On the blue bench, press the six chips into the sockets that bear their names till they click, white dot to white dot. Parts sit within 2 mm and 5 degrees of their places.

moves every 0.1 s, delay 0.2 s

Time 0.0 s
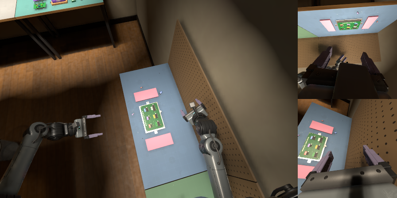C569 R557692313494571571577458548094e566645184 L428702287580555526484477596094e386625207

hold
R500503495499499499500
R500508487497498499500
R499514476495498498500
R498519467493497497500
R498522461491495497500
R499524459490495497500e508487479
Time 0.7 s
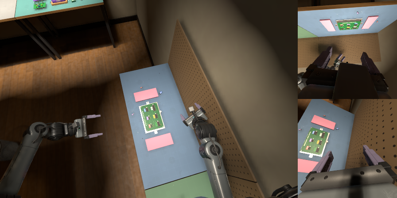C569 R557696305494575566574459553094e566643180 L428702287580555526484477596094e386625207

R498523461491495497500e508488482
R498520465492495498500e506489484
R499515473494497498500e504491488
R500510482496498499500
R499506490
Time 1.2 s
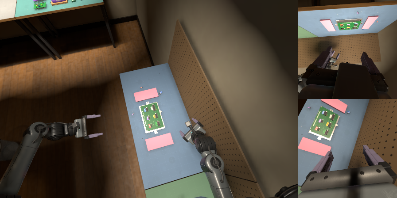C569 R556708284492585553567465565094e569636170 L428702287580555526484477596094e386625207

R500503496499499500500
hold
hold
hold
B501502496
B501505490
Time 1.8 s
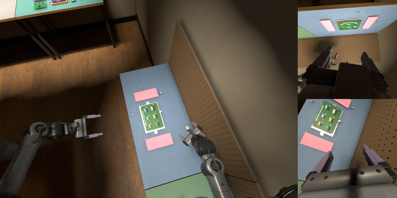C569 R556710281492586550566467568094e570635168 L428702287580555526484476596094e386625207

B502508483
B504510476
B505513469
B506516463
B506519457
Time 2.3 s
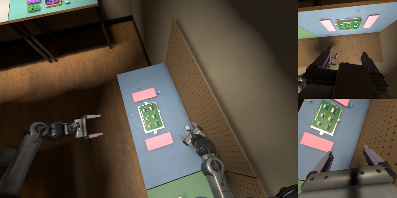C569 R556710281492586550566467568094e570634168 L428702287580555526484477596094e386625207

B507522451
B509524445
B510526440
B511528436
R500500500 B511530432
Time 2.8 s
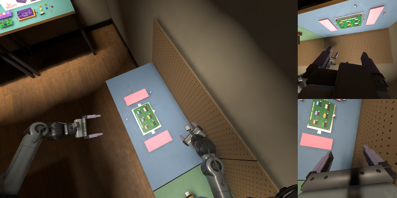C569 R556710280492586550566467568094e570634168 L428702287580555526484477596094e386625207

B512531428
B513532425
B513534422
B513535419
B514535418
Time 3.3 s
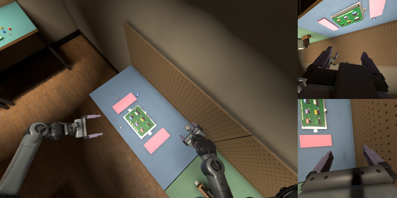C569 R556710281492586550566467568094e570635168 L428702287580554526484477596094e386625207

B514536417
B514536417
B514536417
B514536417
B514535418
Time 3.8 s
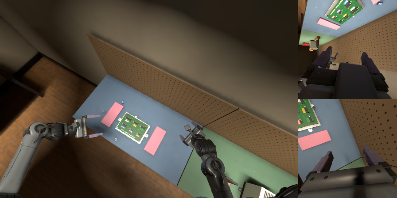C569 R556710281492586550566467568094e570635168 L428702287580555526484477596094e386625207

B514534421
B513534423
B512533426
B512531429
B512529433
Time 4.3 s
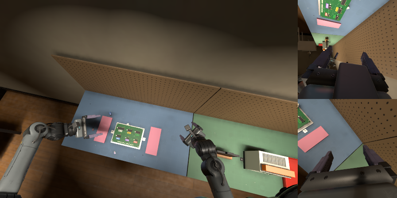C569 R556710281492586550566467568094e570635168 L428702288580554526484477596094e386625207

B510527437
B509525442
B508523447
B508521452
B507518458
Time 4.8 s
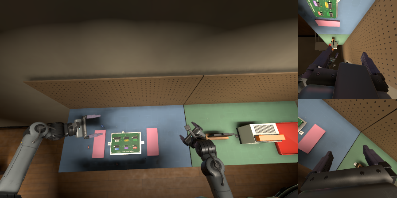C569 R556710281492586550566467568094e568635166 L428702288580555526484476596094e385625210

B505515465
B504513471
B503510477
B502507484
B501504491
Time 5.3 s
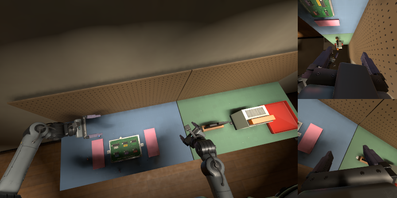C569 R556710281492586550566467568094e570635168 L428702287580555526484477596094e386625207

hold
hold
hold
hold
hold
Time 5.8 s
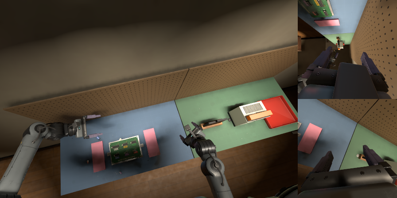C569 R556710281492586550566467568094e570635168 L428702287580555526484477596094e386625207

R500503500e500503500 L500503500e500503500
R500510500e500510500 L500510500e500510500
R500518500e500517500 L500518500e500517500
R500523500e500521501 L500523500e501521502
R500526500e500522501 L500526500e502522503
R500522500e500521500 L501523500e501521501
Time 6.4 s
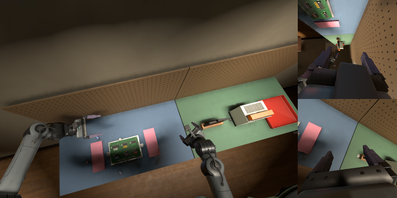C569 R556711281492586550566467568094e570635168 L428703287579555526484477596094e386625207

R500520500e500520500 L501520500e500521500
R500519500e500520500 L500519500e500520500
R500519500e500520500 L500520500e500520500
R500519500e500520500 L500519500e500520500
R500516500e500519499 L500516500e498519498
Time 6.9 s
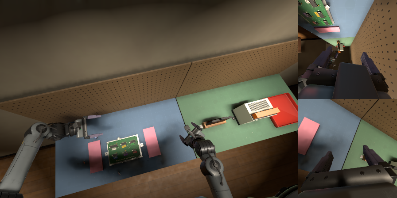C569 R556712281492586550566467568094e570636168 L428704287580555526484476596094e387627208

R500509500e500514498 L500509500e497514496
hold
hold
hold
hold
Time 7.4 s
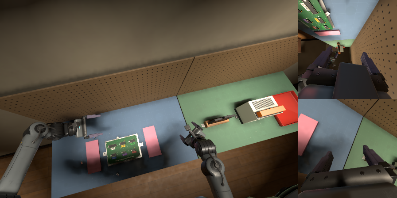C569 R556710281492586550566467568094e570634167 L429702287580555526484477596094e386625207

L499501499501500501460
L496507497503501507460
L491514493507501515460
L486522489511502524460
L482529485513504531460
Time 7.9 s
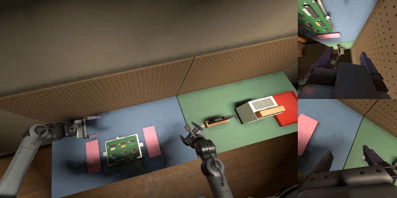C569 R556710281492586550566467568094e570635168 L427704287575560528487472595080e386625205

L479531484514506536470
L477532483514507539500
L477531483512507540500
L477531483510508540500
L476529483509508540500e507506486
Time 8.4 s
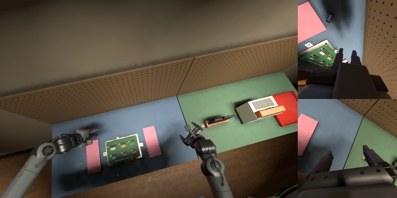C569 R556710281492586550566467568094e570635168 L416720278531586541523452584028e382623187

L477527482507507539500e511511492
L482521485504505532500e513514498
L488515490502504523500
L492507496501502513500
hold
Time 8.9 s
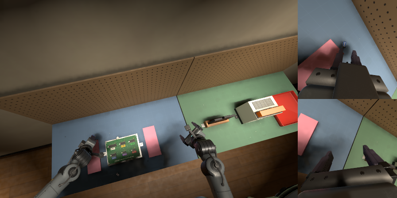C569 R556710281492586550566467568094e570634168 L405733270479584551561470574028e386627181

L499500500500500501500
hold
L501501501500500500496
L500502502497500498500
L499504503493500496500
L497505506489500495500
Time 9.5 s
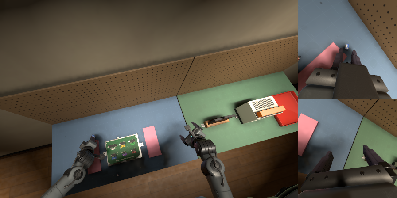C569 R556710281492586550566467568094e570634168 L404735269474582551564475573028e388629181

L498507507486501493500
L498508509483501491500
L497508508481500491500
L497507508481500490500
L498508507482500490500e515506544
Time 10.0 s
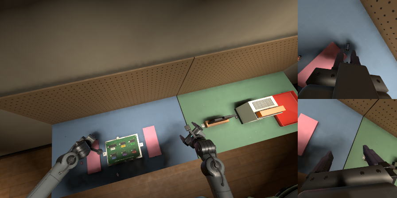C569 R556710281492586550566467568094e570634168 L403738272484593533562484577024e389631188

L498512506484500492500
L499516505487501494500
L501517502492501496500
L500516501
L499513499
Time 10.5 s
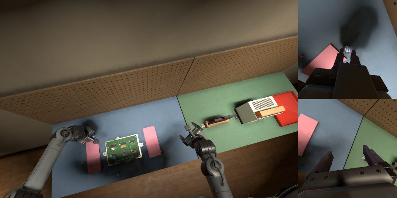C569 R556711281492586550566467568094e570635168 L401744276499600503561499579024e398635210

R500500500 L500509499500500500500
L500504500
L500501501
hold
hold
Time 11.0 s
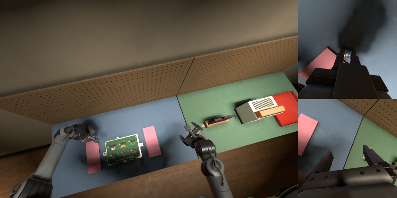C569 R556711281492586550566467568094e570635168 L401750276500600500561500579024e402635215

L500500500500500500496
hold
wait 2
L500500500500500500496
hold
L500500500500500500496
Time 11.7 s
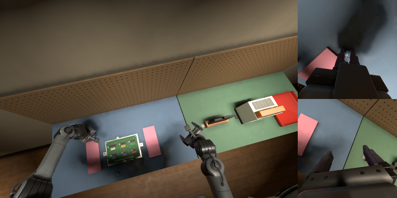C569 R556710281492586550566467568094e570635168 L401750276500600500561500579020e402635215

hold
L500499500500500500496
L500491500
L500480499
L501469499502503501500
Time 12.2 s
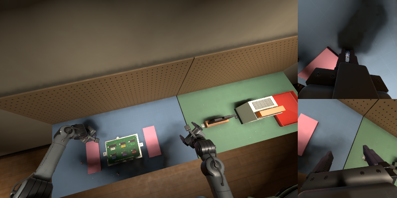C569 R556711281492586550566467568094e570635168 L401750276500600500561500579015e402635215

L503462498505507502500
L507472495510516506500
L513486493516526510500
L519494490518530514500e476484464
L519495490518530516500
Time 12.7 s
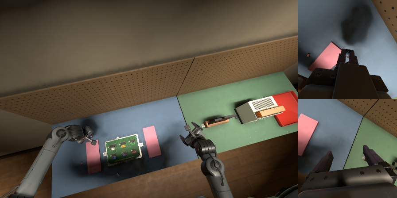C569 R556711281492586550566467568094e570635168 L403735276496600509571497571015e392632202

L517495491517529518500
L517494490515529520500
L520495486508531519500
L521498484501532518500
L522500484496532517500
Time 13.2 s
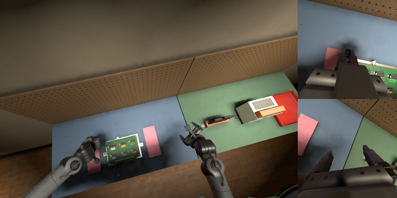C569 R556710281492586550566467568094e570635168 L413731270482587545597509522015e383625189

L523501483492533516500
L523504482486532512500e496494513
L522506481481531509500
L520507482478530507500
L521508480477531505500
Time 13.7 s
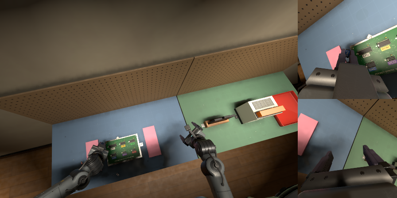C569 R556710281492586550566467568094e570635168 L425732261486587546585534461015e382623192

L521507480477531503500
L520506481478531501500
L517509484481527499500
L514512487485521498500
L508514492491512498500
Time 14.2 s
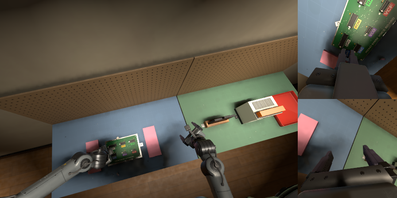C569 R556711281492586550566467568094e570635168 L436736250496599514543514411015e384625202

L503514496
L500509499499501500500
Le500500504
hold
hold
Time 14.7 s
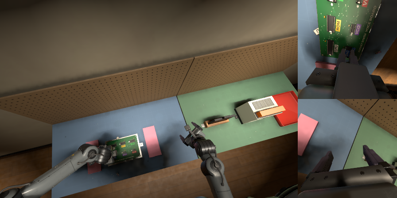C569 R556711281492586550566467568094e570635168 L440742246500600500524500403015e390629208

L501500499
L502501499
L501503499
L500503499
L500504500
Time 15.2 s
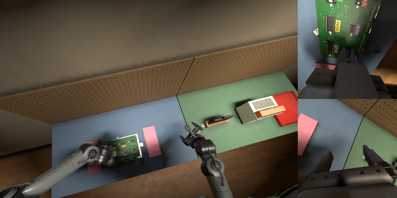C569 R556710281492586550566467568094e570635168 L441742246500600500524500403015e390628209

L500504501
hold
L499501500
hold
hold
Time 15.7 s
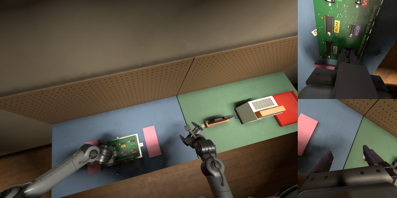C569 R556710281492586550566467568094e570635168 L441743246500600500523500403015e391629209

L499501500500500500510
L499501500500500500507
hold
L500501500
L501497500
L500493499
L498492500500500500478
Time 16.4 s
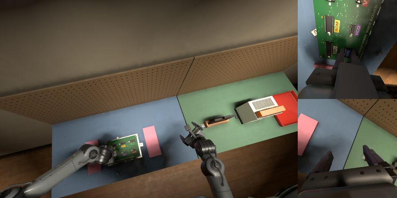C569 R556710281492586550566467568094e570635168 L441744246500600500524500403022e391629209

hold
hold
L501500500
hold
L500502500
L500504500
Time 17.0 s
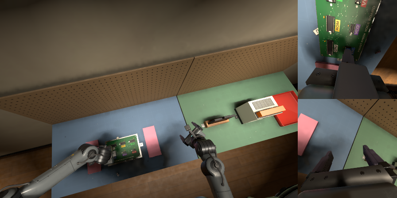C569 R556710281492586550566467568094e570635168 L440741246500600500523500403000e389628208

L500504499
L500503500
hold
hold
L500504500
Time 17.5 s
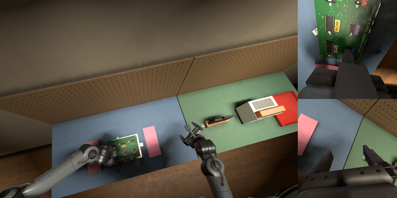C569 R556710281492586550566467568094e570635168 L441742246500600500523500403000e390628208

L500507500
L500509500
L500510500
L500511500
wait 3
L500503500501499500521
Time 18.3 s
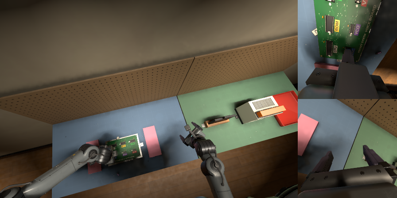C569 R555711281492586550566467568094e570635168 L441743246500600499523499403000e390629209

L500494500
L498483499501497501500
L493474499501493502500
L483479495504481504500
L474488491507469506500
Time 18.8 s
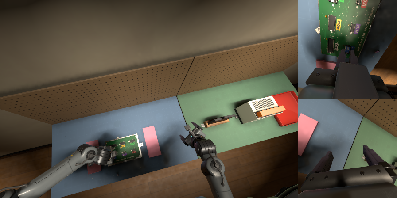C569 R556710281492586550566467568094e570635168 L440738246499600501527501404021e388627207

L469493487509464506500e485488472
L468494489511464506500e485486473
L468494490512464505500
L468495490513464504500
L468498490515465503500
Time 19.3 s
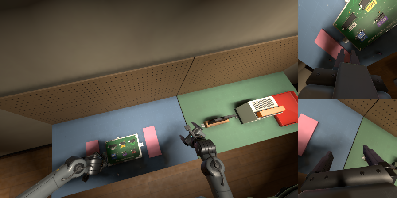C569 R556710281492586550566467568094e570635168 L426732241487599511571517431021e380621195

L468502489516466502500
L469505489517466501500
L469506490518466500500
L469506490520467499500e501499489
L469505490520469499500
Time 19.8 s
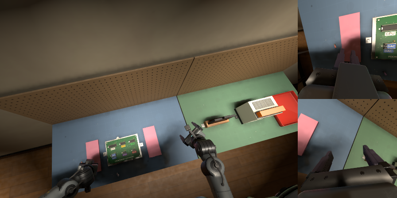C569 R556710281492586550566467568094e570635168 L407732235469592524595531504021e376616182

L475504492516476499500
L484503495511484499500
L493501499506492499500
L498500500
hold
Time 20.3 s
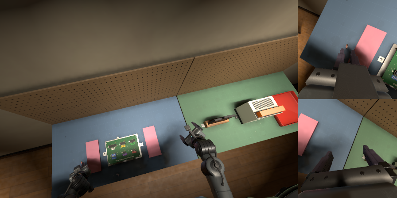C569 R556710281492586550566467568094e570635168 L394734231458585533582520553021e378617176

hold
L499503502497500496500
L496507504493500491500
L492509506490500486500
L491509506488500484500
L490511506485499481500
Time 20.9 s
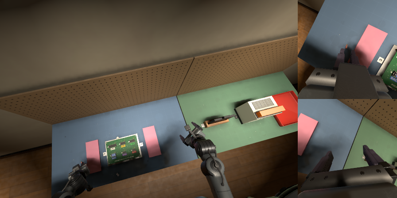C569 R556710281492586550566467568094e570635168 L394736232464589529583517553021e377615176

L489514506482499478500
L491517504485499481500
L497521502491499489500
L501521500496500495500
L501516500
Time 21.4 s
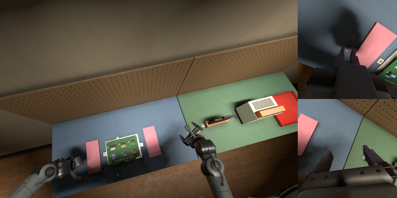C569 R556710281492586550566467568094e570635168 L388743235496600504586501551021e376616184

L498509500
hold
hold
L500500500500500500496
L500500500
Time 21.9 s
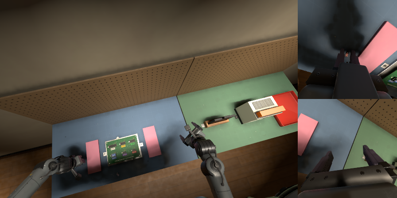C569 R556710281492586550566467568094e570635168 L388750235500600501586499551021e380621188

hold
hold
L500500500500500500496
hold
L500500500500500500497
hold
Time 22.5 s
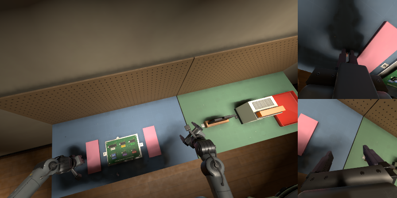C569 R556711281492586550566467568094e570635168 L388750235500600500586499551013e380621188

L500500500500500500497
hold
hold
L500493500e495494501
L500483500
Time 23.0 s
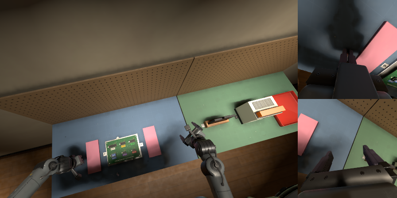C569 R556711281492586550566467568094e570635168 L388750235500600500586499551008e380621188

L503471502502498502500
L509462503504495503500
L522468508511490505500
L537483515519484507500
L547492516523481507500
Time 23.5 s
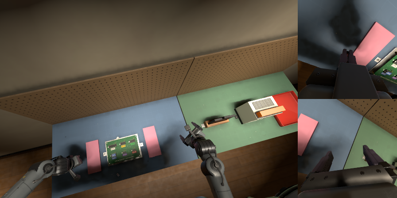C569 R556711281492586550566467568094e570635168 L390738236498600503584500554008e375614184

L544494515523481505500e513517486
L538494513522483504500e517522491
L541495513519483499500e522527494
L551498512515482489500e524527495
L557500514511481482500e524525496
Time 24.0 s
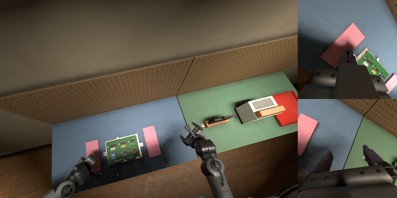C569 R556710281492586550566467568094e570635168 L409732243483592534566485574007e379618175

L559501514506481479500e524524498
L559504512497481480500e527525502
L558507510487479483500
L557508508480478487500
L555508507477478491500
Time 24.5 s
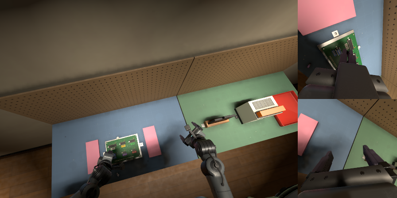C569 R556710281492586550566467568094e570634168 L441732250493590544524459588007e393632174

L549509505478479493500
L540511503482483495500
L528513501487489497500
L514514502494494499500
L504512501498498500500
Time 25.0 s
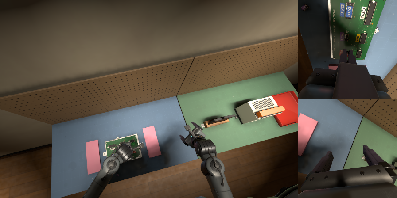C569 R556710281492586550566467568094e570634168 L469737253499600506481494598007e428650178

hold
hold
hold
hold
L500501500
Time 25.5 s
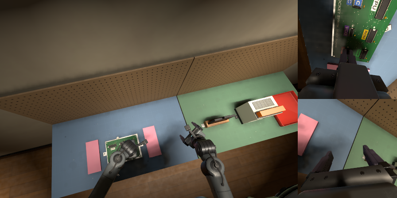C569 R556710281492586550566467568094e570635168 L473742254500600500476500597007e434651181

L500502500
L500503500
L500503500
L500504500
L500505500
hold
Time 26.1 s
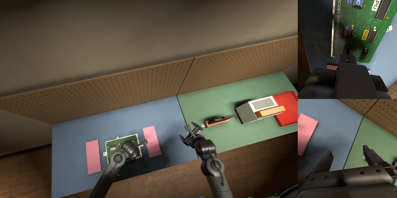C569 R556710281492586550566467568094e570635168 L473743254500600500476500597008e434651181

hold
hold
L500504500500500500507
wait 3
L500498500
L501493500
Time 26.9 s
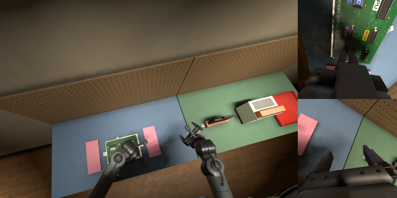C569 R556710281492586550566467568094e570635168 L473744254499600499476500597014e434652182

L501492500500501500486
hold
L500499500500500500500
Le497499502
hold
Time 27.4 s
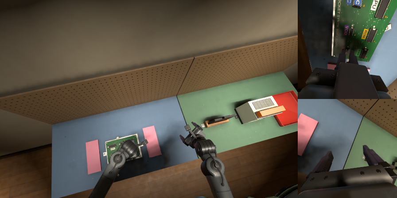C569 R556710281492586550566467568094e570635168 L473741254500600500477500597015e434651181

hold
L500501500
L501503499
L501504500
L500504500
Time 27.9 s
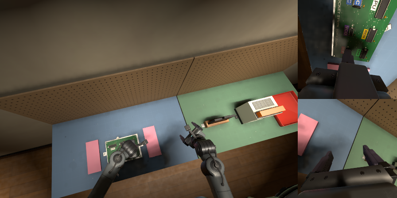C569 R556710281492586550566467568094e570635168 L473742254500600500477500597000e433651182

hold
L500503500
hold
hold
L500505500
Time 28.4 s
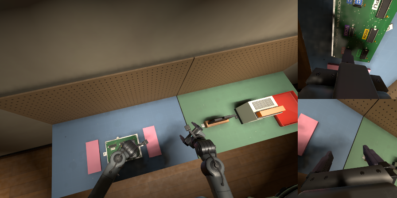C569 R556711281492586550566467568094e570635168 L473743254500600500477500597000e434651182

L500508500
L500510500
L500511500
hold
L500512500
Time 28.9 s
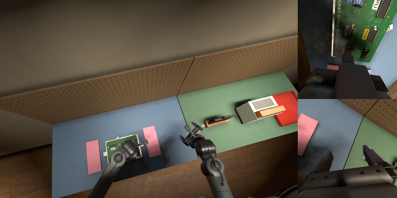C569 R555711281492586550566467568094e570635168 L473743254500600500477500597000e434651182

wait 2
L500504500500500500521
L499495500
L498483498501502500500
L495475493503505500500
L486478479508513500500
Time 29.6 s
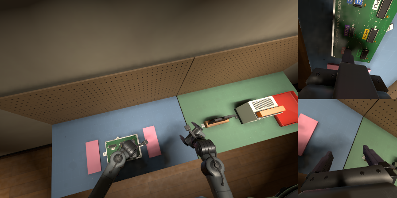C569 R556710281492586550566467568094e570635168 L473742254500600499476501597000e434651181

L477484465512522501500e432476474
L472488456514526502500
L472491456515527503500
L474498455515527504500
L473505455514526505500
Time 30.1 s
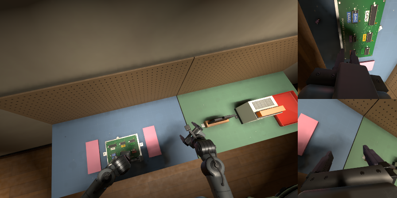C569 R556710281492586550566467568094e570635168 L464731241500599516506484599021e408642171

L472508456515525507500
L473509459515524509500
L479507467512519508500
L486505478509512506500
L493502490505506503500
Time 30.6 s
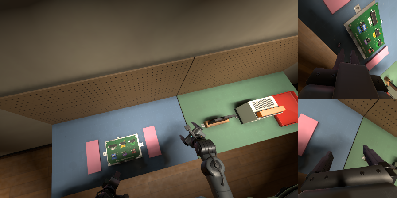C569 R556710281492586550566467568094e570635168 L451733219504592539549464579021e387625167

L499501497
hold
hold
hold
hold
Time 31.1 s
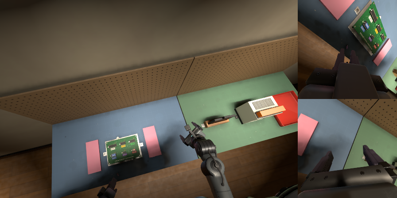C569 R556710281492586550566467568094e570635168 L446734211505587549564460566021e387623164

L501506504493500501500
L503511507486500501500
L503513511482500501500e496504523
L503513510480500502500e498506526
L502514510479500503500
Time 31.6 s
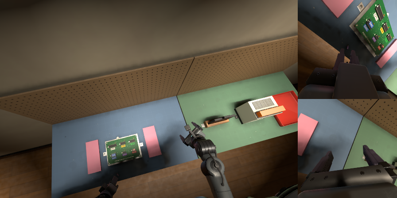C569 R556710281492586550566467568094e570635168 L447738213504593536564470571021e386624166

L502518509479500502500
L501521508482500502500
L501519504488500501500
L501515501
L499509499
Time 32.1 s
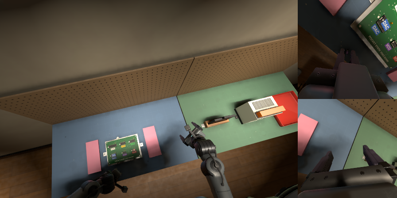C569 R556710281492586550566467568094e570635168 L448747218500600503565498576021e391632178

hold
hold
hold
L500500500500500500496
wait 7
L500500500500500500496
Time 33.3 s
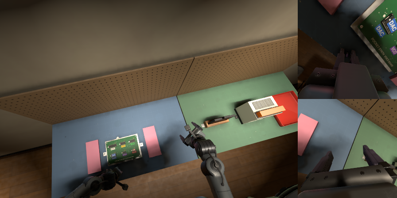C569 R556710281492586550566467568094e570635168 L448750217500600500565500576021e394634179

hold
L500500500500500500497
hold
L500500500500500500497
hold
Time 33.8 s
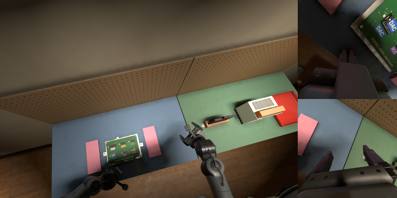C569 R556710281492586550566467568094e570635168 L448750217500600500565500576010e394634179

L500499500
L500491500
L500482501
L502471506503496499500e488489496
L504465513507490499500e485486494
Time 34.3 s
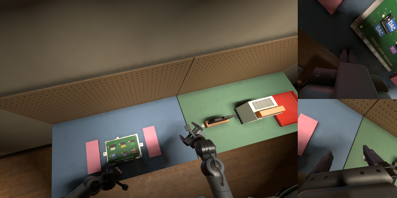C569 R556710281492586550566467568094e570635168 L448749217500600500565500576007e394634179

L506469525512482497500
L509479535515474495500
L511489540511469494500
L512496541504468493500
L511504539495468495500e534528506
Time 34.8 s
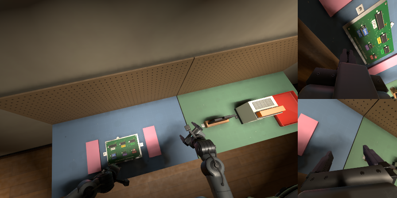C569 R556711281492586550566467568094e570635168 L450733228502599517543484589007e389629175

L509509535487469497500
L508513528486474499500e561536510
L506517518488481500500e558528508
L503517508492489500500e538516506
L501513503e516506505
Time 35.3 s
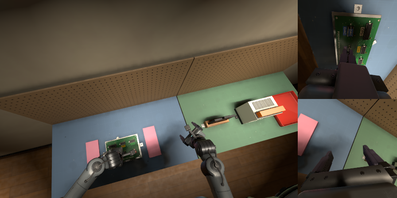C569 R556710281492586550566467568094e570635168 L456736248501600507486493599007e411644178

L499508501e503501502
hold
hold
hold
L499500500
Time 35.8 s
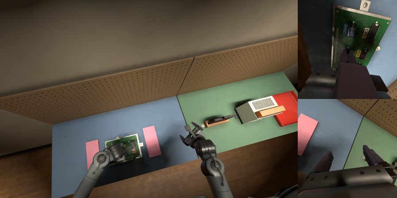C569 R556710281492586550566467568094e570635168 L457742250500600500476500597007e421648180

L499501500e504501498
L500503500e506501497
L501504500e505501498
L500504500e504501499
L499504500e504501499
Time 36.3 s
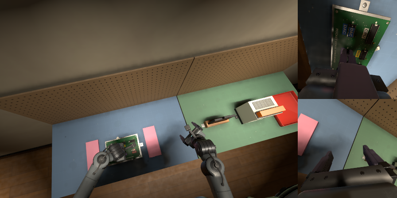C569 R556710281492586550566467568094e570635168 L457743250500600500477500597007e422649179

hold
hold
L499504500500499500507
hold
hold
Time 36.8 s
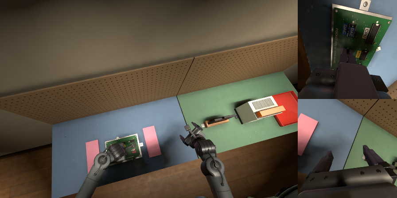C569 R556711281492586550566467568094e570635168 L457743250500600500477500597007e424649178

L499504500500500501500
L500500500
L500496500
L501491501500500500486e506501494
L502492501e508501494
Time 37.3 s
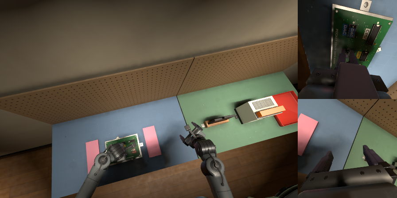C569 R556710281492586550566467568094e570635168 L457744250500600500476500597014e424649178

L503498499e506501496
L502500500
hold
hold
hold
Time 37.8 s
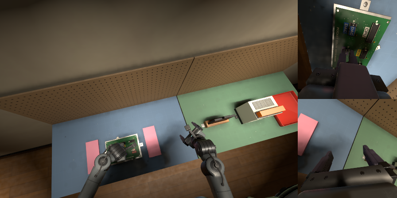C569 R556710281492586550566467568094e570635168 L457742250500600500476500597013e426649176

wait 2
L500502500
L500503500
L500504500e504501499
L500503500e504501499
L500502500e501500501
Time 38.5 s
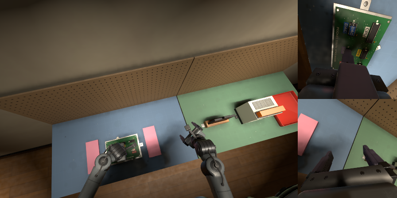C569 R556710281492586550566467568094e570635168 L458742250500600500476500597000e426649176

hold
hold
hold
L500505500
L500507499
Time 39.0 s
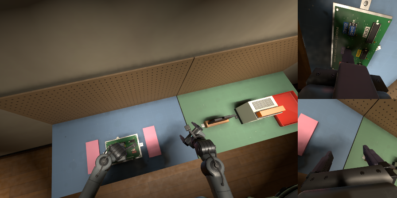C569 R556710281492586550566467568094e570635168 L457743250500600500476500597000e427649176

L500509499
L499510500
hold
L499511499
hold
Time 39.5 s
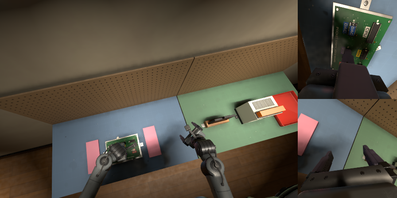C569 R556711281492586550566467568094e570635168 L458743250500600499476500597000e427650176

hold
L499512500
L499513500
hold
hold
L499514499
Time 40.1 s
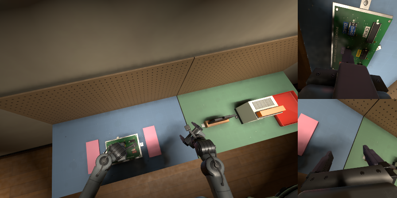C569 R555711281492586550566467568094e570635168 L458743250500600500476500597000e427650176

L499513499500500500529
L499508499
L499499499
L499488500501502501500
L498476502502505501500
L494477509504514501500
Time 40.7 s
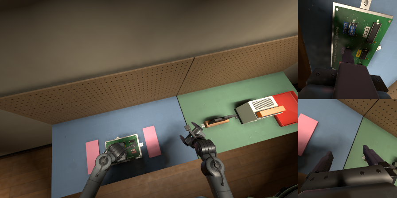C569 R556710281492586550566467568094e570635168 L457743250500600499476501597000e428650175

L488487517507528501500e472494511
L485493523509536502500e460491521
L484495523509538504500e458487524
L486497522508538505500
L485497522508538506500
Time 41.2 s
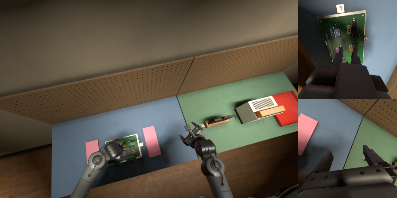C569 R556710281492586550566467568094e570635168 L453734257499600509514491599029e417647178

L484496522509537508500
L485496522509537509500
L488497518507531508500e476484520
L491498514505522507500
L495499508503513504500
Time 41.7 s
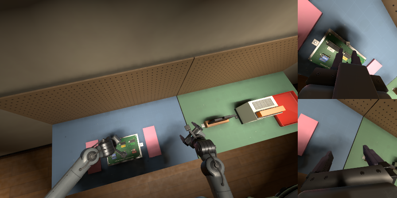C569 R556710281492586550566467568094e570635168 L445732269499596526577484562029e399638190

hold
L500500500
hold
hold
L501504501497500500500
L501509504492500500500
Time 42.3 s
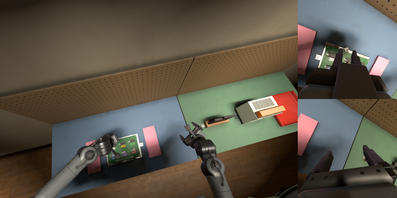C569 R556710281492586550566467568094e570634168 L442731273499595531589487543029e394635195

L501516508485500500500
L501522509479499499500
L503524507481499499500
L503525502488500500500
L500522498
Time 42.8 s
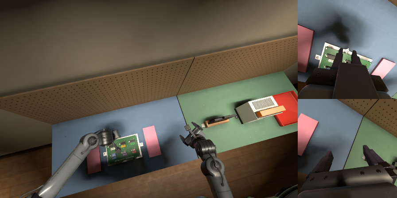C569 R556710281492586550566467568094e570634168 L443736275499599516589494544029e405640205

L499516499499500500500
L501509501
L505503504
L507501506
L507500507
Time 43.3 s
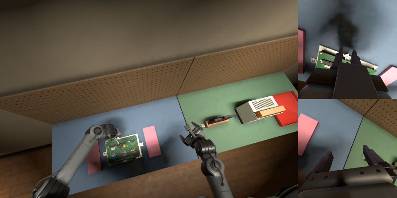C569 R556710281492586550566467568094e570634168 L443748276500600500589500545029e413642214

L507500507
L506500507
L504500504
hold
hold
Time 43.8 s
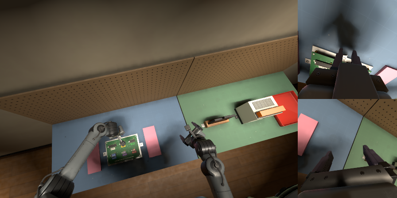C569 R556710281492586550566467568094e570635168 L447748279500600500589500545029e417642217

L500500500
hold
L499500499
L498500496
L498500494
L499500493499499500500
L501500495
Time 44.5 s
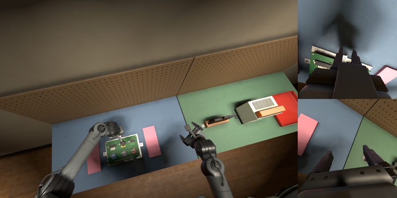C569 R556710281492586550566467568094e570635168 L447748279500600501589500545029e417642216

L501500499500499500500
hold
L500500500500500500496
hold
hold
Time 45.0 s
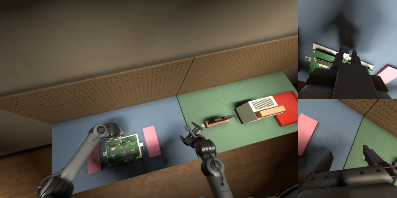C569 R556710281492586550566467568094e570635168 L447748277500600500589500547029e416643215

hold
L500500500500500500496
hold
L500500500500500500496
hold
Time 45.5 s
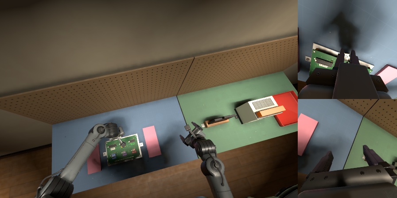C569 R556710281492586550566467568094e570635168 L447748277500600500589500546021e416643215

L500500500500500500496
hold
L500500500500500500496
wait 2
L496499513e502496513
L493498525e506493523
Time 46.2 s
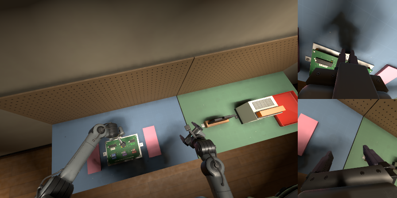C569 R556710281492586550566467568094e570635168 L447748277500600500589500546015e416643215

L494498524
L498497512
L498490505
L498479505501501500500
L498472503506506500500
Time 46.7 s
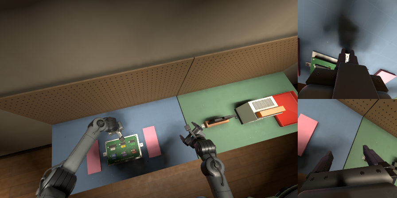C569 R556710281492586550566467568094e570635168 L445747285500600500589500546015e419641222

L499470497512513501500
L500479489519520504500
L502489483524526505500
L504494479524527507500
L504494480524525509500
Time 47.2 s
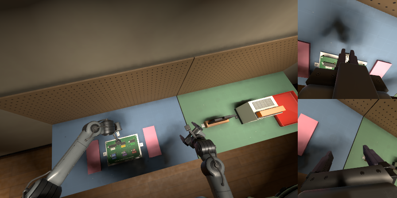C569 R556710281492586550566467568094e570635168 L444734285498598517596496529015e405638211

L502494482520526512500
L499496483513530517500e485486502
L497499485505533519500e489487510
L497502487497533520500e491488513
L497505486489533518500
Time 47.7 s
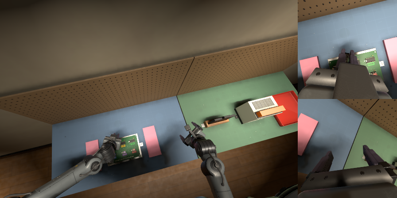C569 R556710281492586550566467568094e570634168 L446731275499585552596514478015e389629202

L499508486481531515500
L498509485475530512500
L497508485473530509500
L496508485475528506500e515499532
L497510487480523503500e517501530
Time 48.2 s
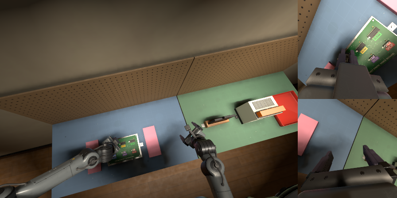C569 R556710281492586550566467568094e570635168 L445734267500595531558525423015e387624211

L499513491486516502500
L500515495492508501500
L500511499
L500505499
hold
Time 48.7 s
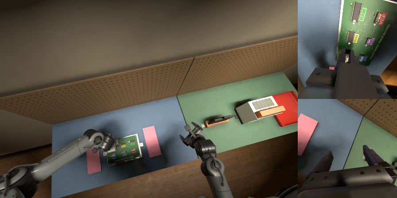C569 R556710281492586550566467568094e570635168 L443740262500600500524500403015e395626224

L500500500
hold
hold
L500502500
L500503500
L500504500
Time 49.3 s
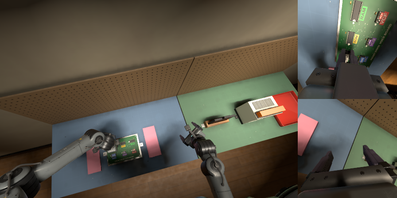C569 R556710281492586550566467568094e570635168 L443741261500600500524500403015e396626224

L500504500
L501504500
L501505500
hold
hold
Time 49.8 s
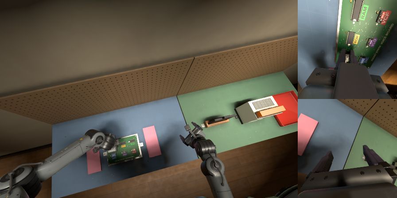C569 R556710281492586550566467568094e570635168 L443743261500600500524500403015e397627224

L500501500500500500510
L500501500500500500507
hold
hold
L500500500
L500495500
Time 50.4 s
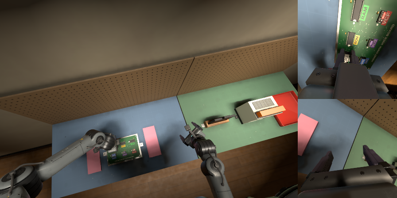C569 R556710281492586550566467568094e570635168 L443744262500600500524500403025e397627224

L498491500500500500478
L488494497
L479498494
L483500495
hold
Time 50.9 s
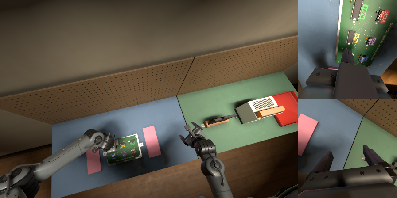C569 R556710281492586550566467568094e570635168 L442742261500600500524500403000e395626223

L501500501
hold
hold
hold
L500502500
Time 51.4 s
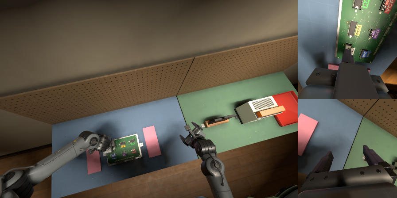C569 R556710281492586550566467568094e570635168 L437741260500600500524500403000e392625221

L500503500
L501504500
L500504500
hold
hold
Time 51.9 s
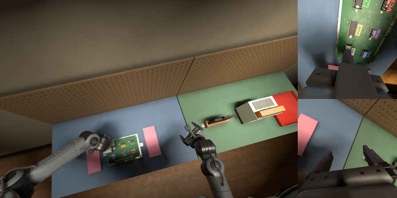C569 R556710281492586550566467568094e570635168 L437742260500600500524500403000e393625222

L500505499
L500507499
L500510499
L500511499
L500511499
hold
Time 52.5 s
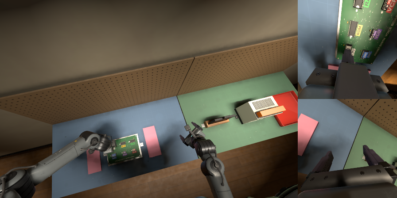C569 R555711281492586550566467568094e570635168 L437743260500600500524500403000e393625222

hold
L500503499501500500540
L500495499501499500540
L502483498502497501540
L503474497506493502540
L507479491514483502540e481492475
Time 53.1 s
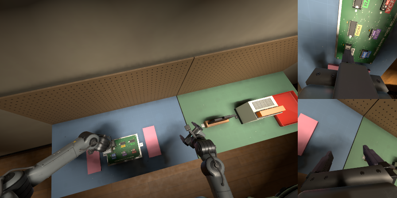C569 R556710281492586550566467568094e570635168 L437741260500600501525501403000e392625221

L511486485521475501540e482496466
L511491484521475499540
L509492487518478498540
L508493490518481497532e499500492
L508494489518482496500e504503501
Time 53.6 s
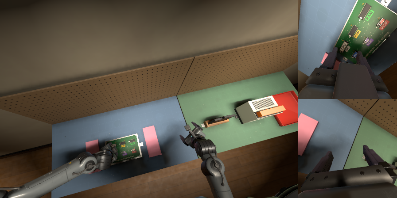C569 R556710281492586550566467568094e570634168 L441732255494597526553525419062e384622208

L508494490517483496500
L508495489517484495500
L509496489519483493500e524526492
L510496488521482491500e531534473
L511497485523481489500e536535456
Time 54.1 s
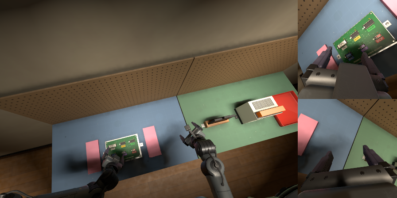C569 R556710281492586550566467568094e570635168 L446729249488585551579540453094e387626206

L512497483527481487500e542533444
L512497482530481485500e548528440
L513497481531482482500e553521441
L513500482530485481500e558515449
L510512485524490485500e561512464
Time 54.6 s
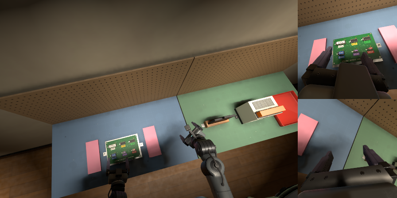C569 R556710281492586550566467568094e570635168 L452727240480555581597525506094e407643183

L508522489516494489500e561510479
L504522494e546506490
L501517497e527503497
L499509499500500500500e513501500
hold
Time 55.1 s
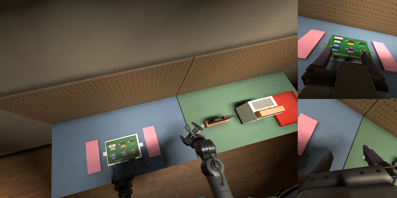C569 R556710281492586550566467568094e570635168 L456734234477531592597500524094e436649166

L500501500
hold
L499498500
L498491500499500500500
L492484498497500499500e469492485
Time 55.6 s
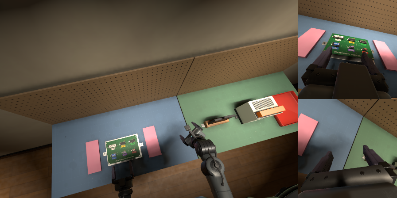C569 R556710281492586550566467568094e570635168 L456736233477531592597500524094e440649166

L478484494492500498500e451483476
L465486491487500497500e439475477
L457489490484500496500
L455493489482501495500
L454499488481501495500
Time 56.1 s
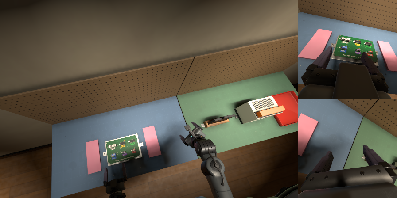C569 R556710281492586550566467568094e570635168 L445729231478546586597500524094e420642157

L453504487481500495500
L453509487481500495500
L456514488483500496500
L466520491487500497500e478483513
L480524494491500498500
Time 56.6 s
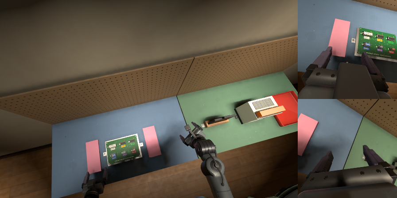C569 R556710281492586550566467568094e570635168 L419730224484575565597500524094e389623157

L491521497495500499500
L498516499
hold
L501502500
hold
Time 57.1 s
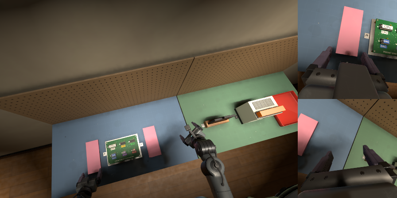C569 R556710281492586550566467568094e570635168 L411741222486582556597500524094e385620161

hold
L499504504
L498508508
L498513510
L499516508500500499500
L500514505
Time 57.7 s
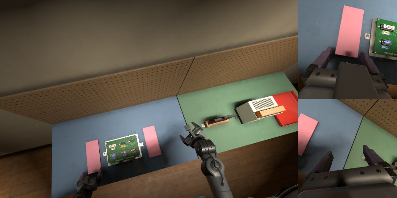C569 R556710281492586550566467568094e570635168 L411742223486582556597500524094e386622162

L499510502
L500505500
hold
L500500500
L500500500500500500495
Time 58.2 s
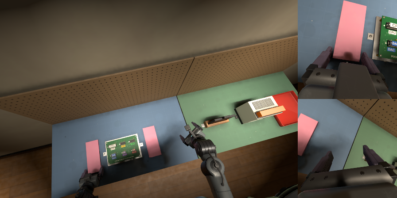C569 R556710281492586550566467568094e570635168 L411749225487582556597500524094e389626164

hold
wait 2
L500500500500500500495
hold
L500500500500500500495
hold
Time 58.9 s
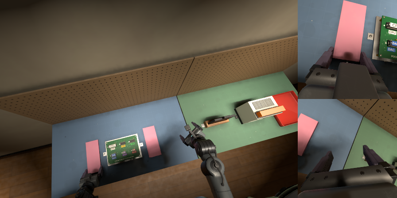C569 R556710281492586550566467568094e570635168 L411749225487582556597500524085e389626164

hold
hold
L502494490
L505488478
L508491463
L511497454
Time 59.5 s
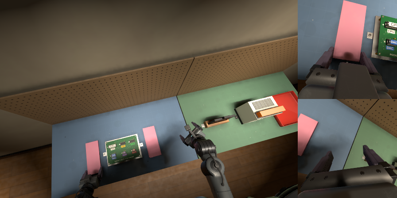C569 R556710281492586550566467568094e570635168 L411747223487582555597500524084e389625163

L514499449e508498483
L514500448e510500484
L512500449e512501483
L515501452
L526501465
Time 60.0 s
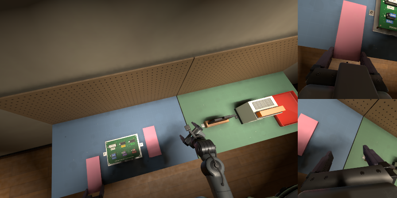C569 R556710281492586550566467568094e570635168 L418745197487582556597500524084e391623154

L540501480
L548500497
L550500508
L551501514e528519501
L552501514e530519502
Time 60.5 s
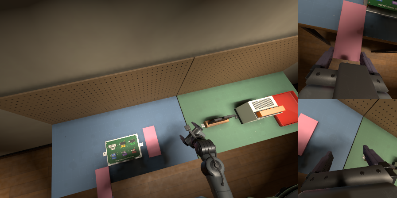C569 R556710281492586550566467568094e570635168 L437746184487582555597500524084e402627146

L551500513e533518502
L551500512e535517502
L551500513
L549500513
L538500509
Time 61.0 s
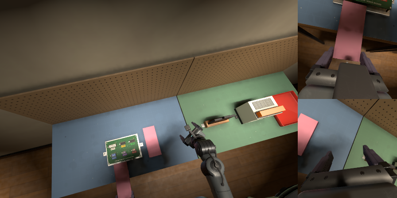C569 R556710281492586550566467568094e570634168 L465746192487582556597500524084e419637147

L525500506
L512500503
hold
hold
hold
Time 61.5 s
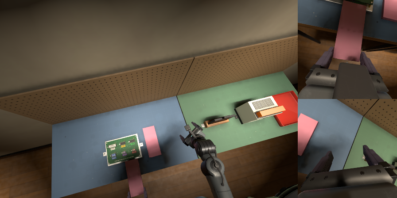C569 R556710281492586550566467568094e570635168 L480746195486582555597500524084e434641148

L499501502501500500500
L499503504
L498502508
L497500511
L496500515
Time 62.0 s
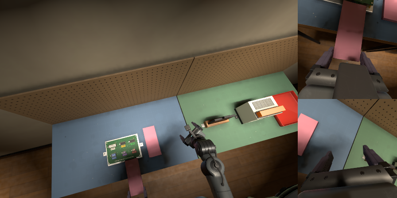C569 R556710281492586550566467568094e570635168 L480747197487582556597500524084e434642148

L496500519e492504510
L495499521e492504511
L494499521
L494499520
L495500520
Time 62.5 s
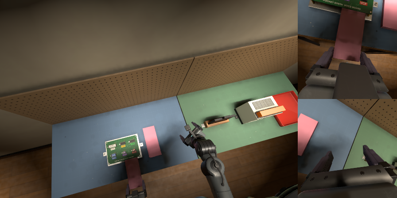C569 R556710281492586550566467568094e570635168 L477747206486582556597500524084e431643152

L495499521
L495499521
L494500520
L493500520
L490499520
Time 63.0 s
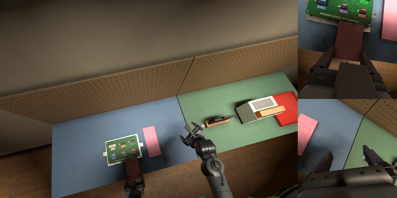C569 R556710281492586550566467568094e570635168 L474746217487582556597500524084e429644157

L490499518e490501510
L492500514
L496500510
hold
hold
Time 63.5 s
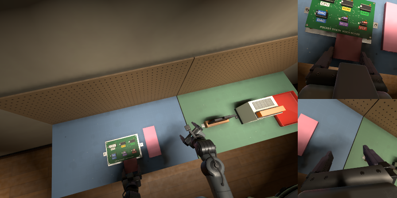C569 R556710281492586550566467568094e570635168 L470747227487582556597500524084e425645161

hold
L499500502
L499500503
L499500504
L499500503
hold
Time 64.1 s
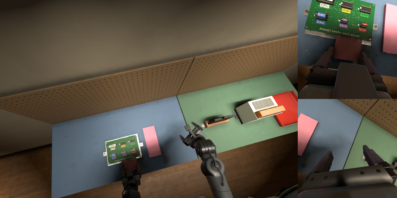C569 R556710281492586550566467568094e570635168 L470747228487582556597500524084e425645162

hold
hold
L503499490
L506499478
L509500465
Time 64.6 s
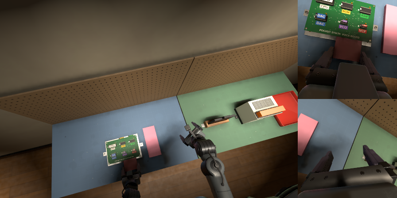C569 R556710281492586550566467568094e570635168 L469746228486582556597500524084e424646162

L511501457
L512500450e510494481
L510500449e509494482
L497500454
L481500461
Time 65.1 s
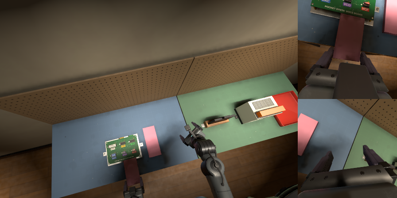C569 R556710281492586550566467568094e570635168 L475746206487582556597499524084e428643154

L462500473
L451499483
L447499488e461483499
L447499487e463483501
L447499487e466482500
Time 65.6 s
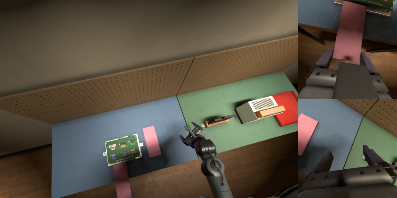C569 R556710281492586550566467568094e570635168 L458746190487582556597500524084e419636146

L447499487e469481500
L447498488e472481502
L450498492e474483504
L459499512
L471500535
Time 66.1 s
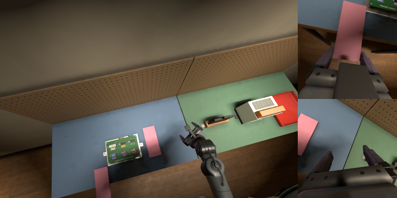C569 R556710281492586550566467568094e570635168 L429746183487582556597500524084e401627147

L480500549
L485500552
L487500553
L488500552
L489500546e493503520
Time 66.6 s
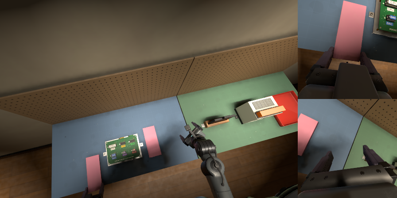C569 R556710281492586550566467568094e570634168 L415746204486582556597500524084e391623154

L491502537
L494507525
L497510514500500500510
L499506506
hold
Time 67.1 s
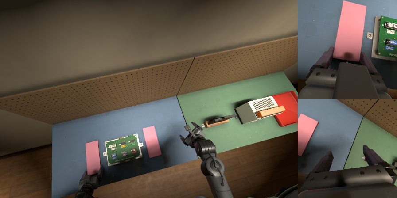C569 R556711281492586550566467568094e570635168 L411748225487582556597500524084e389625163

hold
hold
hold
hold
hold
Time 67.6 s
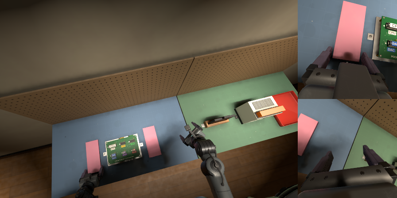C569 R556710281492586550566467568094e570635168 L410749226486582556597500524094e390626164

L500490500
L501478500500501500495
L501466501499503502500
L503461504497507505500
L509472511494517510500
L515486517491528515495
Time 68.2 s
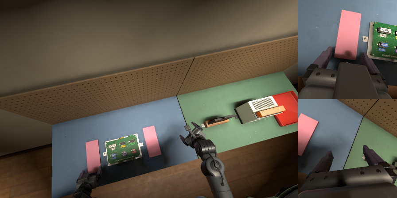C569 R556710281492586550566467568094e570635168 L411740226487582556598501522093e385620163

L518493519489533517500
L518494518489533518495e495502520
L517494518489534517500
L518494519489535515495
L517494519490535514500
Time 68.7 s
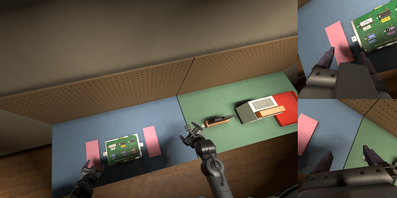C569 R556710281492586550566467568094e570635168 L419730235489588546589529465079e379616169

L517494519490535514495
L518494519490535513500
L517494519490535512495
L517497518491536511500
L518501518491537510495
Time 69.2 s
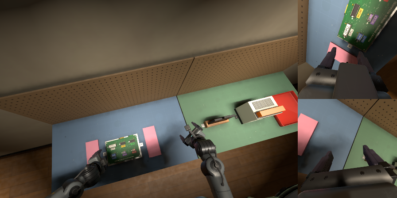C569 R556710281492586550566467568094e570635168 L429727245492593535537535414064e378618181

L518504518491537509500
L517504519491537508495e510509535
L517504518491537507500
L518504518492537506495
L518504518492537505500
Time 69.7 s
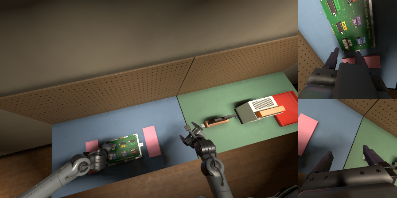C569 R556710281492586550566467568094e570635168 L439728255496597523465520409054e382623196

L517504518492537505500
L517503519492538504500
L517503517493537503500
L513502514495529501500
L509502509496519501500
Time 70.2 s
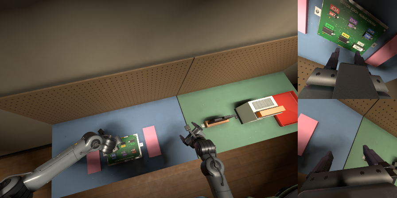C569 R556710281492586550566467568094e570635168 L448730265499599511412504453049e391626216

L504501504498509500500
hold
L499500499500500500500
hold
L500501501500500500496
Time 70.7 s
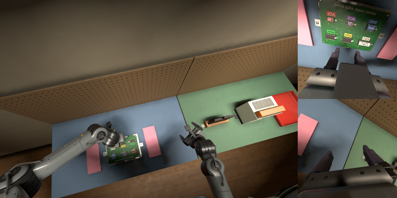C569 R556710281492586550566467568094e570635168 L452731269501600506403502476049e396626225

L499504504499500500500
L499508508498500500500
L498514512497500500500
L497519514497501501500
L497521513498501501500
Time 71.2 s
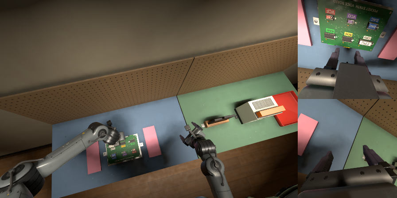C569 R556710281492586550566467568094e570635168 L451733271501600504403501477048e398627227

L498522509498500500500
L499521504
L500517501
L500512500
L500508500
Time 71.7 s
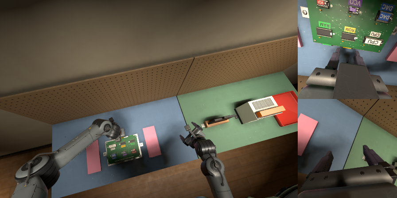C569 R556710281492586550566467568094e570635168 L450745276500600500403500477045e408630232

L500504500
hold
hold
L500500500500500500496
hold
hold
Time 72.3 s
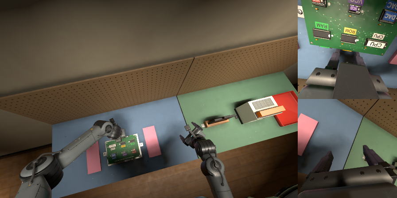C569 R556710281492586550566467568094e570635168 L450748276500600500403500477045e410631232

hold
L500500500500500500496
hold
L500500500500500500496
hold
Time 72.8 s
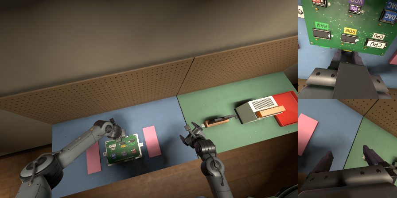C569 R556710281492586550566467568094e570635168 L450748276500600500403500477037e410631232

L500500500500500500496
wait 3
L498499506
L497498511
L498498510
L499497505
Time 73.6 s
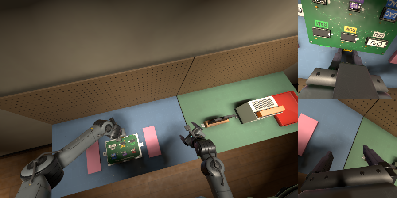C569 R556710281492586550566467568094e570635168 L450748277500600500403500477035e410631233

L499489502
L500479501
L502474491
L506475480
L509490473
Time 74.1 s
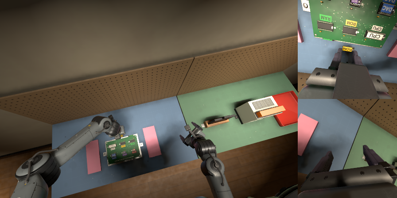C569 R556710281492586550566467568094e570635168 L449741279500600501403500477035e408629234

L510505473499499500500
L508514482
L503514493
L500509499
hold
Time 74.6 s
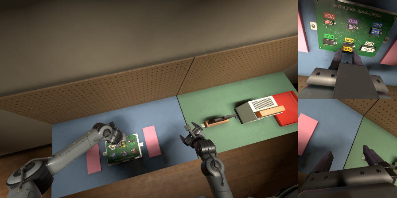C569 R556710281492586550566467568094e570635168 L453740268500600500403500476035e403629228

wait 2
L500501500
L500502499
L500503499
L500503500
L501504501
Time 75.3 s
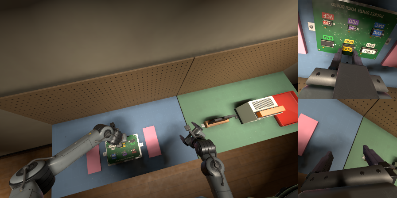C569 R556710281492586550566467568094e570635168 L453742268500600500403500476035e404630228

L501504501
L500503500
hold
hold
L500502500501501500510
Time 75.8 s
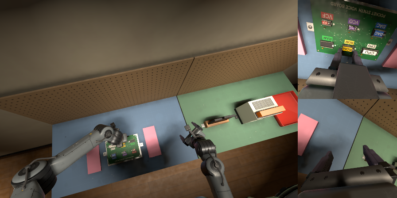C569 R556710281492586550566467568094e570635168 L453744268500600500403500476035e405631228

L500502499501501500507
L500502499500500500500
hold
hold
hold
L500497501
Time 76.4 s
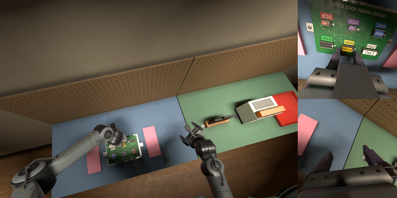C569 R556710281492586550566467568094e570635168 L453744268500600500403500477042e405631228

L500492501
L500492496500500500460
L502496489500500500460
L503499487500500500472
L502500493
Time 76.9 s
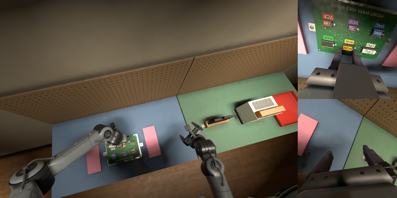C569 R556710281492586550566467568094e570635168 L454742267500600500403500477028e404630227

hold
hold
hold
hold
L500501500
L500503500
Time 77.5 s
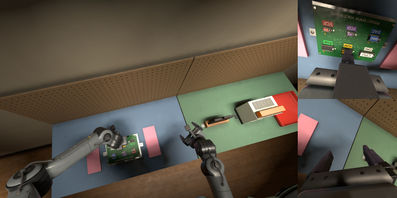C569 R556710281492586550566467568094e570635168 L454741264500600500403500477000e402630226

L501504500
L501503500
L500502500
L500502499
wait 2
L500505499
L500507499
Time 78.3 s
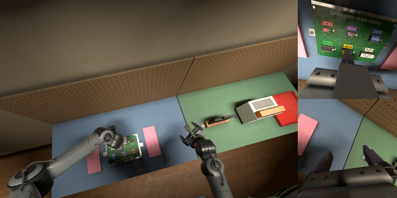C569 R556710281492586550566467568094e570635168 L454743264500600500403500477000e403631226

L500509499
L500511499
L500512499
hold
hold
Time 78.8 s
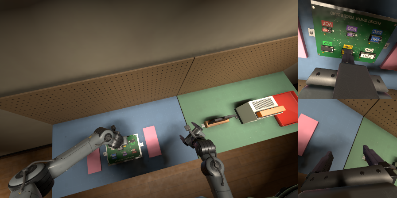C569 R555711281492586550566467568094e570635168 L454743264500600500403500477000e404631226

L500503500500500500540
L500495500500500500540
L502484501501500500540
L505475504501500500540
L517477513503499500540
L531482521504499499532
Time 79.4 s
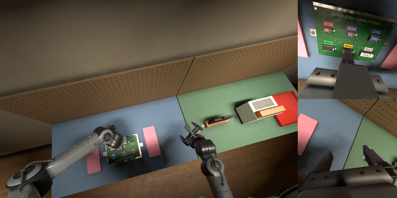C569 R556710281492586550566467568094e570635168 L455740264500600500403500477002e402630226

L531488519504500499500
L521493514
L509498506501500500500
hold
hold
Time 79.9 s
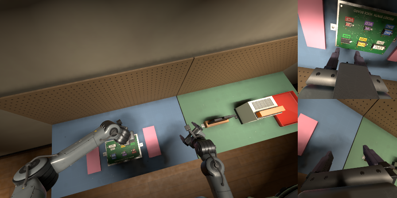C569 R556710281492586550566467568094e570635168 L467731272501600506403502477048e407630231

hold
L499504504499500500496
L498509508
L498514513498501501500
L497518514496501501500
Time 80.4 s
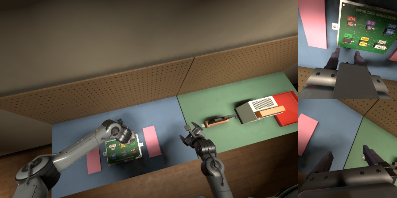C569 R556710281492586550566467568094e570635168 L467732273501600505403502477048e408630232

L498521513
L498522509498500500500
L499521504
L500517502
L500512500
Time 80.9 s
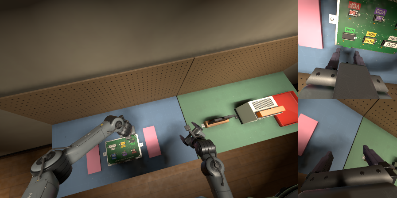C569 R556710281492586550566467568094e570635168 L466741279500600501403501477044e418632237

L500508500
L500504500
hold
hold
hold
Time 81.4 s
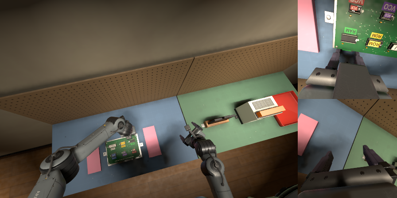C569 R556710281492586550566467568094e570635168 L466748280500600500403500477044e422633237

L500500500500500501496
hold
hold
hold
L500500500500500500496
hold
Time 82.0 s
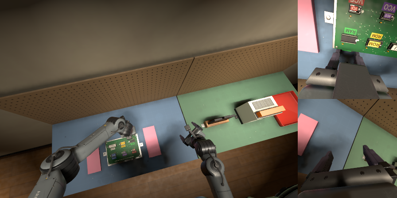C569 R556710281492586550566467568094e570635168 L466748280500600500403500477044e422633237

L500500500500500499496
hold
hold
hold
L499499506500500500496
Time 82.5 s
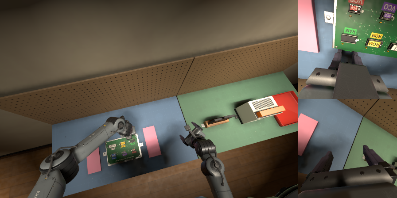C569 R556710281492586550566467568094e570635168 L466748280500600500403500477035e422633237

L498498511
L498498510
L498497505
L499489502
L500480500
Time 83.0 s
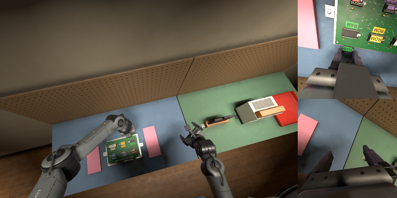C569 R556710281492586550566467568094e570635168 L465747283500600500403500477035e423633239

L503474491
L506475481
L508490473500499501500
L509506472
L507514481
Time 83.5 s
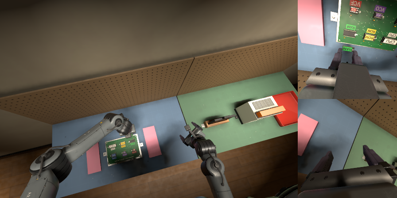C569 R556710281492586550566467568094e570635168 L466737280500600501403501477035e415631237

L503514494
L500508500
hold
hold
hold
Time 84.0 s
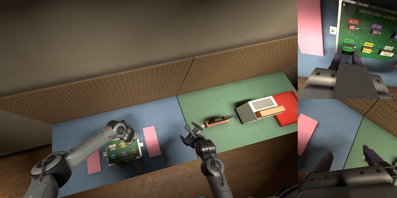C569 R556710281492586550566467568094e570635168 L469742272500600501403500476035e416633233

L500501500
L500503500
L500504499
L501504500
L501504500
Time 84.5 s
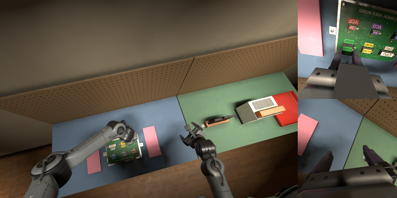C569 R556710281492586550566467568094e570635168 L469742272499600500403500476035e416633233

L500504500
hold
hold
L500502500500500500510
L500502500500500500507
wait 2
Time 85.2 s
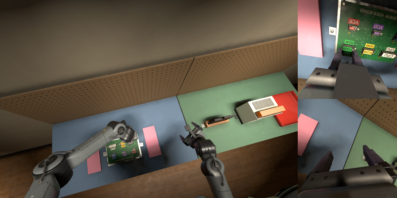C569 R556711281492586550566467568094e570635168 L469744272500600500403500477035e417634233

hold
L500500500
hold
L500495500
L500491499500500500460
L501493493500500500460
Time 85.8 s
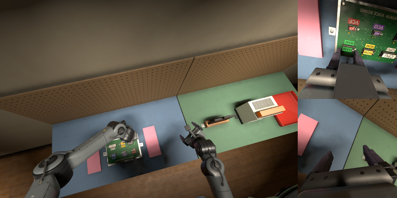C569 R556710281492586550566467568094e570635168 L469744272500600500403500477042e417634233

L503498487500500500472
L502501489
L501500496
hold
L500500500
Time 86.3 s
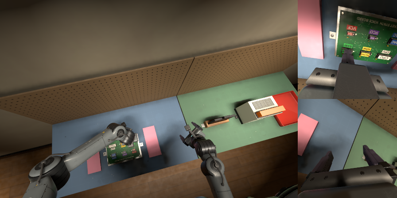C569 R556710281492586550566467568094e570635168 L470742268500600500403500477000e414634231

hold
L500501500
L500502500
L500503500
L500504500
L500504500
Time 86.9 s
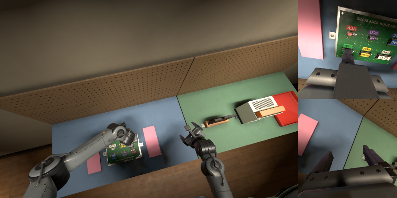C569 R556710281492586550566467568094e570635168 L470742268500600500403500477000e415634231

hold
hold
L500505500
L500507500
L500510500
L500512499
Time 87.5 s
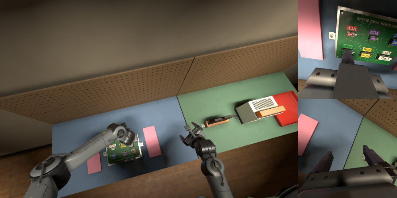C569 R556711281492586550566467568094e570635168 L470743268500600500403500477000e415634231

hold
L500512499
hold
hold
L500513499
L501513500
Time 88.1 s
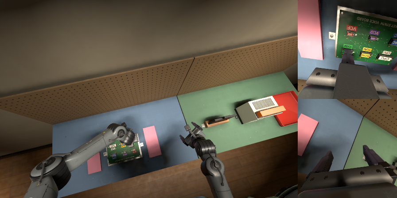C569 R555711281492586550566467568094e570635168 L470743268500600500403500477000e415634231

L501514500
hold
hold
L501505500
L500495500501499500540
L500484499501499500540
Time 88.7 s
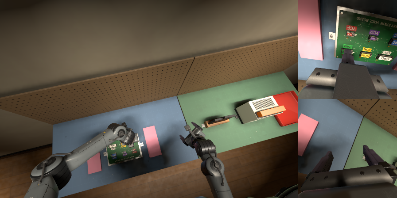C569 R555711281492586550566467568094e570635168 L470743268500600500403500477000e416634232

L498474497501500500540
L494470488505500499540
L490468478510500499540
L485472468512500499540
L485477465514500498531
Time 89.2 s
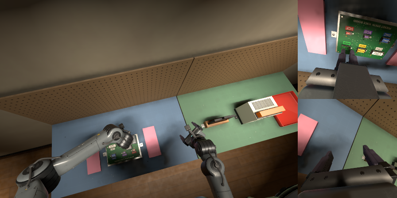C569 R556710281492586550566467568094e570635167 L468731264501600506403502476022e408632229

L486481466514500497500
L487482469512500498500
L488483473511500498500
L489485475510500498500
L489486476510500499500
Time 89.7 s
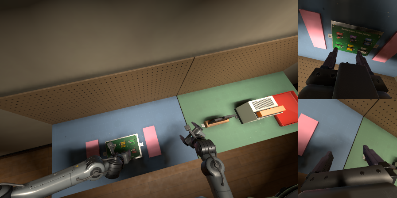C569 R556710281492586550566467568094e570635168 L461719247504596529403511478060e385622212

L490486478510500499500e492494491
L490485477510500498500e495501478
L489485478510499498500e497506467
L490488482509499500500e499507467
L494493490506500500500e500504475
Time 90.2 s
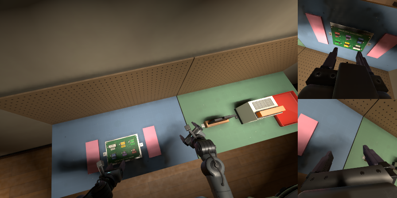C569 R556710281492586550566467568094e570635168 L455711233507589545403518481060e378616204

L497497497503500500500
hold
hold
hold
hold
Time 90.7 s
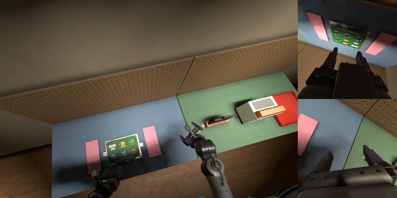C569 R556710281492586550566467568094e570635168 L452708229507585551404519482060e377617194

hold
hold
hold
hold
hold
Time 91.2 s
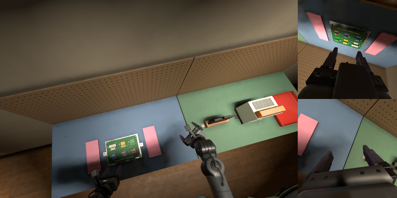C569 R556710281492586550566467568094e570635168 L452708230507585552404519482060e377617194

hold
hold
hold
hold
hold
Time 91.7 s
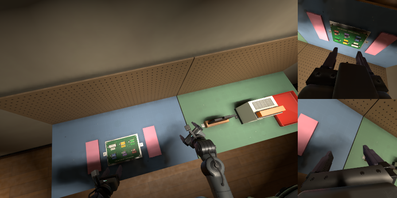C569 R556710281492586550566467568094e570635168 L452708230507585552404519482060e377617194

done
